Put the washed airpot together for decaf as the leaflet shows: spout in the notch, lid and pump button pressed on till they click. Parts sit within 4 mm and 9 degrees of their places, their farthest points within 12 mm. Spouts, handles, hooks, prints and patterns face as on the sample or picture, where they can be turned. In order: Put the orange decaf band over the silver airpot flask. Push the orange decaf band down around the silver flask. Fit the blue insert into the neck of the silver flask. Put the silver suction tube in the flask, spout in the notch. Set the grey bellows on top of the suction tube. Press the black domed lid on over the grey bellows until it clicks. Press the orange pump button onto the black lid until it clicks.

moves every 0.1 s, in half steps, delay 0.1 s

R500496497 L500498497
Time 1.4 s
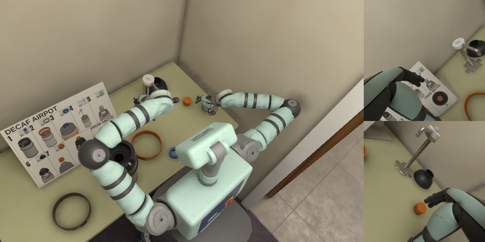C557 R566812470500600500432500573081t513490603i518589604m503590605e653754435 L493751418500600500568500426081t513510603i518411604m503410605e458705345

B497502505
B490506517
B480512532
B471517546
L501492480 B464521558
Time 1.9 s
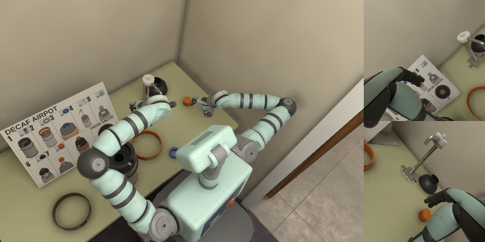C557 R558813465500600499427501569081t513490603i518589604m503590605e649755435 L489751408500600499573499431081t513510603i518411604m503410605e459705334

B459523565
B457524568
B458523567
L502498506 B462521561
B468517550
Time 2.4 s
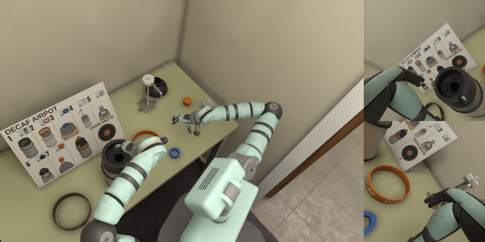C557 R536812435500600500413500549081t513490603i518589604m503590605e631755430 L482751362500600500587500451081t513510603i518411604m503410605e471705287

B476513537
B486508522
hold
hold
hold
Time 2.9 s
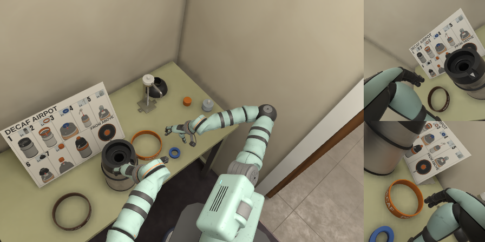C557 R530811423500600500408500540081t513490603i518589604m503590605e622754427 L483750345500600500592500460081t513510603i518411604m503410605e481706265

hold
hold
hold
hold
hold
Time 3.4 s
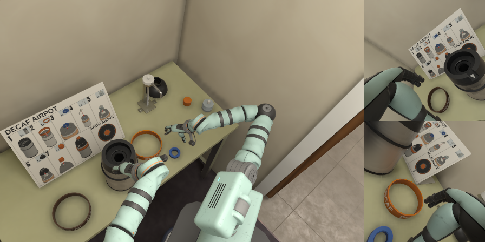C557 R529812423500600500408500540081t513490603i518589604m503590605e623755427 L483750346500600500592500460081t513510603i518411604m503410605e481705265

hold
Re503510501
Re507538501
Re507564501
Re505578497
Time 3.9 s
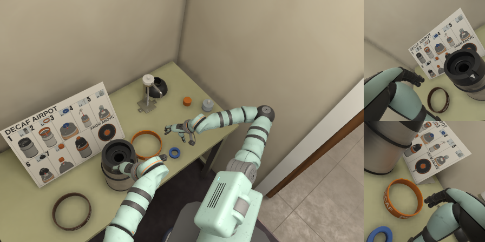C557 R529812424500600500408500540081t513490603i518589604m503590605e623758427 L483751347500600500592500460081t513510603i518411604m503410605e481705266

Re501590493
Re497586490
Re492552493
hold
hold
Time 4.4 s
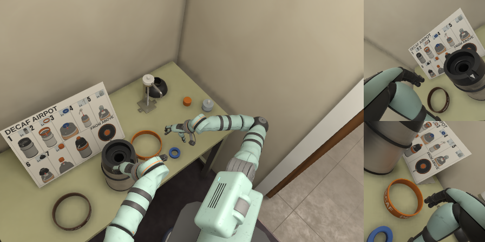C557 R529812424500600500408500540081t513490603i518589604m503590605e623778425 L483751347500600500592500460081t513510603i518411604m503410605e481706266

hold
hold
R489500501500498500500t500504501i500497501m500496500
R473506505500494500500t500509501i500491501m500491500
R451514511500488500500t500511501i500489501m500488500
R430520513500482500500t500513500i500488500m500488500e435524522
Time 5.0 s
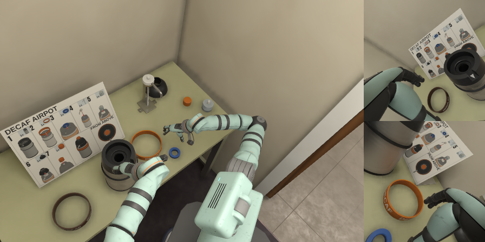C557 R526813424500600500408500538079t513494604i518585605m503585605e620778426 L483751347500600500592500460081t513510603i518411604m503410605e481705266

R414526510501476502500t500511500i500490500m500488500e421542518
R410532506501472502500t500511500i500489500m500488500e414552510
R408536502501470502500t500513500i500489500m500488500
R408536498501470502500t500512500i500489500m500488500
R409536495501470502500t500504500i500498500m500498500
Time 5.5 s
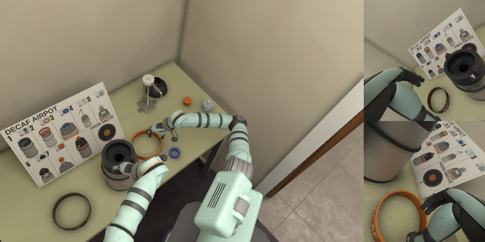C557 R504822427501600500401501516042t513512605i518567606m503566605e599788430 L483751347500600500592500460081t513510603i518411604m503410605e481705266

R409536495501472502500t501508498i500493498m500496499
R413536495501474502500t500501500i500496500m500497500
R422534495501478502500t500503500i500496500m500495500
R444526494501486502500t500511498i500493499m500496499
R468516495501492502500t500501500i500499500m500499500
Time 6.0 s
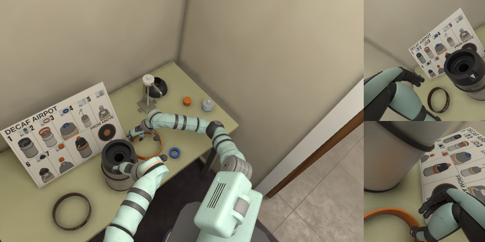C557 R479833427501600500400501491026t513520604i518558605m504558605e574797426 L483751347500600500592500460081t513510603i518411604m503410605e481705266

R486504496t500506498i500495499m500497499
Rt500496501i500502501m500501501
R501498497
hold
hold
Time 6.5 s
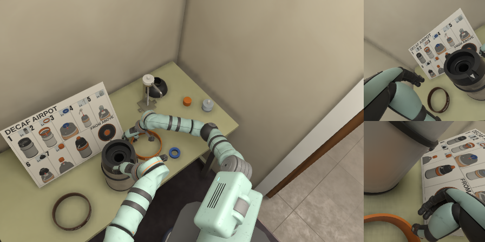C557 R475835427500600500401500488020t513524604i518556605m503557605e570799425 L483751347500600500592500460081t513510603i518411604m503410605e481705266

R500508500i500501500
R500520500499500503500
R499532498
R501538497
R501534497e496522484
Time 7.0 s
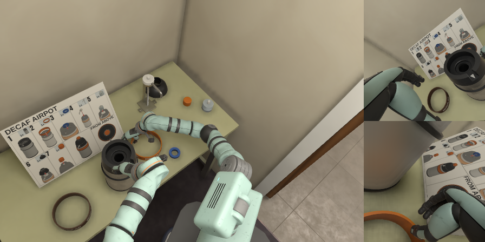C557 R474840427499600500401499488023t513522604i518557606m503557606e570801423 L483751347500600500592500460081t513510603i518411604m503410605e481705266

R501526497
R501512497
R501500497
hold
hold
hold
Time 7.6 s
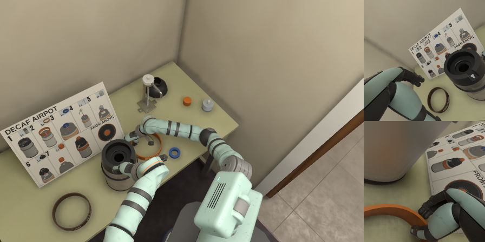C557 R474846427499600500401499488023t513522604i518557606m503557606e570805421 L483751347500600500592500460081t513510603i518411604m503410605e481705266

hold
R503492496
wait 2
Rt500501500i500498500m500498500
Rt500505500i500494500m500494500
hold
Rt500504500i500494500m500494500
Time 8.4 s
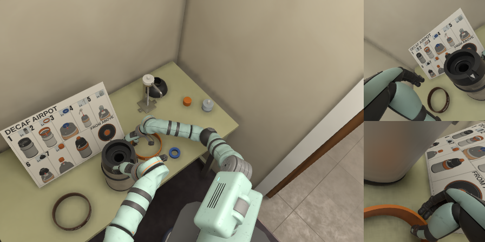C557 R475846427499600500401499488019t513523604i518555606m504555606e570804421 L483751347500600500592500460081t513510603i518411604m503410605e481705266

Rt500504500i500494500m500494500
Rt500504500i500494500m500494500
Rt500504500i500493499m500494499
Rt500504500i500494499m500494499
Rt499504500
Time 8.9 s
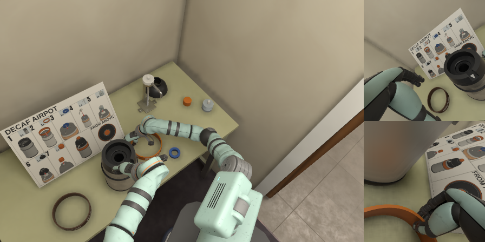C557 R475846427499600500401499488004t513530604i518546606m503546606e570804421 L483751347500600500592500460081t513510603i518411604m503410605e481705266

R501486497t500509497i499495498m500498499
R501472497t502522490i499487493m500494496
R501452497t505533481i498479488m501490493
R501434497t505533480i499478487m501489493
R501418497502502499500i500477487m501489494
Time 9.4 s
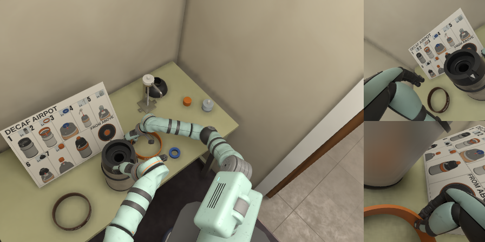C557 R474841427499600500401499488000t513532604i515543605m504543604e570802423 L483751347500600500592500460081t513510603i518411604m503410605e481705266

R499406494501506497500
R498398492499510498500
R498392492499512498500m503490495
R496390493500514496500 L495504496504500498500
R496390493500516496500e471442514 L487512498508500498500
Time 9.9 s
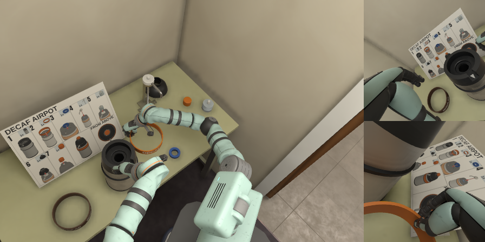C557 R474816426500600500400500495000t514533604i518543605m501542604e568790429 L483751347500600500592500460081t513510603i518411604m503410605e481705266

R495390491500516496500e469442510 L471526497515498494500
R494390489500516496500 L459540500522498490500
R493390488500516496500 L453548501528498489500
R490392482501518497500 L454552502530498488500
R486398474501518497500 L457552505532498487500
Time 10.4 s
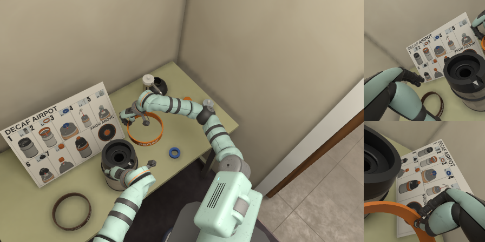C557 R472786424504600499401504510000t514533604i518543605m501542604e560772432 L474760348507598516592500461081t513510603i518411604m503410605e472716259

R479410466500516496500 L462550509534496486500
R471430454498514496500 L466550514534496486500
R462452443499512498500 L470554516532498487500
R451474431499512498500t503532481m503490494 L474556519533498489500
R442490418499514498500e426486452 L477558521533496489500
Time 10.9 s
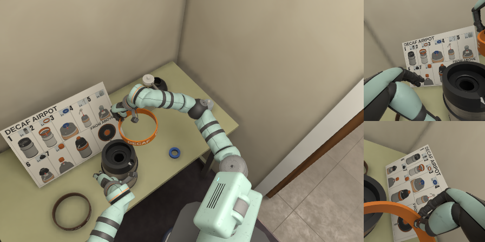C557 R465765414507600498403508525000t514533604i518543605m501542604e547755427 L464775353518588544593499463081t513510603i518411604m503410605e463736251

R441504416501514497500e425492445 L480560522533496489500
R445512420501512497500e434496445 L481562524531498490500
R458512439500508500500 L486550521523498492500
R475510461498504501500 L494534515515498494500
R489506481498502501500 L499516510
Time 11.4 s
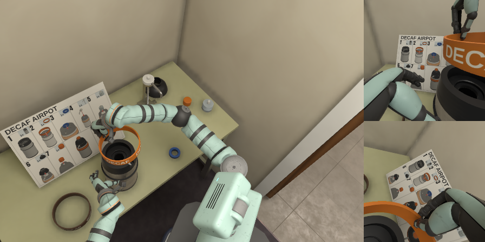C557 R450767394510599497407510536000t514533604i518543605m502543605e530752414 L458790360525570567594499465081t513510603i518411604m503410605e460758249

L502502504503500501500
hold
hold
L502498499
hold
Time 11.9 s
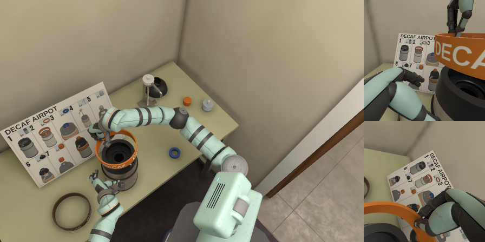C557 R448768391509599496407510536000t514533604i518543605m502543605e528753412 L458793361525568569594500466081t513510603i518411604m503410605e460762249

hold
R504498500 L504494500
Rt502532481i498476486
hold
hold
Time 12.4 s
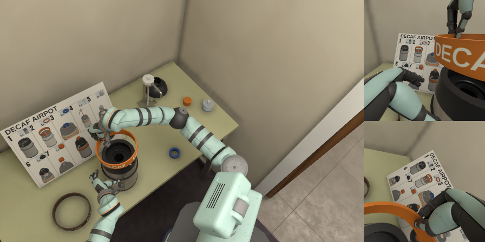C557 R448768392509599496407510536000t513533604i517543605m502543605e528753413 L458792361525568569594500466081t513510603i518411604m503410605e460762249

R504504503502500504500 L503500501500498500500
R504516507502500508500 L505504504499498498500
R506528511501500511500 L508510514498496496500
R506534511500500512500 L509512520498494496500
R505532509500500509500 L509506520
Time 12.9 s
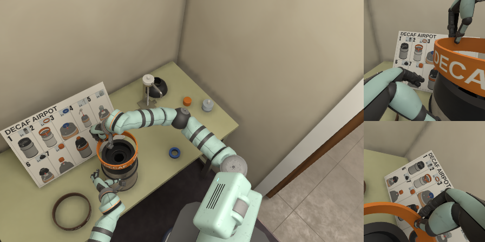C557 R448773393503600498407504537000t513533604i517543605m502543605e530757415 L459794363525568569595498468081t513510603i518411604m503410605e460763251

R504528503 L510500518500498500500
R502524499 L509494516
R501524497 L507492512
R501522497 L507492512
R504516498 L506492511
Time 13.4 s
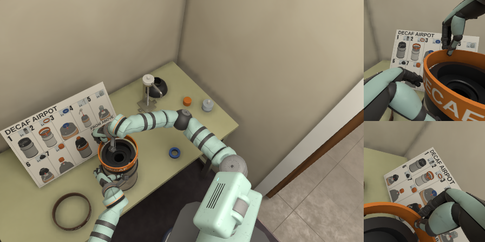C557 R448782394500600498407501537000t513533604i517543605m502543605e533763417 L460795368524568569595497469081t513510603i518411604m503410605e460764257

R504508498
hold
hold
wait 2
R502496499t500525488i499481490m502491495
Rt500509497i500493498m501497499
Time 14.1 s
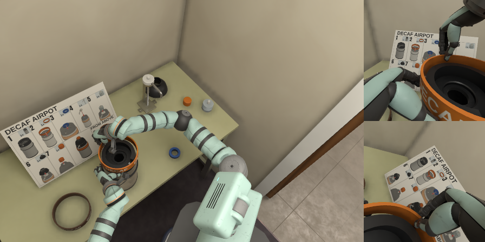C557 R448784394501600498407501537000t513533604i517543605m502543605e533765418 L461794370524568569595497469081t513510603i518411604m503410605e460764258

Rt500499500i500501500m500501500
Ri500502500m499501500
Rt500499499m499502499
Rt500499499i500503499m500502499
Rt500496500i500507500m500507500
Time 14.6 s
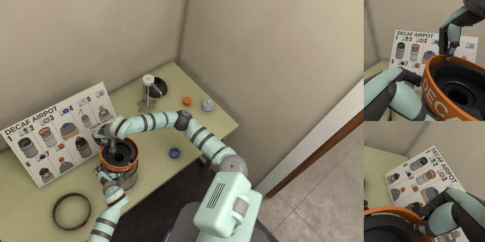C557 R448784394501600498407501537002t513530604i517545605m502545605e533765418 L461794370524568569595497469081t513510603i518411604m503410605e460764258

Rt500494500i500508500m501508500
Rt500496501m501506501
Rt500499500
R502496499498500501500
R503492505493500504500t500501500m501500500
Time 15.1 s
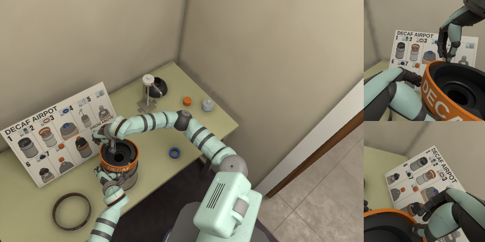C557 R448784394501600498407501537016t513525604i517553605m503553605e533765418 L461794370524568569595497469081t513511603i518411604m503410605e460764258

R507490517486500508500
R515488544478500510500
R525488571472500511500
R545494578472502511500
R562500573474502512500
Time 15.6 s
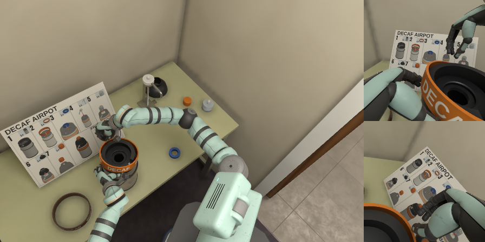C557 R451782403494598481407501536015t513526604i517553605m504553605e541768423 L461794369524568569595497469081t512511603i518411604m503410605e460764258

R577510554478500510500 Lt501500500
R585522536480500509500
R585534513477500508500e596542521
R579546496477500508500e594548510
R567560484475500509500e586556499
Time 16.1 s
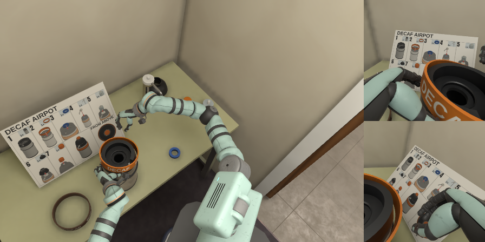C557 R470786415484590460407500537015t513526604i517553605m504553605e567776433 L461794370524568569595497469081t513511603i518411604m503410605e460764258

R550572475472500511500
R520574471470498512500
R496568472468498513500
R491546480473500510500
R495520487481500506500 Li501500500
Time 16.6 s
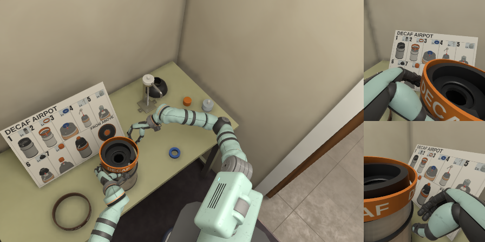C557 R480805409475575438407499537015t513526604i517553605m504553605e584794429 L461794370524568569595497469081t512511603i518411604m503410605e460764258

R497502486489500504500 L503498496500498500500
R496492480 Lt502498500
R496482484 L502500499
R499474494 L501502497502500499500
R501476497 L500512496
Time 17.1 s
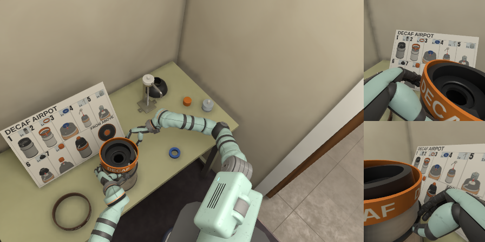C557 R478806405473567431407500537015t513526604i517553605m504553605e583798427 L461794369524568570595497470081t513511603i518411604m503410605e460764259

R502482499 L500522496500500500500t501498501
R502492499 L500532496t500497501i499500500
R501502497 L500538496
R501514497 L500536496t500496501
R501522497 L501534497t500496501
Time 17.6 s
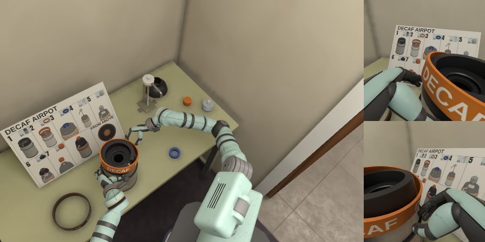C557 R478803405473567431407500537015t513526604i517553605m504553605e583796428 L460802369524567570595497470081t514510603i518410604m503410605e461770257

R502526499 L502532499e504518503
R502526499 L501528497t500497500
R505518504e500516491 L498518492t500497500
R507510510 L497510486
R506504511 L496504484t499500500
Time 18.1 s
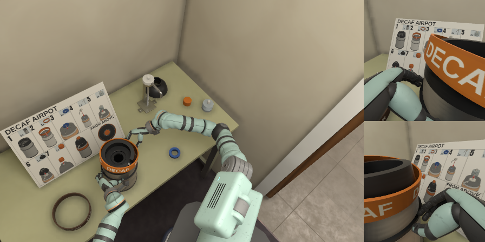C557 R478810406473567431407500537015t513526604i517553605m504553605e584800426 L460810368524567570595497470081t514507603i517410604m503410605e462775257

R505502509 L497502486t499504500
R505500504 L499500489
Lt500503500
hold
hold
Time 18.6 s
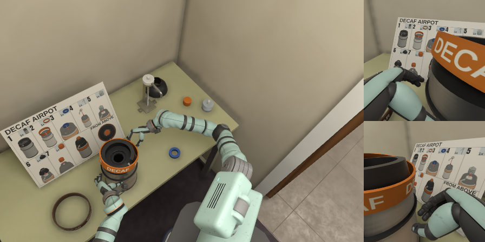C557 R479811409473567431407500537015t513526604i517553605m504553605e585801425 L459812366524567570595497470081t513510603i517410604m503410605e462776254

hold
hold
L503496496
R500496496 L502496495
hold
L501496497
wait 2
R500490491 L501488502
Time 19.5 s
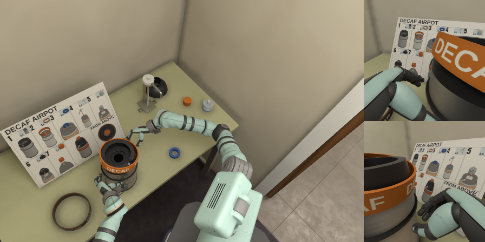C557 R479811408473567431407500537015t513526604i517553605m504553605e585801425 L459811365524567570595497470081t513510603i517410604m503410605e462776254

R497484486 L502480504
R496480484 L503472505
R496476484 L505464509
R498470488 L505456509
R498464492 L505452504
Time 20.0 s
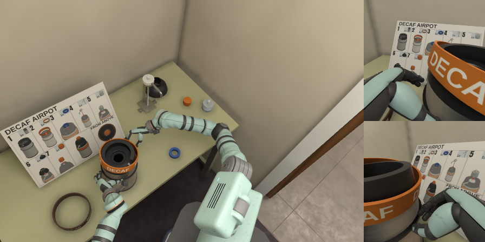C557 R478808405473567431407500537015t513526604i517553605m504553605e583799426 L459806367524567570595497470081t513510603i517410604m503410605e461773256

R500464496 L503456501e495464507
R501468497 L503462501e497468506
R501472497 L503474501
R503478496 L502486499
R502484495i501500500 L501498497
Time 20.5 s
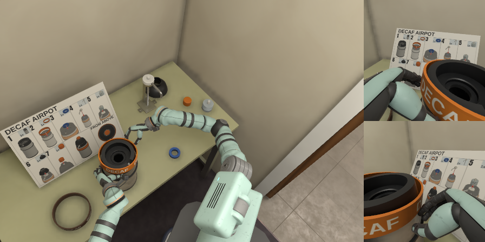C557 R478800405473567431407500537015t513526604i517553605m504553605e582795429 L460796369524567570595497470081t513510603i517410604m503410605e460765257

L500506496
R501498497 L502512495
R502506499 L502518495
R502516499i500500501 L501522497
R501524497 L501524497
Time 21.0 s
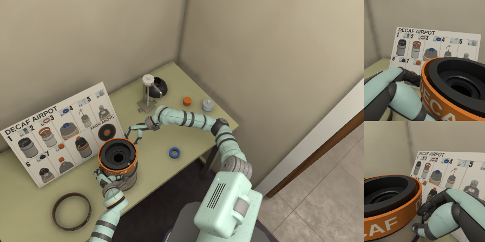C557 R478799405473567431407500537015t513526604i518553605m504553605e582794429 L460799368524567570595497470081t513510603i517410604m503410605e460767257

R501528497 L501528497
R501530497i500500499 L503532496
R501530497 L503530496
R504528498e498522488 L500526496
R505518504 L500518491
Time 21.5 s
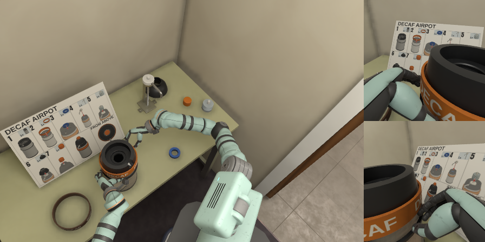C557 R478808405473567431407500537015t513526604i518553605m504553605e583799427 L460808368524567570595497470081t513510603i517410604m503410605e461774257

R507508508 L497510486
R507504510 L496504484
R506502511 L496502484
R504500507 L499500489
hold
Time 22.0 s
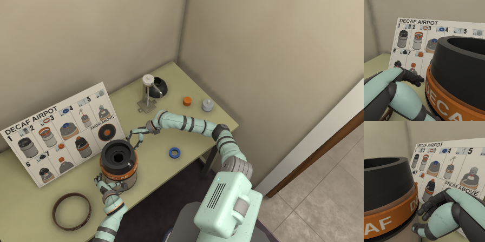C557 R479811408473567431407500537015t513526604i518553605m504553605e584801425 L459811366524567570595497470081t513510603i517410604m503410605e462776254

hold
hold
L506484494500496500500
L509470491498488501500e496484505
L516456491498480501500e495480512
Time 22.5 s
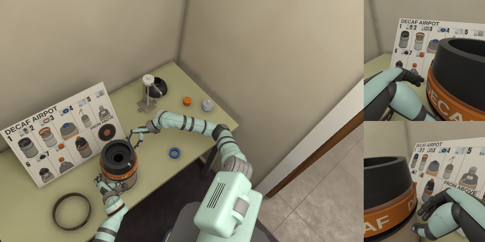C557 R479812408473567431407500537015t513526604i518553605m504553605e584801425 L459809365522568570596497472081t513510603i517410604m503410605e462776254

L521448493500476500500e497482520
L524450498500476500500
L521460505500478500500e503502535
L517474511500484500500e506516536
L512486514500488500500e508520532
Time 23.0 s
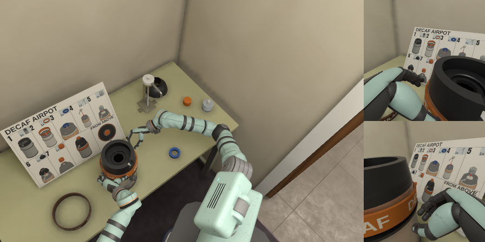C557 R479812408473567431407500537015t513526604i518553605m504553605e584801426 L464798365507568573600497493081t513510603i517410604m503410605e461772260

L505498509e509522520
L502506504e507526508
L502512499e506530503
L501516497e508530498
L501514497e508528498
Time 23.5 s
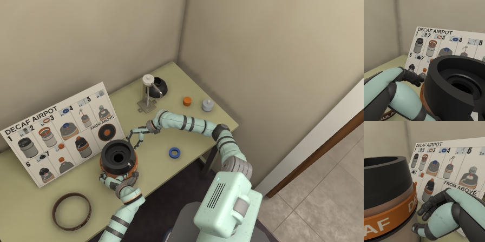C557 R479812408473567431407500537015t513526604i518553605m504553605e584801426 L465800367505568573600497497081t513510603i517410604m503410605e463779264

L503512496e508526498
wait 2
L501498497
hold
R502496499t500497500i500503500m500503500 L500498496
R505496509t500491500i500509500m500509500 L500494484t499500500e503516489
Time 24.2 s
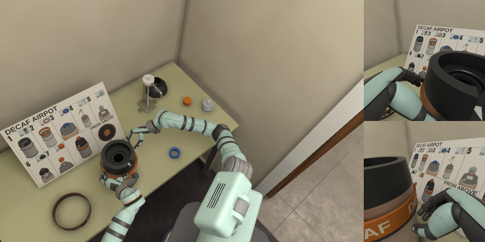C557 R479812408473567431407500537015t513526604i518553605m504553605e584801426 L465802367505568573600497497081t513510603i517410604m503410605e465784264

R512496523t500486500i500514500m500514500 L500486470e506526478
R521496534502500499500t500483500i500517500m500517500 L496476459
R525496541504500498500t500482500i500518500m500518500 L490468453498502501500
R527500529505498497500t500484500i500515500m500515500 L479458466492504502500
R526504511508498498500 L466450484485508501500
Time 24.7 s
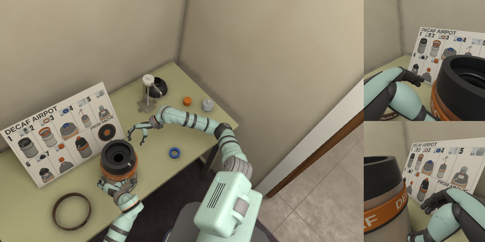C557 R483812416473568432407500537052t512507605i518573605m504572606e588799427 L463798359505568573600497496081t513510603i517410604m503410605e465785257

R533516502513498495500 L452442492477512503500
R546528500519496492500 L443436492472514504500
R556534499527494490500 L440436487469516506500
R563538498533492489500 L442442481469518506500
R564538497534492488500e547492495 L445446478470516507500
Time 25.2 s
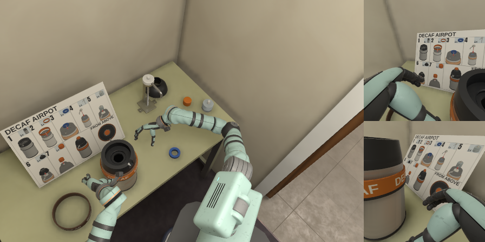C557 R494818418479579443406500534072t512497605i518581605m504581605e597796427 L450784356510583555599498485081t512510603i517410604m503410605e460767256

R563536498533492489500 L445450475471516509500
R561536499533492489500 L443454474469516510500
R563536498534492488500 L442458472469516510500
R565532499534492488500 L441458471470516512500
R570530499534492491500 L439456467471516514500
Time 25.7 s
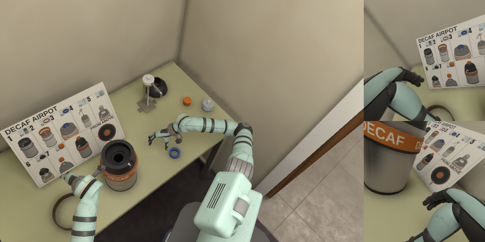C557 R511830419491595470404500527072t512497605i518582605m504581605e611793425 L434772349510596527595498470081t512510603i517410604m503410605e460754259

R574528498532492492500e558496473 L438456465474516514500
R574524498529494491500 L441460466475514513500
R558516498522496495500 L453470473481510511500
R538510498514498497500 L470482482490506507500
R518502499 L485492490496502505500
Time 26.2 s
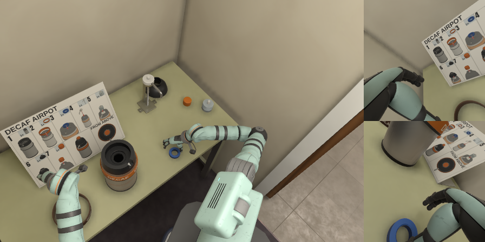C557 R530838420499600497402500521072t512497605i518582605m504581605e627791418 L418762340502600502590499457081t512510603i517410604m503410605e462746264

hold
hold
hold
R501510497
R503522496
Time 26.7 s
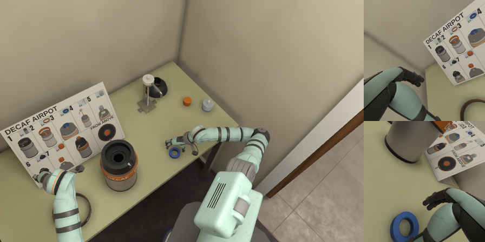C557 R532838421500600500402500521072t512497605i518582605m504581605e629791417 L416761339500600500590500456081t512510603i517410604m503410605e462745264

R501532497500498500500
R501538497
R501534497
R501526497
R501514497
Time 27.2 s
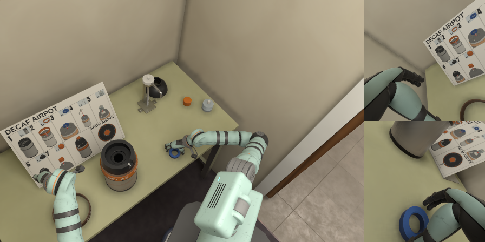C557 R532848421500600500402500520072t512497605i518582605m504581605e628796414 L416761339500600500590500456081t512510603i517410604m503410605e462745264

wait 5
R502496499
hold
hold
hold
Rt500505500i500494500m500495500
hold
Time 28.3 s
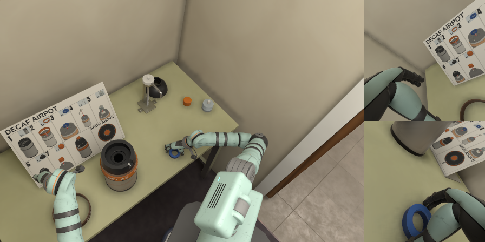C557 R532850421500600500402500520072t512497605i518581605m504581605e628797414 L416761339500600500590500456081t512510603i517410604m503410605e462745264

Ri500494500m500495500
Rt500504500i500494500m500495500
Rt500504500i500494500m500495500
Rt500504500i500494500m500495500
Rt500499500i499500500m500495500
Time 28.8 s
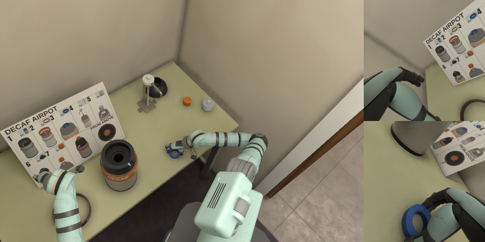C557 R532850421500600500402500520057t513503605i518572605m504573606e628797414 L416761339500600500590500456081t512510603i517410604m503410605e462745264

Rt500501500i499499500m500500499
Rt500508500i500495500m500499499
Rt501516500i500491500m500497500
Rt501519499i500489499m500495499
Rt501517499i499489499
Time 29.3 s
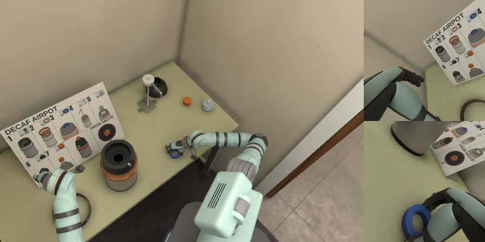C557 R532850421500600500402500520055t513504605i518571605m504572605e628797414 L416761339500600500590500456081t512510603i517410604m503410605e462745264

R501488497t501517499i499487499m500493499
R501474497
R491454496500498500500m500494500
R474430489500494500500e476476531
R458416482501490502500e461468542
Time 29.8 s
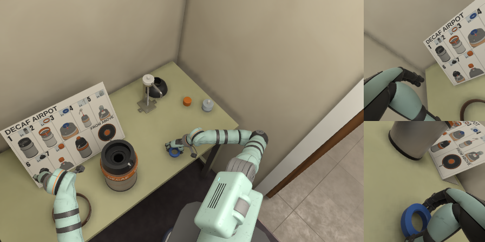C557 R531843420500600500402500519054t513504605i518571605m503570605e628794416 L416761339500600500590500456081t512510603i517410604m503410605e462745264

R448412476501486502500e449460548
R444410476499482503500
R444410476500480504500
R444410476500480504500
R444408476500480504500e431464533
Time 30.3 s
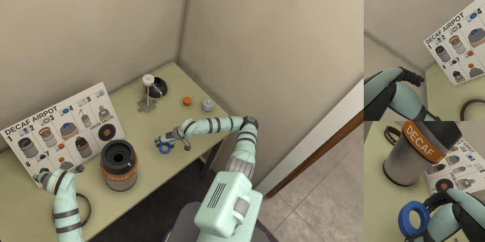C557 R516819415498600501400498503053t513505605i518571605m503569605e614783428 L416761339500600500590500456081t512510603i517410604m503410605e462745264

R446408477500480504500e430468527
R448408476497478504500e430468522
R449404478497478504500e430470518
R453402476498478505500e427472512
R457404476498478505500e430474509
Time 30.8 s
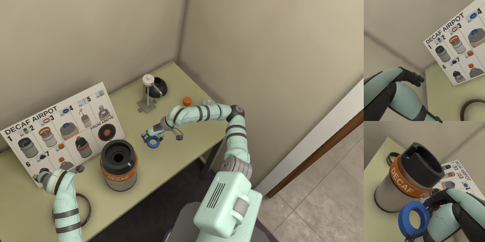C557 R501794409495600499401495484053t513505605i518571605m503569605e595772435 L416761339500600500590500456081t512510603i517410604m503410605e462745264

R460406476500480504500e428474505
R457418471500482504500t500517499m501498500
R448440462497482504500
R436462453497484504500
R426482443500484504500
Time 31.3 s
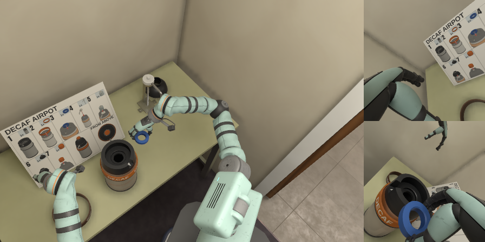C557 R487774401493600496406492466053t512505605i518571605m504569605e575766436 L416761339500600500590500456081t512510603i517410604m503410605e462745264

R422498440500486504500
R424512439499490503500
R440516448499494503500t502517499
R460512465
R479506482
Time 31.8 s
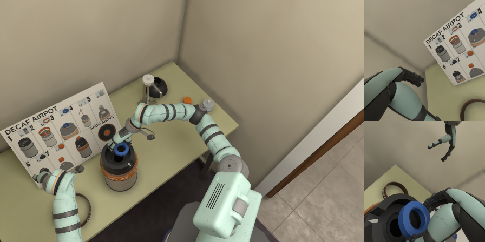C557 R468776386492600495411491456053t512505605i518571605m504569605e551768429 L415761339500600500590500456081t512510603i517410604m503410605e462745264

R493502492
hold
hold
hold
Rt503517499m500498499
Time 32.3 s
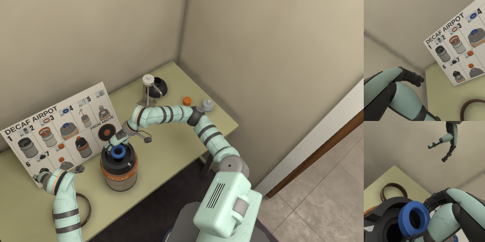C557 R466777385491599495410490457053t512505605i518571605m504569605e548769427 L416761339500600500590500456081t512510603i517410604m503410605e462745264

R502498499
R501504502503500496500e492508493
R498516505505500493500
R497536504503500494500
R498552501503500496500
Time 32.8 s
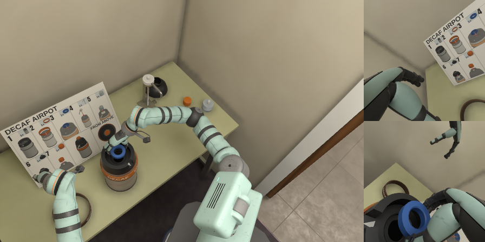C557 R466780386494600497410494456053t513505605i518571605m504569605e547770426 L416761339500600500590500456081t512510603i517410604m503410605e462745264

R500546500
R502532499
R504522498
R504516498
hold
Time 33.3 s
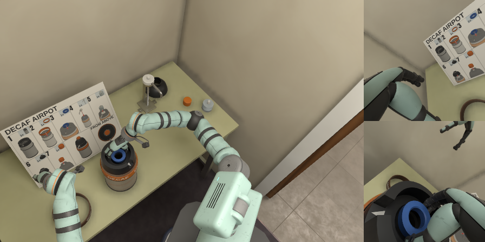C557 R465791386495600498410495456053t513505605i518571605m504569605e549777426 L416761339500600500590500456081t512510603i517410604m503410605e462745264

R501500497
hold
hold
Rt500513499i500490499
Rt500504500i500497500m500499500
Rt500499500i500501500m500501500
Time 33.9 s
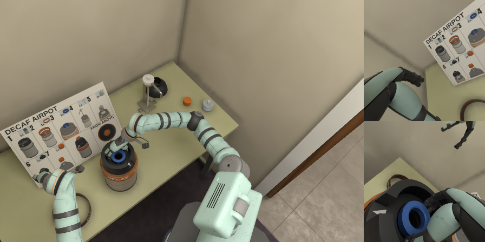C557 R465792386495600498410495456053t513505605i518572605m504569605e549777426 L416761339500600500590500456081t512510603i517410604m503410605e462745264

Rt500499500i500501500m500502500
Rt500498500i500502500m500502500
Rt500498500i500502500m500503500
Rt500497500i500503500m500504500
Rt500498500m500505500
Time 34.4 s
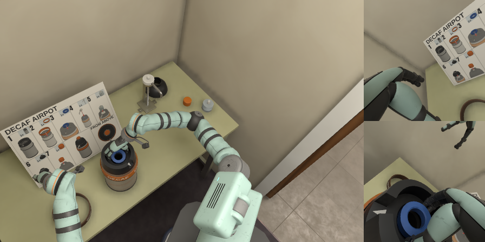C557 R465792386495600498410495456058t513502604i518574605m504571605e549777426 L416761339500600500590500456081t512510603i517410604m503410605e462745264

Rt501500500m500505500
Rt500501500m500505500
R501494497m500505500
R501484497501500497500
R501474497502500495500m500504500
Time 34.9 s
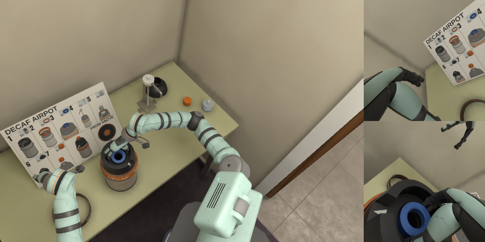C557 R466791387496600498410495456062t513501604i518576605m504576605e549777426 L416761339500600500590500456081t512510603i517410604m503410605e462745264

R499480498503500496500
hold
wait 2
Rm499503500
hold
Rt500502500i500498500m499501500
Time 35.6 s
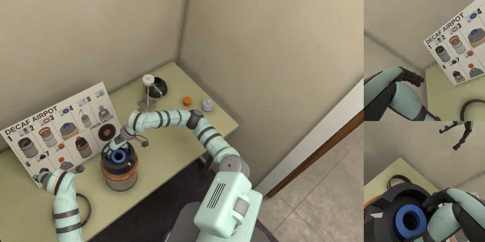C557 R465788387498600499410498456063t513501604i518576605m504577605e547774426 L416761339500600500590500456081t512510603i517410604m503410605e462745264

Rt500507500i500493500m500494500
Rt500513500i500487500m500488500
Ri500493500m500488500
Rt500504500i500495500m500495500
Rt500503500i500497500m500497500
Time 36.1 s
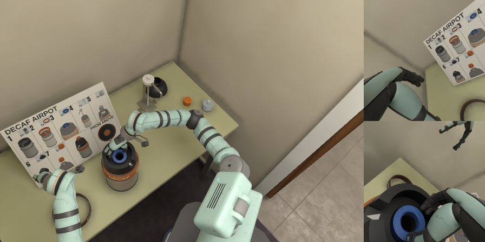C557 R465788387498600499410498456042t513512605i518566605m504567605e547774426 L416761339500600500590500456081t512510603i517410604m503410605e462745264

Rt500501500i500498500
Rt500499500m500499500
Rt500501500i500499500m500499500
R505500493t500508499i500495499m500497499
R508504486t500501500i500499500m500499500
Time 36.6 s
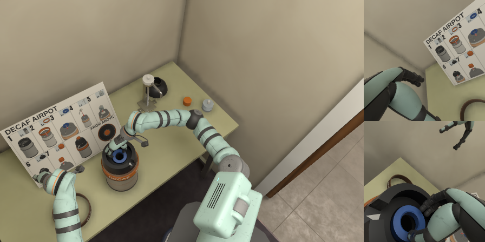C557 R465788386498600499410498456038t513513605i518564605m504564605e547774426 L416761339500600500590500456081t512510603i517410604m503410605e462745264

R509510488t499500500i500501500m500501500
R506514494
R504514498t500499500
R502516499
R500518500t501498500
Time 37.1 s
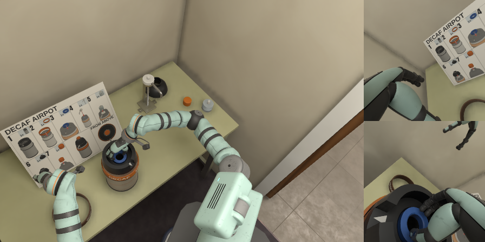C557 R467790385498600499410498456034t512517604i518563605m504564605e548775426 L416761339500600500590500456081t512510603i517410604m503410605e462745264

Rt502497501
R500514500498500501500
Rt503496502
hold
hold
R502496499t503494501i500501500m500501500
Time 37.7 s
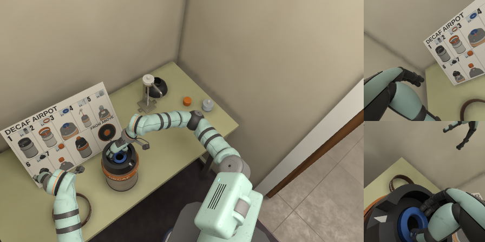C557 R467791385498600499410498456034t511517604i518564605m504564605e548775426 L416761339500600500590500456081t512510603i517410604m503410605e462745264

R502476499t504487501i500507500m500507500
R502452499t502482499i500513500m500512500
R502440499t499484499i500516500m500516500
R502446504t498491499i500512500
R500460512
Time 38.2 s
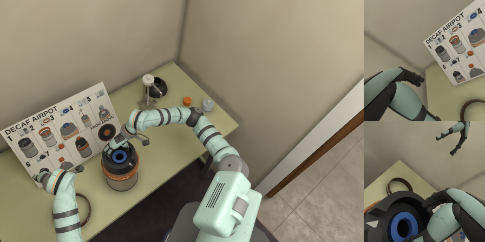C557 R466781385498600499410497456067t514498604i518578605m504578605e547770426 L416761339500600500590500456081t512510603i517410604m503410605e462745264

R492476532e491496496
R483486552
R480492563
R482492564
R487494548
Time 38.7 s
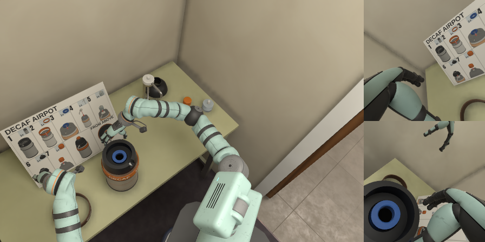C557 R462777398498600498410497456073t513497604i518582605m504582605e546767426 L416761339500600500590500456081t512510603i517410604m503410605e462745264

R493494529
R498496513
hold
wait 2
R503496496
B501500499
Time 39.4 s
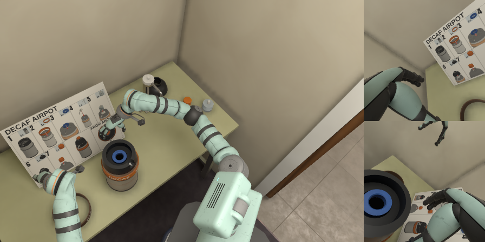C557 R460776404498600499410497456073t513497604i518582605m504582605e546767426 L416761339500600500590500456081t512510603i517410604m503410605e462745264

B507496491
B519489476
B531482461
B541476449
B547472442
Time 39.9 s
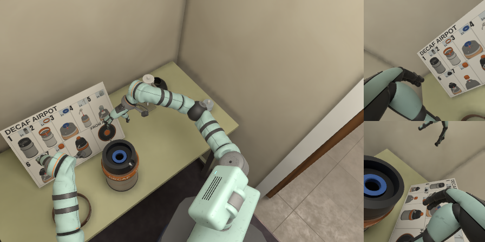C557 R464775420497600500407497464073t513497604i518582605m504582605e548767434 L414761360500600501586501449081t512510603i517410604m503410605e454745279

B548471440
B544473444
B537477452
B527484465
B514492482
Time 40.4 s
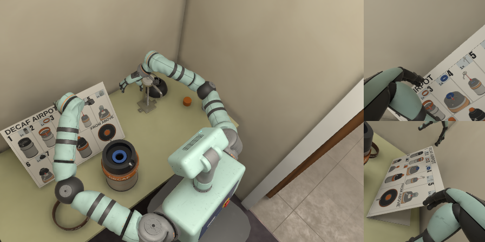C557 R476777467497600499401497484073t513497604i518582605m504582605e563767461 L414762418500600500574500432081t512510603i517410604m503410605e437745327

hold
hold
hold
hold
hold
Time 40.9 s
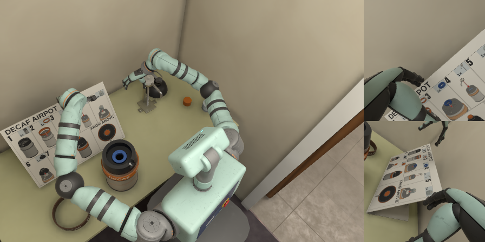C557 R478775467497600500401497486073t513497604i518582605m504582605e565766464 L415761420500600501572501431081t512510603i517410604m503410605e436745335

hold
hold
hold
hold
R503496497
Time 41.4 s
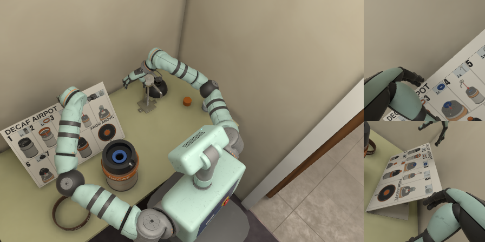C557 R478776469497600499401497486073t513497604i518582605m504582605e565767464 L415761421500600500572500431081t512510603i517410604m503410605e436745335

R509496511500504500500
R516496529500508503500
R532498553500518506500
R546502574500528506500
R551506582502530507500
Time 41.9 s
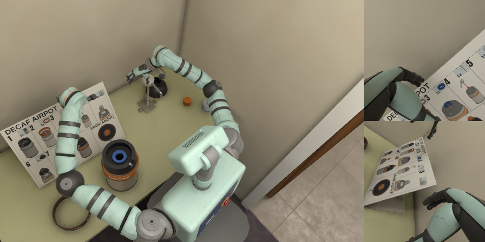C557 R482776478495600500400495496073t513497604i518582605m504582605e570767465 L415761421500600500572500431081t512510603i517410604m503410605e436745335

R548512580502530507500
R535512559500522506500
R522508535500512503500
R510502515501506501500
hold
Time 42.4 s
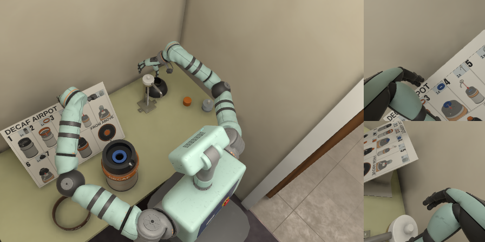C557 R492780494490599501402490516073t513497604i518582605m504582605e580769466 L415761421500600500572500431081t512510603i517410604m503410605e436745335

hold
hold
hold
hold
R500504497
R498514496
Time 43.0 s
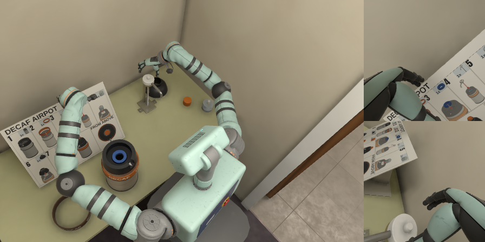C557 R492780495490599502402489516073t513497604i518582605m504582605e580769466 L415761421500600500572500431081t512510603i517410604m503410605e436745335

R498524496
R501532496
R503534497
R500532497
R500526497
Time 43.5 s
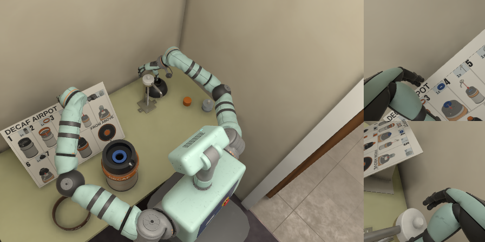C557 R492788495490599502402490516073t513497604i518582605m504582605e582773465 L415761421500600500572500431081t512510603i517410604m503410605e436745335

R501518496
R501508496
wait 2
Rt500504500i500497500m500497500
Rt500507500i500495500m500495500
Ri500495500m500495500
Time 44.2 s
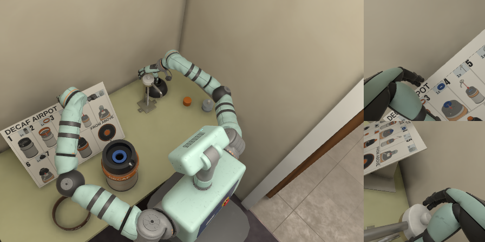C557 R492792494490599502402490516069t513499604i518580605m504580605e582776464 L415761421500600500572500431081t512510603i517410604m503410605e436745335

Rt500506500i500495500m500495500
Rt500506500i500495500m500495500
Rt500506500i500495500m500495500
Rt500501500i500499500m500498500
Rt500511500i500494500m500497500
Rt501522498i499487499m500494499
Rt502530496i499482499m500491499
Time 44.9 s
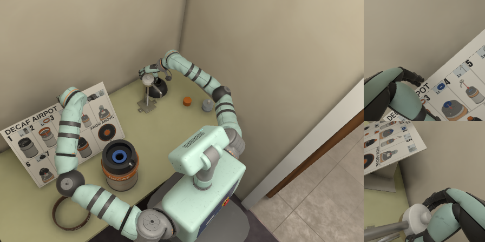C557 R492792494490599502402490516055t513506604i518574605m504574605e582776464 L415761421500600500572500431081t512510603i517410604m503410605e436745335

R500494497t502529495
R500482497t502529494i499481498m500489498
R500464497
R500438497
R500414497
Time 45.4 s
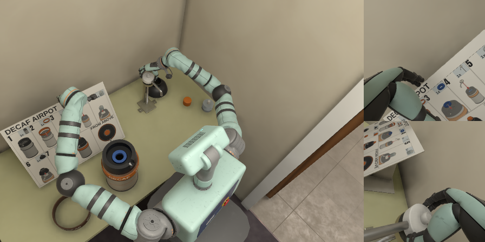C557 R492787495490599502402490516053t513507604i517573605m503573605e582774465 L415761421500600500572500431081t512510603i517410604m503410605e436745335

R501404496
R501402496
R501402496500498500500
R500402497501496499500
R500402497501496499500
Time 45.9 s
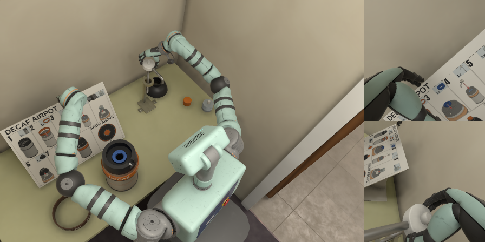C557 R492762495490599501402490515053t513507604i517573605m503573605e577760466 L415761421500600500572500431081t512510603i517410604m503410605e436745335

R501402496500496500500
R500404494501496501500
R498406493501494501500
R497420483
R491440469500496500500
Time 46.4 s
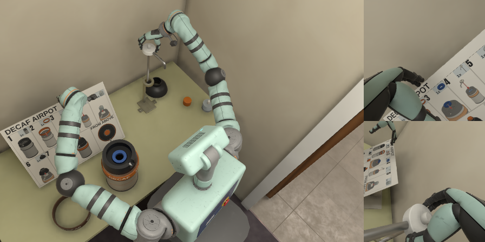C557 R491737494490599501401490510053t513507604i517573605m503573605e567743463 L415761421500600500572500431081t512510603i517410604m503410605e436745335

R482462441500496500500
R474480414500496500500t501529494i500481498m501490499
R472486399500494500500
R474484392500492500500
R473482389500492500500
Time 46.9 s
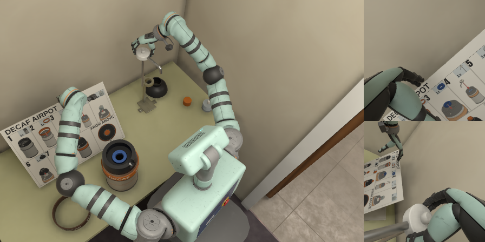C557 R485729474490600501401490506053t512508604i518573605m504573605e564738462 L415761421500600500572500431081t512510603i517410604m503410605e436745335

R475480390500492500500e476492491
R476480392499492501500e467488488
R478478390499494501500e470482485
R478478390500494500500e461478480
R479474392500492500500e460472475
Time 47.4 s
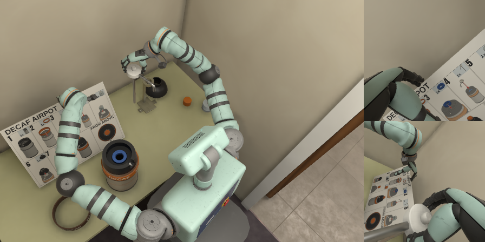C557 R478724445490599501401490500053t512508604i518573605m504573605e558734459 L415761421500600500572500431081t512510603i517410604m503410605e436745335

R478478393497492500500
R479476392499492501500
R481482393500494500500
R481486393499494501500
R482492391499494501500
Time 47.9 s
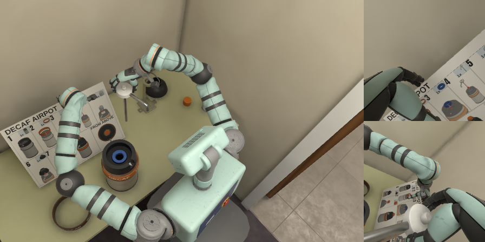C557 R472719416490600500401490493053t512508604i518573605m504573605e548725451 L415761421500600500572500431081t512510603i517410604m503410605e436745335

R483500393500494500500
R485510397500494500500
R489518407499496501500e460498467
R494518431499496501500
R499512458
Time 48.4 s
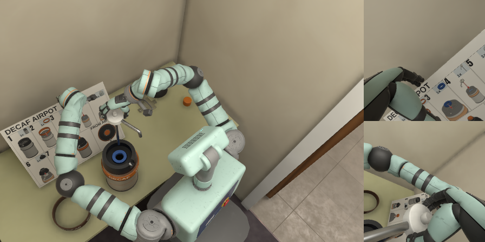C557 R467722388490599500401490488053t512508604i518573605m504573605e537719440 L415761421500600500572500431081t512510603i517410604m503410605e436745335

R501504482t503529495
hold
hold
hold
hold
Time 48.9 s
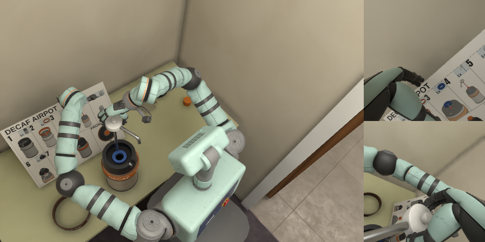C557 R467724385490599499401490488053t512507605i518573605m504573605e535719438 L415761421500600500572500431081t512510603i517410604m503410605e436745335

hold
R504498498
R506498500
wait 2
Rt504529494
hold
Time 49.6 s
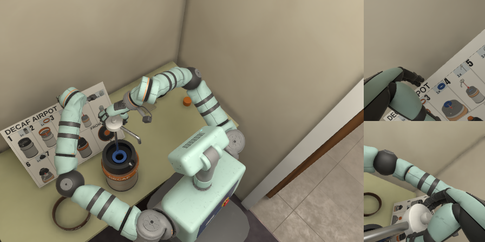C557 R467724385490599499401490488053t512507605i518573605m504573605e535719438 L415761421500600500572500431081t512510603i517410604m503410605e436745335

R504504498499500499500
R504516498
R504536498497500500500
R504560498496502499500
R504576498
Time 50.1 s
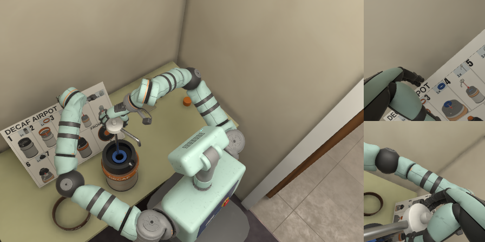C557 R467728385490600498401490488053t514508605i518573605m504573605e535722440 L415761421500600500572500431081t512510603i517410604m503410605e436745335

R504586498e494562527
R504592498e492566526
R503592500e492568520
R503590500
R504592498t501529494
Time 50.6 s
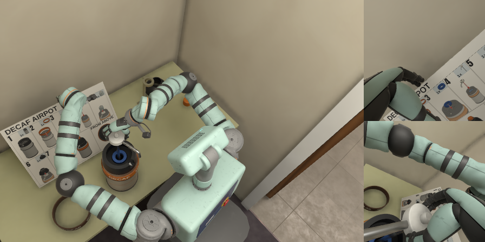C557 R468753385491600497401490489053t514508605i518573605m504573605e534737447 L415761421500600500572500431081t512510603i517410604m503410605e436745335

R504590498
R501592499
R501586499e499570504
R503572500e502566504
R503554500
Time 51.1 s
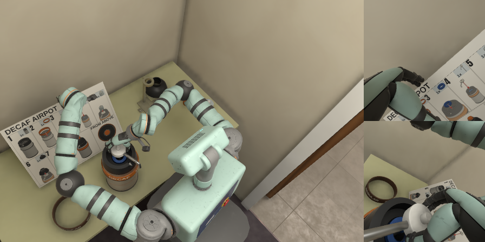C557 R468778385491600497401491489053t514508605i518573605m504573605e534755450 L415761421500600500572500431081t512510603i517410604m503410605e436745335

R504536498
R503522497
R501516499
R501510499
hold
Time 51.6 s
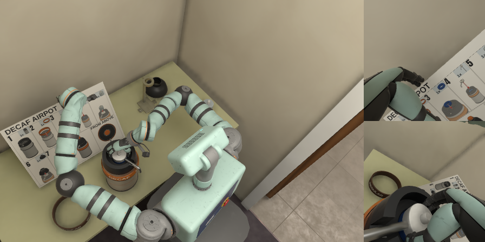C557 R468789385491600497401491489053t514508605i518573605m504573605e534764450 L415761421500600500572500431081t512510603i517410604m503410605e436745335

hold
Rt501522497i499485499m500492499
Rt500508500i500495500m500497500
Rt500499500i500501500m500501500
Rt500499500i500501500m500501500
Rt500499500i500502500m500502500
Rt500499500i500502500m500502500
Rt500494500i500506500m500506500
R503498500i500505500m500505500
Rt500497500i500502500m500502500
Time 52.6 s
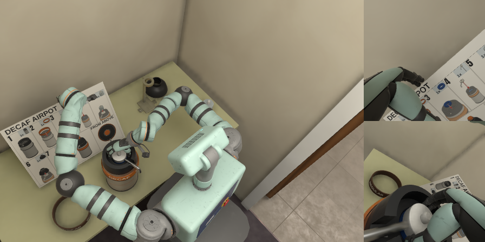C557 R468790385491600497401491489061t513503605i518577605m504577605e534764450 L415761421500600500572500431081t512510603i517410604m503410605e436745335

Ri499498500m500498500
hold
Rt500501500
R503494497
R503482497
R503466500
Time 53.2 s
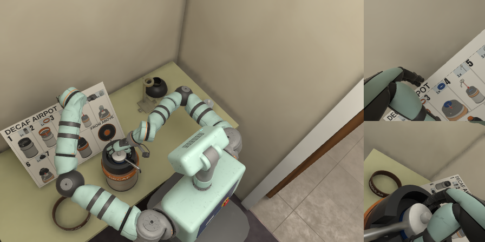C557 R468789385491600497401491489065t513501605i517578605m504578605e534764450 L415761421500600500572500431081t512510603i517410604m503410605e436745335

R506450508
R510442521500502500500
R521448548500510500500
R533462576501518499500
R546480591501524499500e574486541
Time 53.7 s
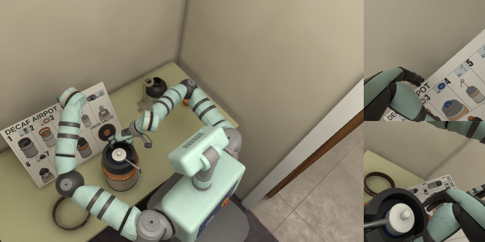C557 R471777392491600497401491494064t513501605i517578605m504578605e538755453 L415761421500600500572500431081t512510603i517410604m503410605e436745335

R553494595500528497500e584498542
R557508594500530497500e587504536
R560520588500532497500e590508531
R560526585501534499500
R563532582503534497500
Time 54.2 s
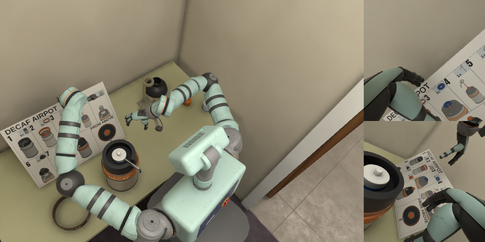C557 R485778418492600499403492521064t513501605i517578605m504578605e561753463 L415761421500600500572500431081t512510603i517410604m503410605e436745335

R564538581501534496500
R564538581500536497500
R565536579500536497500
R565536576500536497500
R567538575500538497500
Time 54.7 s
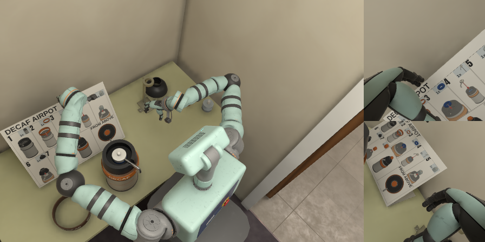C557 R503789441494600501415494552064t513501605i517578605m504578605e588754466 L415761421500600500572500431081t512510603i517410604m503410605e436745335

R568538573500538497500
R571536571500538497500
R574536568500538497500
R576538565500536497500
R578538561500536497500
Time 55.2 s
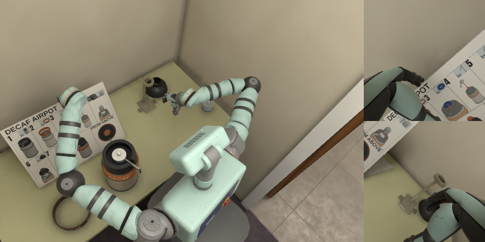C557 R522800461496600502439496579064t513501605i517578605m504578605e610750460 L415761421500600500572500431081t512510603i517410604m503410605e436745335

R581536558500536497500
R583538555500536497500
R585538553500536497500
R586538552499534499500
R586536552499534499500
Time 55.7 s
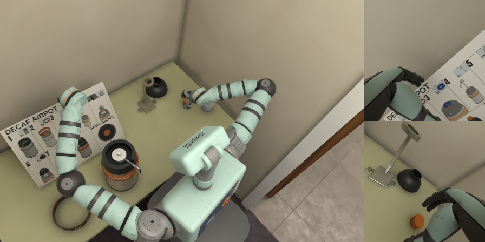C557 R545812477499600501468498595064t513501605i517578605m504578605e623742451 L415761421500600500572500431081t512510603i517410604m503410605e436745335

R586536552500532497500
R586536552500530497500
R586536552499530499500
R583536549500528500500
R576532545501524499500
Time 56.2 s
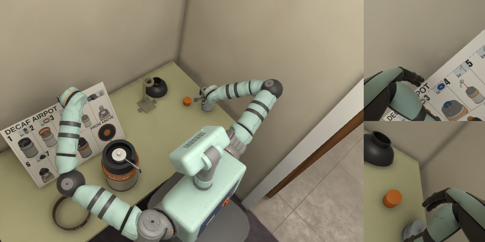C557 R569823493500600500497500600064t513501605i517578605m504578605e627736446 L415761421500600500572500431081t512510603i517410604m503410605e436745335

R556522531500516500500
R534512519500510500500
R517504508
hold
hold
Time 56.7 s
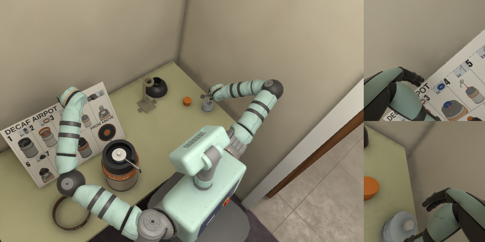C557 R580828499500600500508500600064t513501605i517578605m504578605e627736446 L415761421500600500572500431081t512510603i517410604m503410605e436745335

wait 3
R498496496
R497496494
hold
R500496497
hold
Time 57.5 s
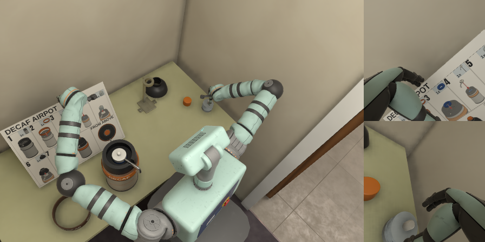C557 R580828499500600500508500600064t513501605i517578605m504578605e627737446 L415761421500600500572500431081t512510603i517410604m503410605e436745335

R500498497t499497500i500503500m500503500
R500506497t499495500i500505500m500505500
R499516499m500505500
R499528499
R500536497
R500540497
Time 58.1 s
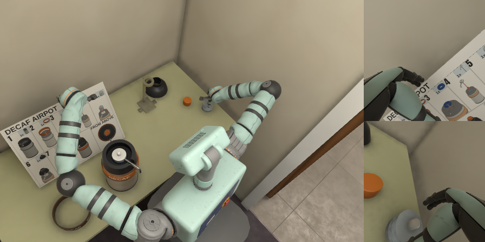C557 R579834499500600500508500600074t512496605i518583605m503583605e627740448 L415761421500600500572500431081t512510603i517410604m503410605e436745335

R500538497
R501530496
R501522496501500499500
R500510497
R500500497500500500500
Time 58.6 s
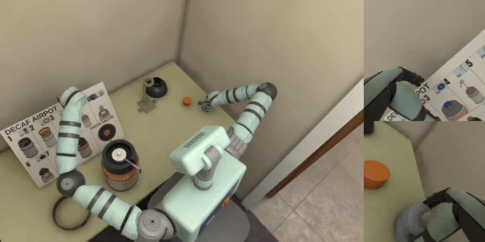C557 R579843499500600500508500600075t512496605i517583605m503583605e626747451 L415761421500600500572500431081t512510603i517410604m503410605e436745335

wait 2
Rt501505500i500495500m500495500
hold
Ri500496500m500495500
Rt500504500i500496500m500495500
Rt500504500i500496500m500495500
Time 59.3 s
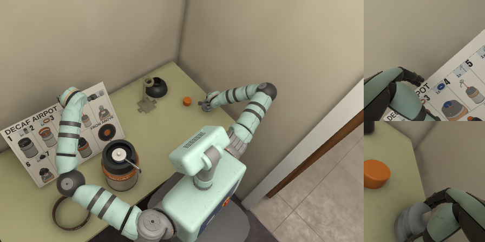C557 R579843499500600500508500600065t513500605i517578605m504578605e626748451 L415761421500600500572500431081t512510603i517410604m503410605e436745335

Rt500504500i500496500m500495500
Rt500504500i500496500m500495500
Rt500499500i500496500m500500499
Rt500504500i500498500m500499500
Rt500512500i500495500m500497500
Rt501519499i500492500m500495500
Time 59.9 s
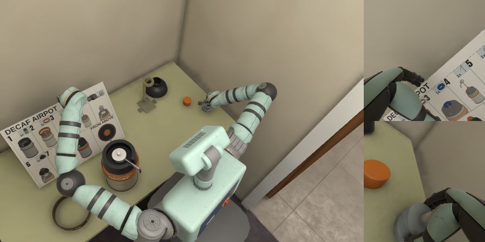C557 R579843499500600500508500600058t513503605i517573605m504574605e626748451 L415761421500600500572500431081t512510603i517410604m503410605e436745335

Ri500491500m500494499
R500488497t501517499i500489500m500492499
R500474497
R486458489500496500500
R463446473500492500500t500517499
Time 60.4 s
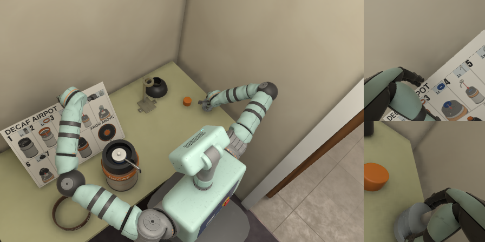C557 R579840499500600500508500600055t513505605i518573606m503573605e626746450 L415761421500600500572500431081t512510603i517410604m503410605e436745335

R440444459500486500500
R425446451500478500500
R420448445500474500500
R420448445500474500500
R420448445500472500500
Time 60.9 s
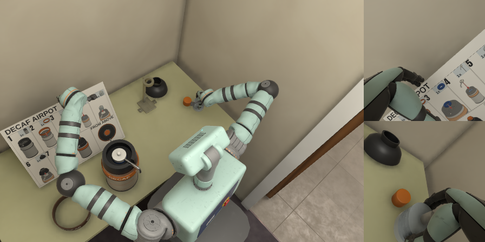C557 R561826487501600500490500599055t513505605i518573606m503573605e625742449 L415761421500600500572500431081t512510603i517410604m503410605e436745335

R417450445499470501500
R418450444499470501500
R419448442500470500500
R421448441500468500500e461520526
R422446439499466501500e455520526
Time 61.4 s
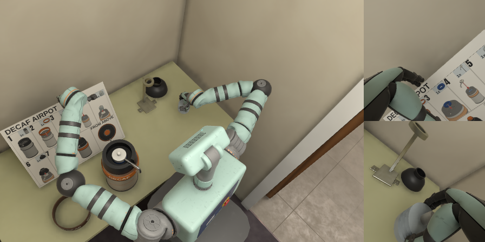C557 R538812472501600500462500593055t513505605i518573606m503573605e620747454 L415761421500600500572500431081t512510603i517410604m503410605e436745335

R425446437499466501500e450520527
R429444435499466501500e447520527
R432446432500466500500e436516527
R433444431501466501500e430510524
R435444429499466501500e427508521
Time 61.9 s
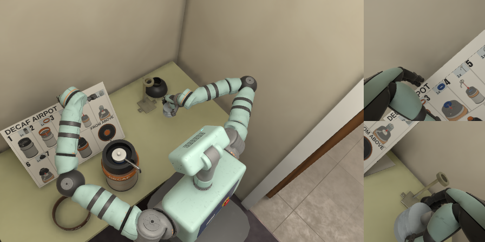C557 R518798455501600501435500576055t513505605i518573606m503573605e606751462 L415761421500600500572500431081t512510603i517410604m503410605e436745335

R438442426499466501500
R439442425499466501500
R440442424499466501500
R440442424500466500500
R442442425500466500500
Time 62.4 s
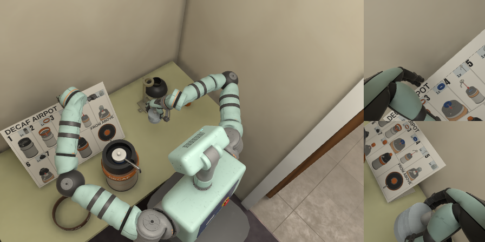C557 R501783435500600500414500551055t513505605i518573606m503573605e584750466 L415761421500600500572500431081t512510603i517410604m503410605e436745335

R442444425499468501500
R440446424499470501500
R440450421499470501500t502517499i499489499e406492477
R442458416499470501500
R444468414500472503500
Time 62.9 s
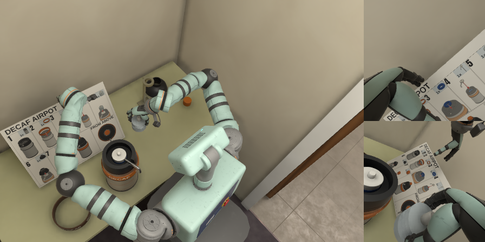C557 R484769414501600500403501523055t513505605i518573605m503573605e559745462 L415761421500600500572500431081t512510603i517410604m503410605e436745335

R446478409500472503500
R450490408499474501500
R454502409499478501500e421518452
R464508424499482501500t499518499e438522460
R476510450499490501500
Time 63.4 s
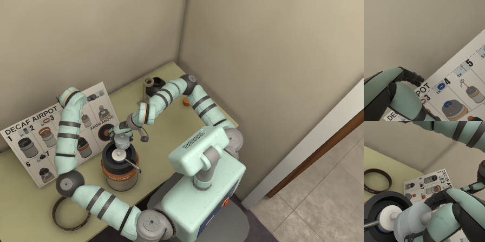C557 R470766390501600500400501499055t514505605i517572605m503573605e536743450 L415761421500600500572500431081t512510603i517410604m503410605e436745335

R490506473500496503500
R498500490
hold
hold
hold
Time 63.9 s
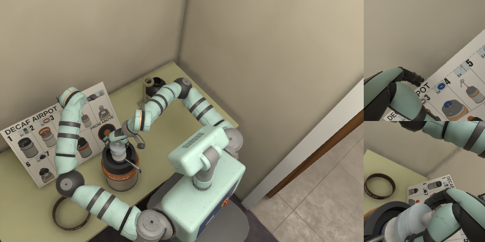C557 R467768385500600500400500496055t513505605i517572605m503573605e530744445 L415761421500600500572500431081t512510603i517410604m503410605e436745335

hold
R503498500
R504498501
hold
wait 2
R504506498
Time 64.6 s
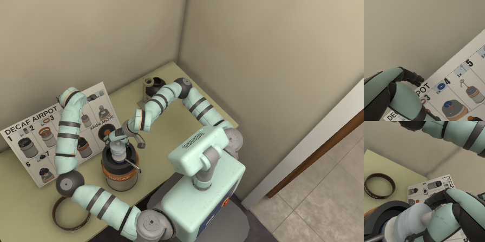C557 R467768385500600500400500496055t513505605i517572605m503573605e530745446 L415761421500600500572500431081t512510603i517410604m503410605e436745335

R504516496501500499500
R504526496
R503532497
R504528498501500501500
R504520498
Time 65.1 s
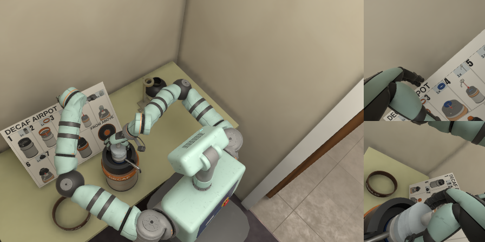C557 R467774385500600501400501496055t513505605i517572605m503573605e530748446 L415761421500600500572500431081t512510603i517410604m503410605e436745335

R503514500
R503510500
R501506499
hold
hold
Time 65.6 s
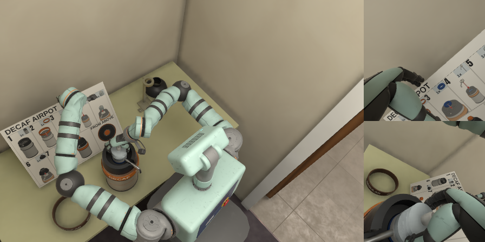C557 R467778385500600501400500496055t512505605i517572605m503573605e530751446 L415761421500600500572500431081t512510603i517410604m503410605e436745335

R501498499
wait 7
Rt501517499i500490500m501494499
Rt501508500i500495500m500497500
Rt500499500i499500500m499500500
Ri500501500m500501500
Rt500499500i500502500m500502500
Rt500499500i500502500m500503500
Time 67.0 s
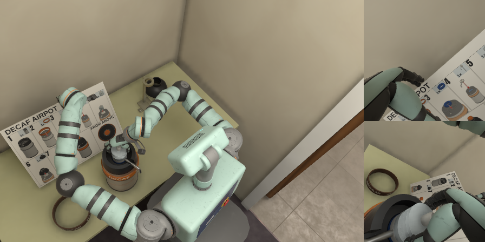C557 R467778385500600501400500496059t512502604i517574605m503574605e530751446 L415761421500600500572500431081t512510603i517410604m503410605e436745335

Rt500497500i500503500m500503500
Rt500493500i500508500m500508500
Rt500495500
hold
hold
R503488500
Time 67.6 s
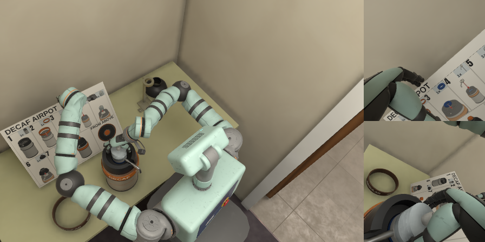C557 R467778385500600501400500496073t512496604i517582605m503583605e530751446 L415761421500600500572500431081t512510603i517410604m503410605e436745335

R503476500
R503460503
R503442506
R506440525
R511452555500502500500
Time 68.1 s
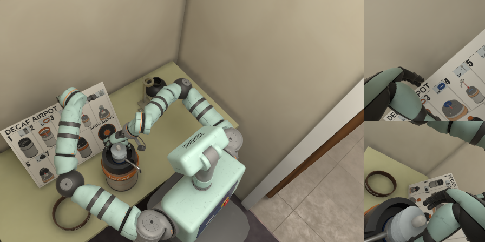C557 R467770385500600501400500496074t512496604i517582605m503583605e531745446 L415761421500600500572500431081t512510603i517410604m503410605e436745335

R516468579500506500500e545508537
R520482594500508500500
R524496603500508500500
R524504603500508500500
R526510600500508500500
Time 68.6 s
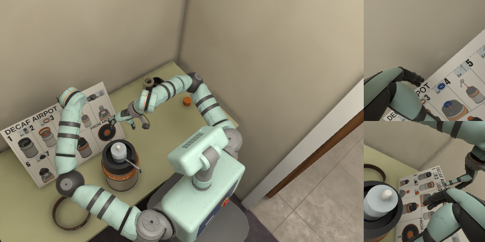C557 R471763407500600501400500501074t512496604i517582605m503583605e544745456 L415761421500600500572500431081t512510603i517410604m503410605e436746335

R526512597501510499500
R528514598501510499500e556534523
R528516598500510500500
R526518597500510500500
R526518597501510499500
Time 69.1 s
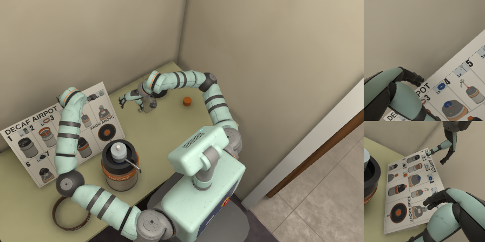C557 R478767435500600500400500509074t512496604i517582605m503583605e562754464 L415761421500600500572500431081t512510603i517410604m503410605e436745335

R525516598501510499500
R526516597501510501500
R526516597501512501500
R526516597501512499500
R526516597501510499500
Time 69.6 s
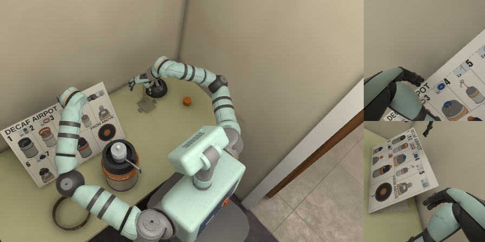C557 R485773463500600500402500519074t512496604i517582605m503583605e575759466 L415761421500600500572500431081t512510603i517410604m503410605e436745335

R526516597500510500500e511522500
R526518597501510501500
R525520596503510500500
R525524593501512499500
R525530590500512500500
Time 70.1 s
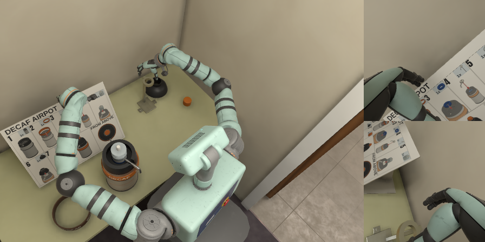C557 R492779491500600500404500528074t512496604i517582605m503583605e579763466 L415761421500600500572500431081t512510603i517410604m503410605e436745335

R523542586501510501500
R523554580503510500500
R520566572503510500500
R515576559503508500500
R514584546503508500500
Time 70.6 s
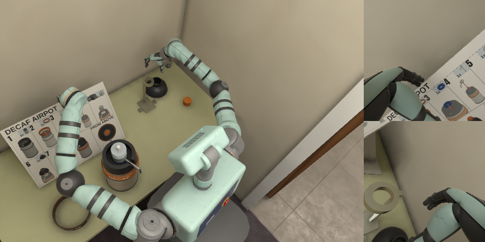C557 R499793515500600499407500537074t512496604i517582605m503583605e577769466 L415761421500600500572500431081t512510603i517410604m503410605e436745335

R512590537500508500500
R509592528500508500500
R509588522503508500500
R506570517
R503546508
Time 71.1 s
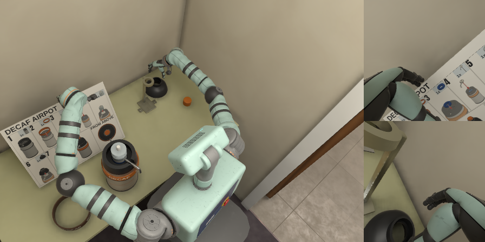C557 R502818526500600499410501544074t512496604i517582605m503583605e573778463 L415761421500600500572500431081t512510603i517410604m503410605e436745335

R501522501
hold
hold
hold
hold
R500496494
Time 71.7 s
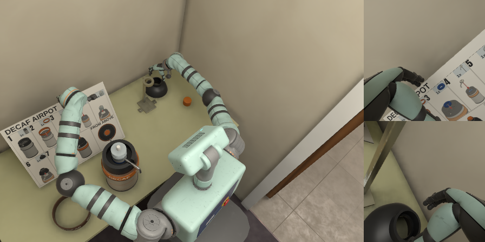C557 R503825528500600500410500544074t512496604i517582605m503583605e571781462 L415761421500600500572500431081t512510603i517410604m503410605e436745335

R498494493
hold
R500494494
hold
hold
R501506493m501499500
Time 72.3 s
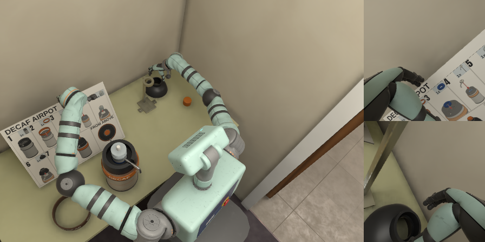C557 R503825527500600500410500544074t512496604i517582605m503583605e571781462 L415761421500600500572500431081t512510603i517410604m503410605e436745335

R501520493
R501532493
R500536494
R501532496
R501524496
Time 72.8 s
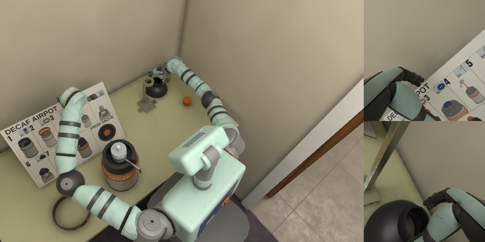C557 R502833527500600500410500544073t512496604i517582605m504582605e570784461 L415761421500600500572500431081t512510603i517410604m503410605e436745335

R501512496
hold
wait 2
Rt500505500i501495500m500495500
hold
Ri500496500m500495500
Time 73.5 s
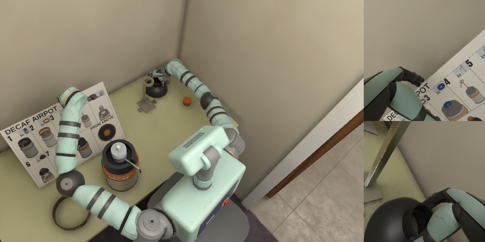C557 R502836527500600500410500544071t512497605i517581605m504581605e569785461 L415761421500600500572500431081t512510603i517410604m503410605e436745335

Rt500504500i500496500m500495500
Rt500505500i500495500m500495500
Rm500495500
Rt500499500i500495500m499500500
Rt501514500i500492500m500496500
Rt502529497i499484499m500491499
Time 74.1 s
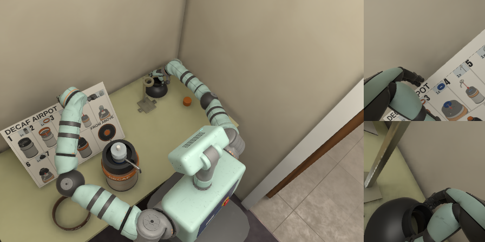C557 R502836527500600500410500544059t513502604i518573605m503574605e569785461 L415761421500600500572500431081t512510603i517410604m503410605e436745335

Rt503541491i499477497m500487498
R501486496i499476496
R501472496t502539490i499474495m500485497
R501448496500498500500
R501418496500494500500
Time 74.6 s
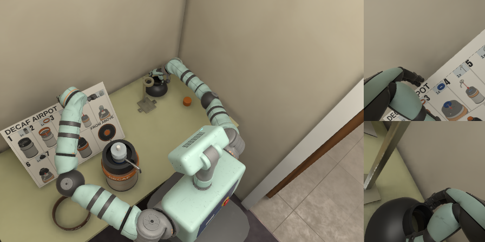C557 R502832527500600500410500544054t513506605i518573605m503574605e570785461 L415761421500600500572500431081t512510603i517410604m503410605e436745335

R498398493500492500500
R501390493500488500500
R501386493499486501500
R500386494499486501500
R498388493500484500500
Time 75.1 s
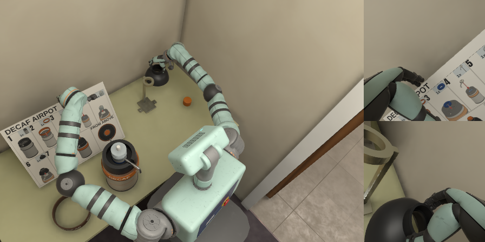C557 R502805526500600500406500535054t513506605i518572605m503573605e571774464 L415761421500600500572500431081t512510603i517410604m503410605e436745335

R498388487500484500500
R497390477500484500500
R494394466500482500500
R489402448500482500500
R486412431500482500500e507470498
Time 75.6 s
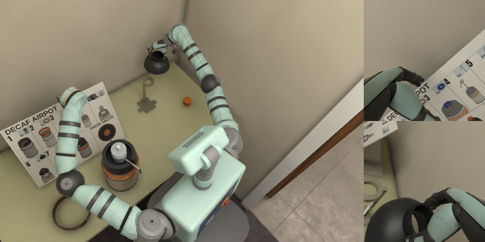C557 R501776521500600499402500519054t512506605i518572605m503573605e565758465 L415761421500600500572500431081t512510603i517410604m503410605e436745335

R483428417500482500500
R480444406500482500500
R477458400500480500500
R475468396497480500500
R475472393497480500500
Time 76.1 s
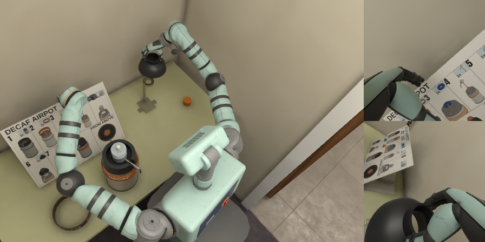C557 R495760498500600501400500502054t512506605i518572605m503573605e570754465 L415761421500600500572500431081t512510603i517410604m503410605e436745335

R474474392499480501500
R474474392497480500500
R475474390497480500500
R475474390497480500500
R474476392497480500500
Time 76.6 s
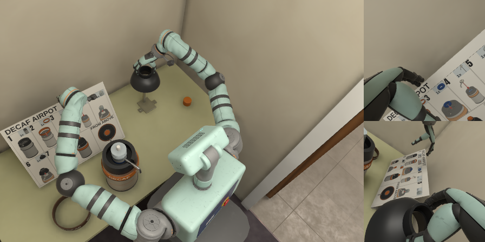C557 R488753470500600501401500483054t512506605i518572605m503573605e569753465 L415761421500600500572500431081t512510603i517410604m503410605e436745335

R474474392499480501500
R474474392499482501500
R474474392497482500500
R474476392497480500500
R475476393499482501500e443486479
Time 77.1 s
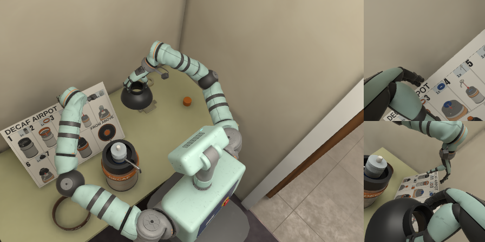C557 R481747441500600500406500466054t512506605i518572605m503573605e560747463 L415761421500600500572500431081t512510603i517410604m503410605e436745335

R475476393500482500500e441484474
R475480393499482499500e441486472
R476488392497484500500
R476494394499484501500
R476500394499484501500
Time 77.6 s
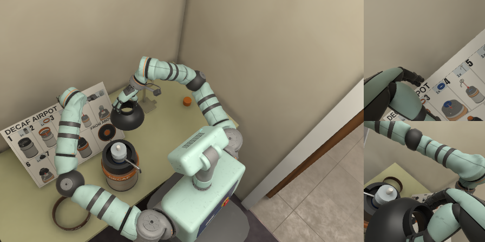C557 R474743412501600500413500451054t512506605i518572605m503573605e545742455 L415761421500600500572500431081t512510603i517410604m503410605e436746335

R478510396499486501500
R479516403499488501500
R483516420500490500500t501539490m502485497e454512464
R489514448500494500500
R497508472499498501500
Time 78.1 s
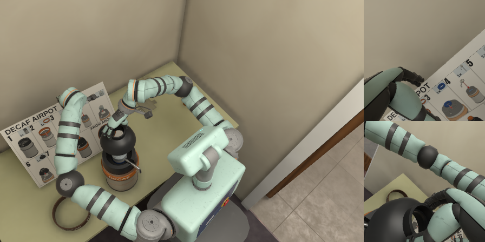C557 R468747387501600500419501441054t511506605i518572605m503574605e531741445 L415761421500600500572500431081t512510603i517410604m503410605e436745335

R501502490
hold
Rt505539491i499475496
hold
hold
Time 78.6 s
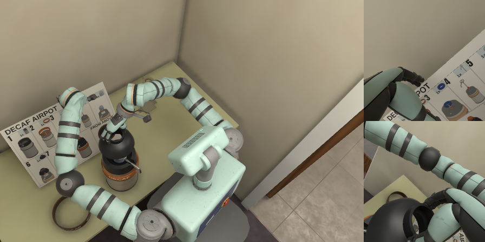C557 R467748385500600500419500441054t510506605i518572605m504574605e529742443 L415761421500600500572500431081t512510603i517410604m503410605e436745335

hold
R504498501
Rt505539490
hold
hold
R506508497
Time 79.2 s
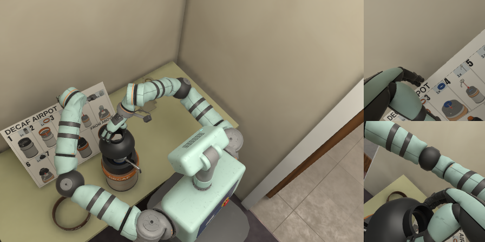C557 R467748385500600500419500441054t511506605i518572605m504573605e529742444 L415761421500600500572500431081t512510603i517410604m503410605e436745335

R508522494501500499500
R507538496
R504550498t505539490m500485497
R503556500
R501556499
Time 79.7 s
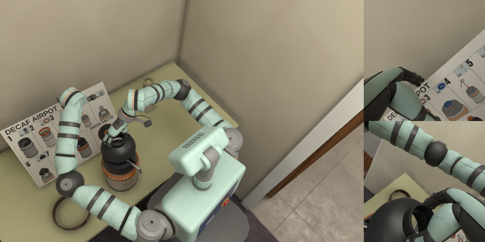C557 R468756385501600500419501441054t512506605i518572605m504573605e529748445 L415761421500600500572500431081t512510603i517410604m503410605e436745335

R501548499e499548504
R504536498
R504526498
R504518498
R503518500
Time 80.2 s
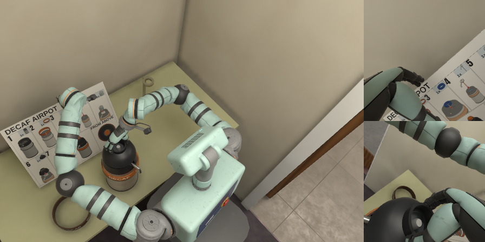C557 R468769385501600500419501441054t514506605i518572605m504573605e530758447 L415761421500600500572500431081t512510603i517410604m503410605e436745335

R501518499
R504520498
R503524500
R500524500
R500520500
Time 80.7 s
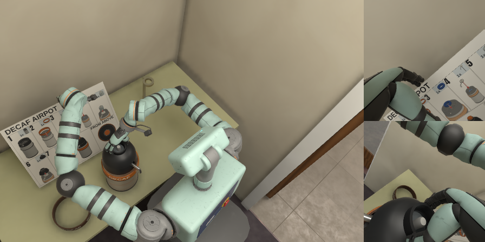C557 R468771384500600500419500441054t513506604i518572605m503573604e530760447 L415761421500600500572500431081t512510603i517410604m503410605e436746335

R503512500
R503504500
R503504500
hold
R504504498
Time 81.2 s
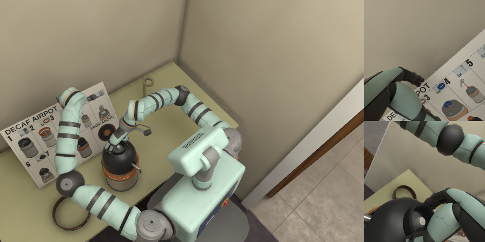C557 R468771385500600500419500441054t513506604i518572605m503573604e530760447 L415761421500600500572500431081t512510603i517410604m503410605e436746336

hold
Rt501530495i499481498m500489499
R504502498t500510500i500493500m500496500
R503496500t500499500i500501500m500501500
R503484500t501499500i500501500
R506470503t501499500i500502500m500502500
R512454520t500499500i500502500m500502500
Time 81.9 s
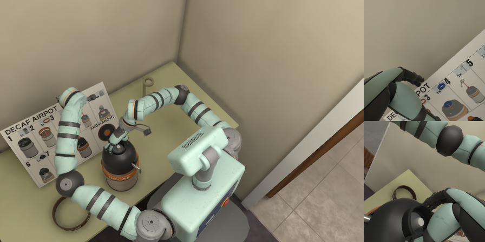C557 R468769385501600500419501441059t513503604i518575605m503575605e530759447 L415761421500600500572500431081t512510603i517410604m503410605e436746335

R521444539500502500500t500495499i500505500m500505500
R531450563500504500500t500492499i500507500m500508500e539480529
R539462581500506500500t499495500i500504500m500505500e553494537
R544488590500508500500m500501500e565510542
R547512589500508500500t500501500i500499500m500498500e575526544
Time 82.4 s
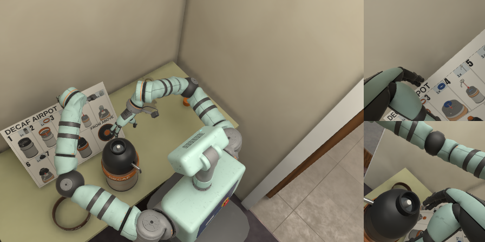C557 R475758400500600500417500444073t513497604i518581605m503583605e539752453 L415761421500600500572500431081t512510603i517410604m503410605e436745335

R549532585501508499500t500502500e574538538
R548542580501508499500e574544532
R548552577501508499500e577550527
R547556573501508499500e574550518
R545556571501510499500
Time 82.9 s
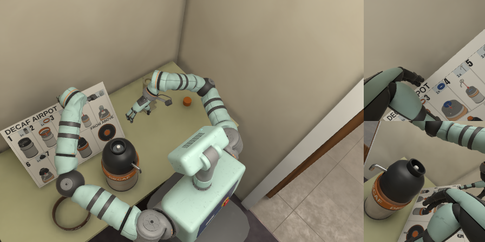C557 R488769423500600500413500450069t513498604i518580605m503581605e560762463 L415761421500600500572500431081t512510603i517410604m503410605e436746335

R545558571500510500500
R545560571501510499500
R545560568501510499500
R545558568501510499500e566544491
R547556570501510499500e562544487
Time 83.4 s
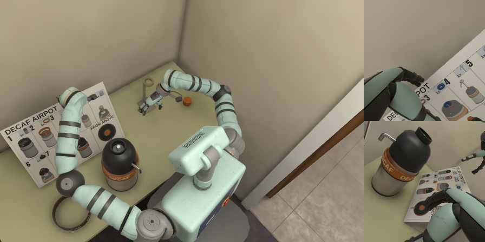C557 R500786443500600500409500459069t513499604i518580605m503581605e582774465 L415761421500600500572500431081t512510603i517410604m503410605e436745335

R547556570501510499500
R548556568501510499500
R552554567501510499500
R552552567501510499500
R555552567501510501500e541530478
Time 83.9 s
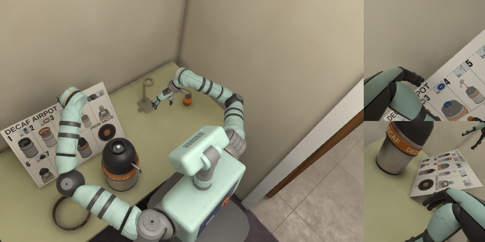C557 R514802463500600500405500467069t513499604i518580605m503581605e600784460 L415761421500600500572500431081t512510603i517410604m503410605e436745335

R555552567501510501500e536532477
R557550565501508499500e531524480
R559548565501508499500e524520481
R559548565501510499500e519520483
R558548564501510499500e514520486
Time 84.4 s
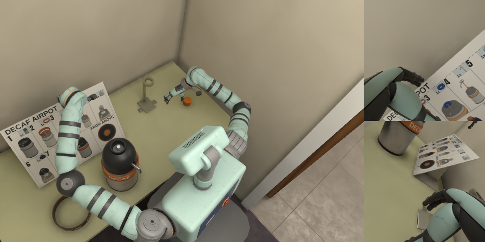C557 R530817482500600500403500476069t513499604i518580605m503581605e611791454 L415761421500600500572500431081t512510603i517410604m503410605e436745335

R558548564501508499500
R557546565501506499500
R557546562501506499500
R551540554503506500500
R536528540503506500500
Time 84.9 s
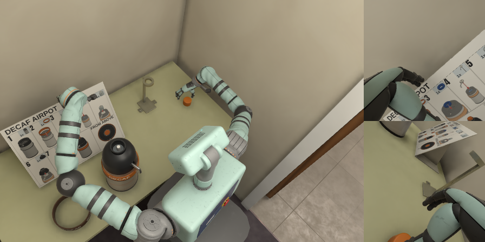C557 R546831500500600499402500482069t513499604i518580605m503581605e613795451 L415761421500600500572500431081t512510603i517410604m503410605e436745335

R520516525
R507504510
hold
hold
hold
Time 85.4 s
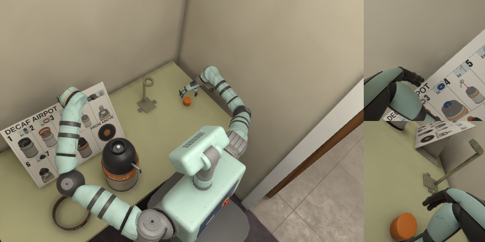C557 R550835506500600500401500484069t513499604i518580605m503581605e612796451 L415761421500600500572500431081t512510603i517410604m503410605e436745335

hold
hold
R498496496
hold
R498496496
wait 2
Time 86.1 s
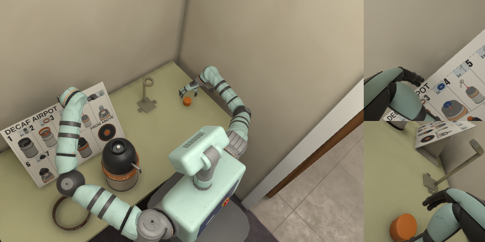C557 R550835505500600500401500484069t513499604i518580605m503581605e612796451 L415761421500600500572500431081t512510603i517410604m503410605e436745335

hold
R500508494t500502500i500498500m500499500
R500520494t500512501i500494501m500496501
R501532496t500504500i500498500m500497500
R501538496500500500500t500507500i500496500m500497500
R501534496t501516499i499489500m500493500
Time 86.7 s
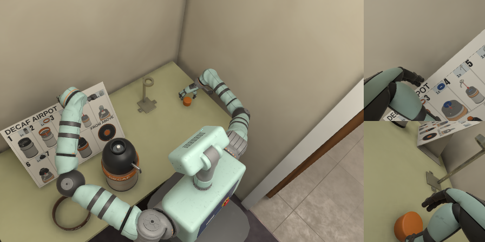C557 R550841505500600500401500484059t513505605i518577606m503578605e611798450 L415761421500600500572500431081t512510603i517410604m503410605e436745335

R500524497t500497500i500499500m500498500
R500512497t500493500
Ri500505499
hold
Ri500501500
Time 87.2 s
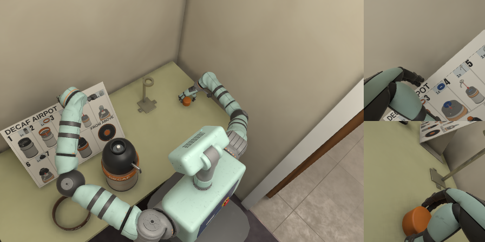C557 R550846505500600500401500484059t513503605i518575605m503575605e610801449 L415761421500600500572500431081t512510603i517410604m503410605e436745335

Rt500503500i500497500m500497500
Rt500505500i500494500m500495500
Rt500505500m500495500
Rt500505500i500494500m500495500
Rt500504500i500495500m500495500
Rt500504500i500495500m500495500
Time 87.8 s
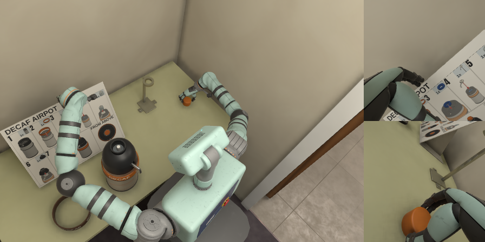C557 R550846505500600500401500484047t513509605i518568605m503569605e610801449 L415761421500600500572500431081t512510603i517410604m503410605e436745335

Rt500504500i500495500m500495500
Rt500501500i500499500m501500500
Rt501515498i500492499m500496499
Rt502530493i500483496m500492497
R500494497t503538488i499477494m500487497
R500482497i499477494
R497468494t503537487i499474492m501485496
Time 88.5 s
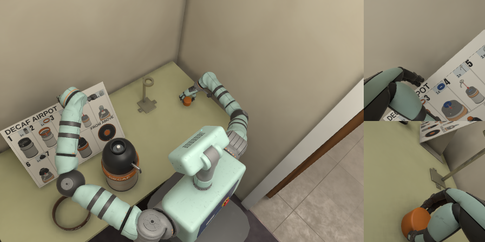C557 R550846505500600500401500484040t513513604i518565605m503566605e610801449 L415761421500600500572500431081t512510603i517410604m503410605e436745335

R483452478500498500500
R467442460500494500500
R452440443500490500500e500490506
R442442433499488501500e493492507
R438442432499486501500e486488512
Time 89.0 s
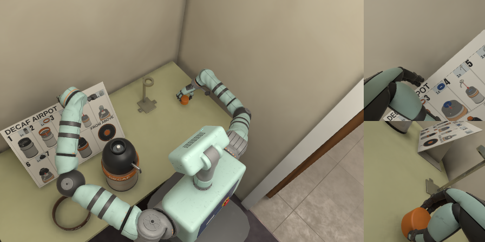C557 R543834497501600501402501480040t513513604i518565605m503566605e612797450 L415761421500600500572500431081t512510603i517410604m503410605e436745335

R439442431499486501500e482486516
R440444429499486501500e478484517
R440442429499484501500e472482520
R443438429499484501500e465480522
R445438428500484500500e461480524
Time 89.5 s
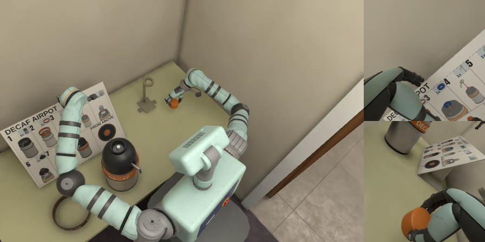C557 R526819479500600500405500467040t513513604i518565605m503566605e608793454 L415761421500600500572500431081t512510603i517410604m503410605e436745335

R446438426500482500500
R447438428499482501500
R450436428499482501500
R453434425499482501500
R453432425499482501500
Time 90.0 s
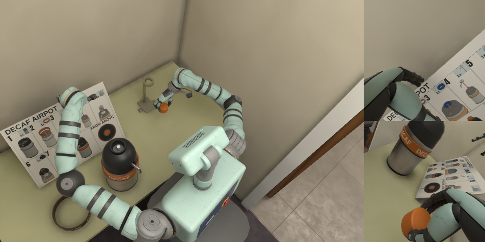C557 R512803460500600501412501453040t513513604i518565605m503566605e597786460 L415761421500600500572500431081t512510603i517410604m503410605e436745335

R453432425497482500500e430472516
R453434425497482500500e422472512
R455434426499482501500e424468507
R456434425499482501500e421464505
R456434425499482501500e419460500
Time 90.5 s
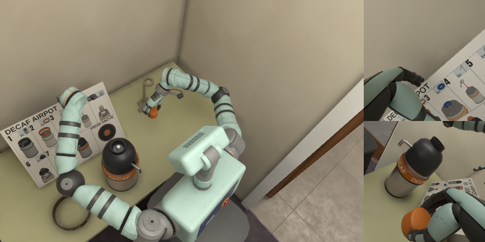C557 R499785440501600500421500438040t513513604i518565605m503566605e579776464 L415761421500600500572500431081t512510603i517410604m503410605e436745335

R457434426499484501500e418458493
R457434426500484500500e416456486
R457436426501484501500
R456436425500484503500
R457438423499484501500
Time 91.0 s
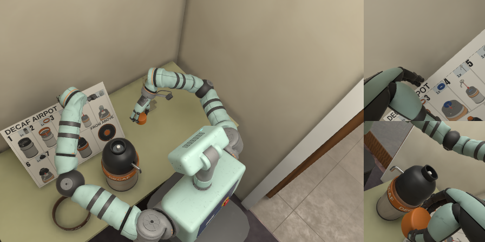C557 R487768420501600501432501427040t513513604i518565605m503566605e557763462 L415761421500600500572500431081t512510603i517410604m503410605e436745335

R456442422499484501500
R456450419499486501500
R456460416499488501500e427472449
R457480415499488501500e429488446
R461498419499490501500e442498450
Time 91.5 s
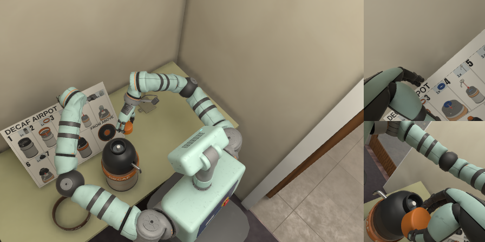C557 R474754399501600500443501418040t513513604i518565605m503566605e536751451 L415761421500600500572500431081t512510603i517410604m503410605e436745335

R473508441500494503500e460506464
R486508465500496503500
R497506486
hold
hold
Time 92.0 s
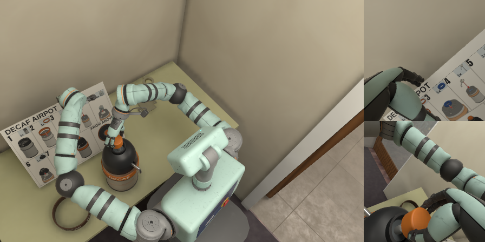C557 R467756385500600500448500414040t513513604i518565605m503566605e526750442 L415761421500600500572500431081t512510603i517410604m503410605e436745335

hold
hold
hold
hold
R504498501
hold
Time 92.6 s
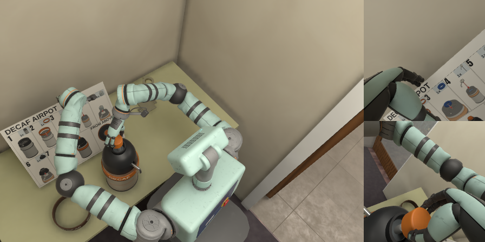C557 R467756385500600500448500414040t513513604i518565605m503566605e526751443 L415761421500600500572500431081t512510603i517410604m503410605e436745335

hold
hold
R507508498
R510520498
R507526498t504537487
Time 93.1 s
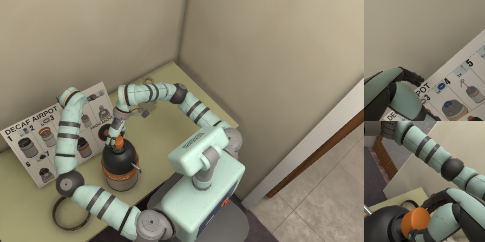C557 R468757385500600500448500414040t513513604i518565605m503566605e526752443 L415761421500600500572500431081t512510603i517410604m503410605e436745335

R506528497
R504526498
R503520500
R501518499
R503518497
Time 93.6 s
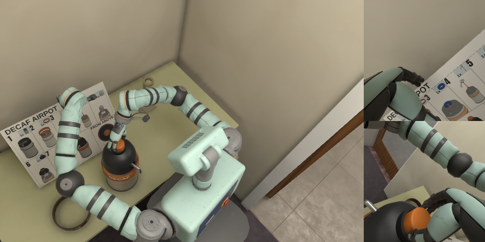C557 R468765385500600500448500415040t513513604i518565605m503566605e527757445 L415761421500600500572500431081t512510603i517410604m503410605e436745335

R504520498
R501524499
R500524500
R500522503
R500512503
R501506501
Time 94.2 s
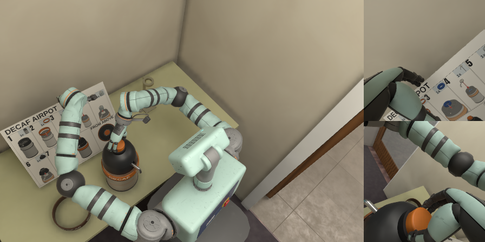C557 R469766385499600500448499415040t513512604i518564605m503565604e528759445 L415761421500600500572500431081t512510603i517410604m503410605e436746336

R501506501
R501506501
hold
R503506500
Rt502530492i499482496m501490498
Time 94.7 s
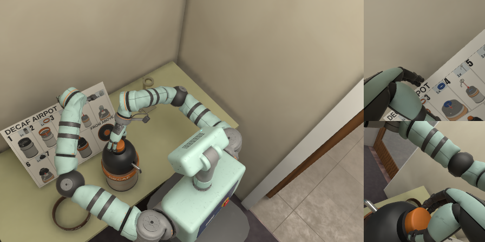C557 R468765385500600500448500415040t513512604i518564605m503565604e528758445 L415761421500600500572500431081t512510603i517410604m503410605e436746336

R503502500t501510499i500494500m500496500
R503496500t500499500i500501500m500501500
R503486500t500499500
R503474500t500498500i500501500m500501500
R508450500t500498500i500502500m500502500
R516432501t500494500i500505500m500506500e501458496
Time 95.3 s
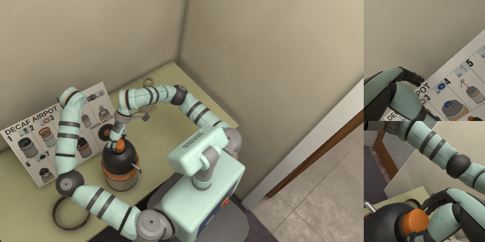C557 R468761385500600500448500414045t513509604i518566605m503567605e527756444 L415761421500600500572500431081t512510603i517410604m503410605e436745335

R526432502t500491500i500510500m500510500e506458500
R537442505t500494500i499508500m500507500e514462508
R553452509t500498500e524472518
R567460511m501500500
R575472511
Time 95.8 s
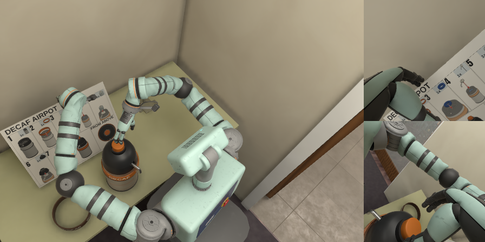C557 R478746387500600500448500415061t513502605i518576605m503576605e531745446 L415761421500600500572500431081t512510603i517410604m503410605e436745335

R577482510
R560490507
R538496503
R518498501
hold
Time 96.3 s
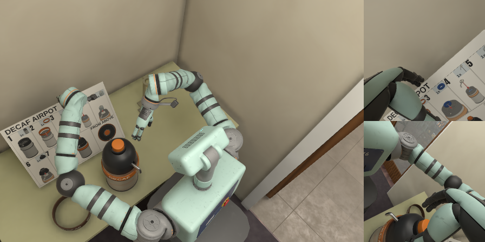C557 R493743389499600500448500415061t513502605i517576605m504576605e541742453 L415761421500600500572500431081t512510603i517410604m503410605e436745335

hold
hold
hold
hold
hold
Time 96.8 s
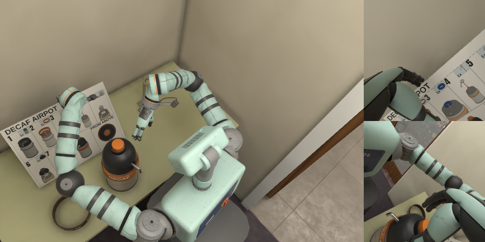C557 R493743389500600500448500414061t513502605i517576605m504576605e542742454 L415761421500600500572500431081t512510603i517410604m503410605e436745335

hold
hold
hold
hold
hold
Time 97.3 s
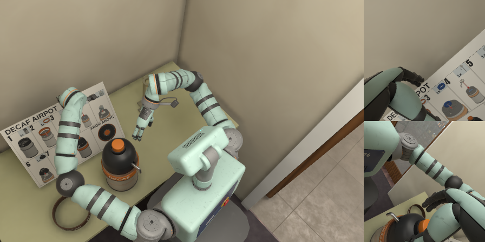C557 R493743389500600500448500414061t513502605i517576605m504576605e542742453 L415761421500600500572500431081t512510603i517410604m503410605e436745335

done
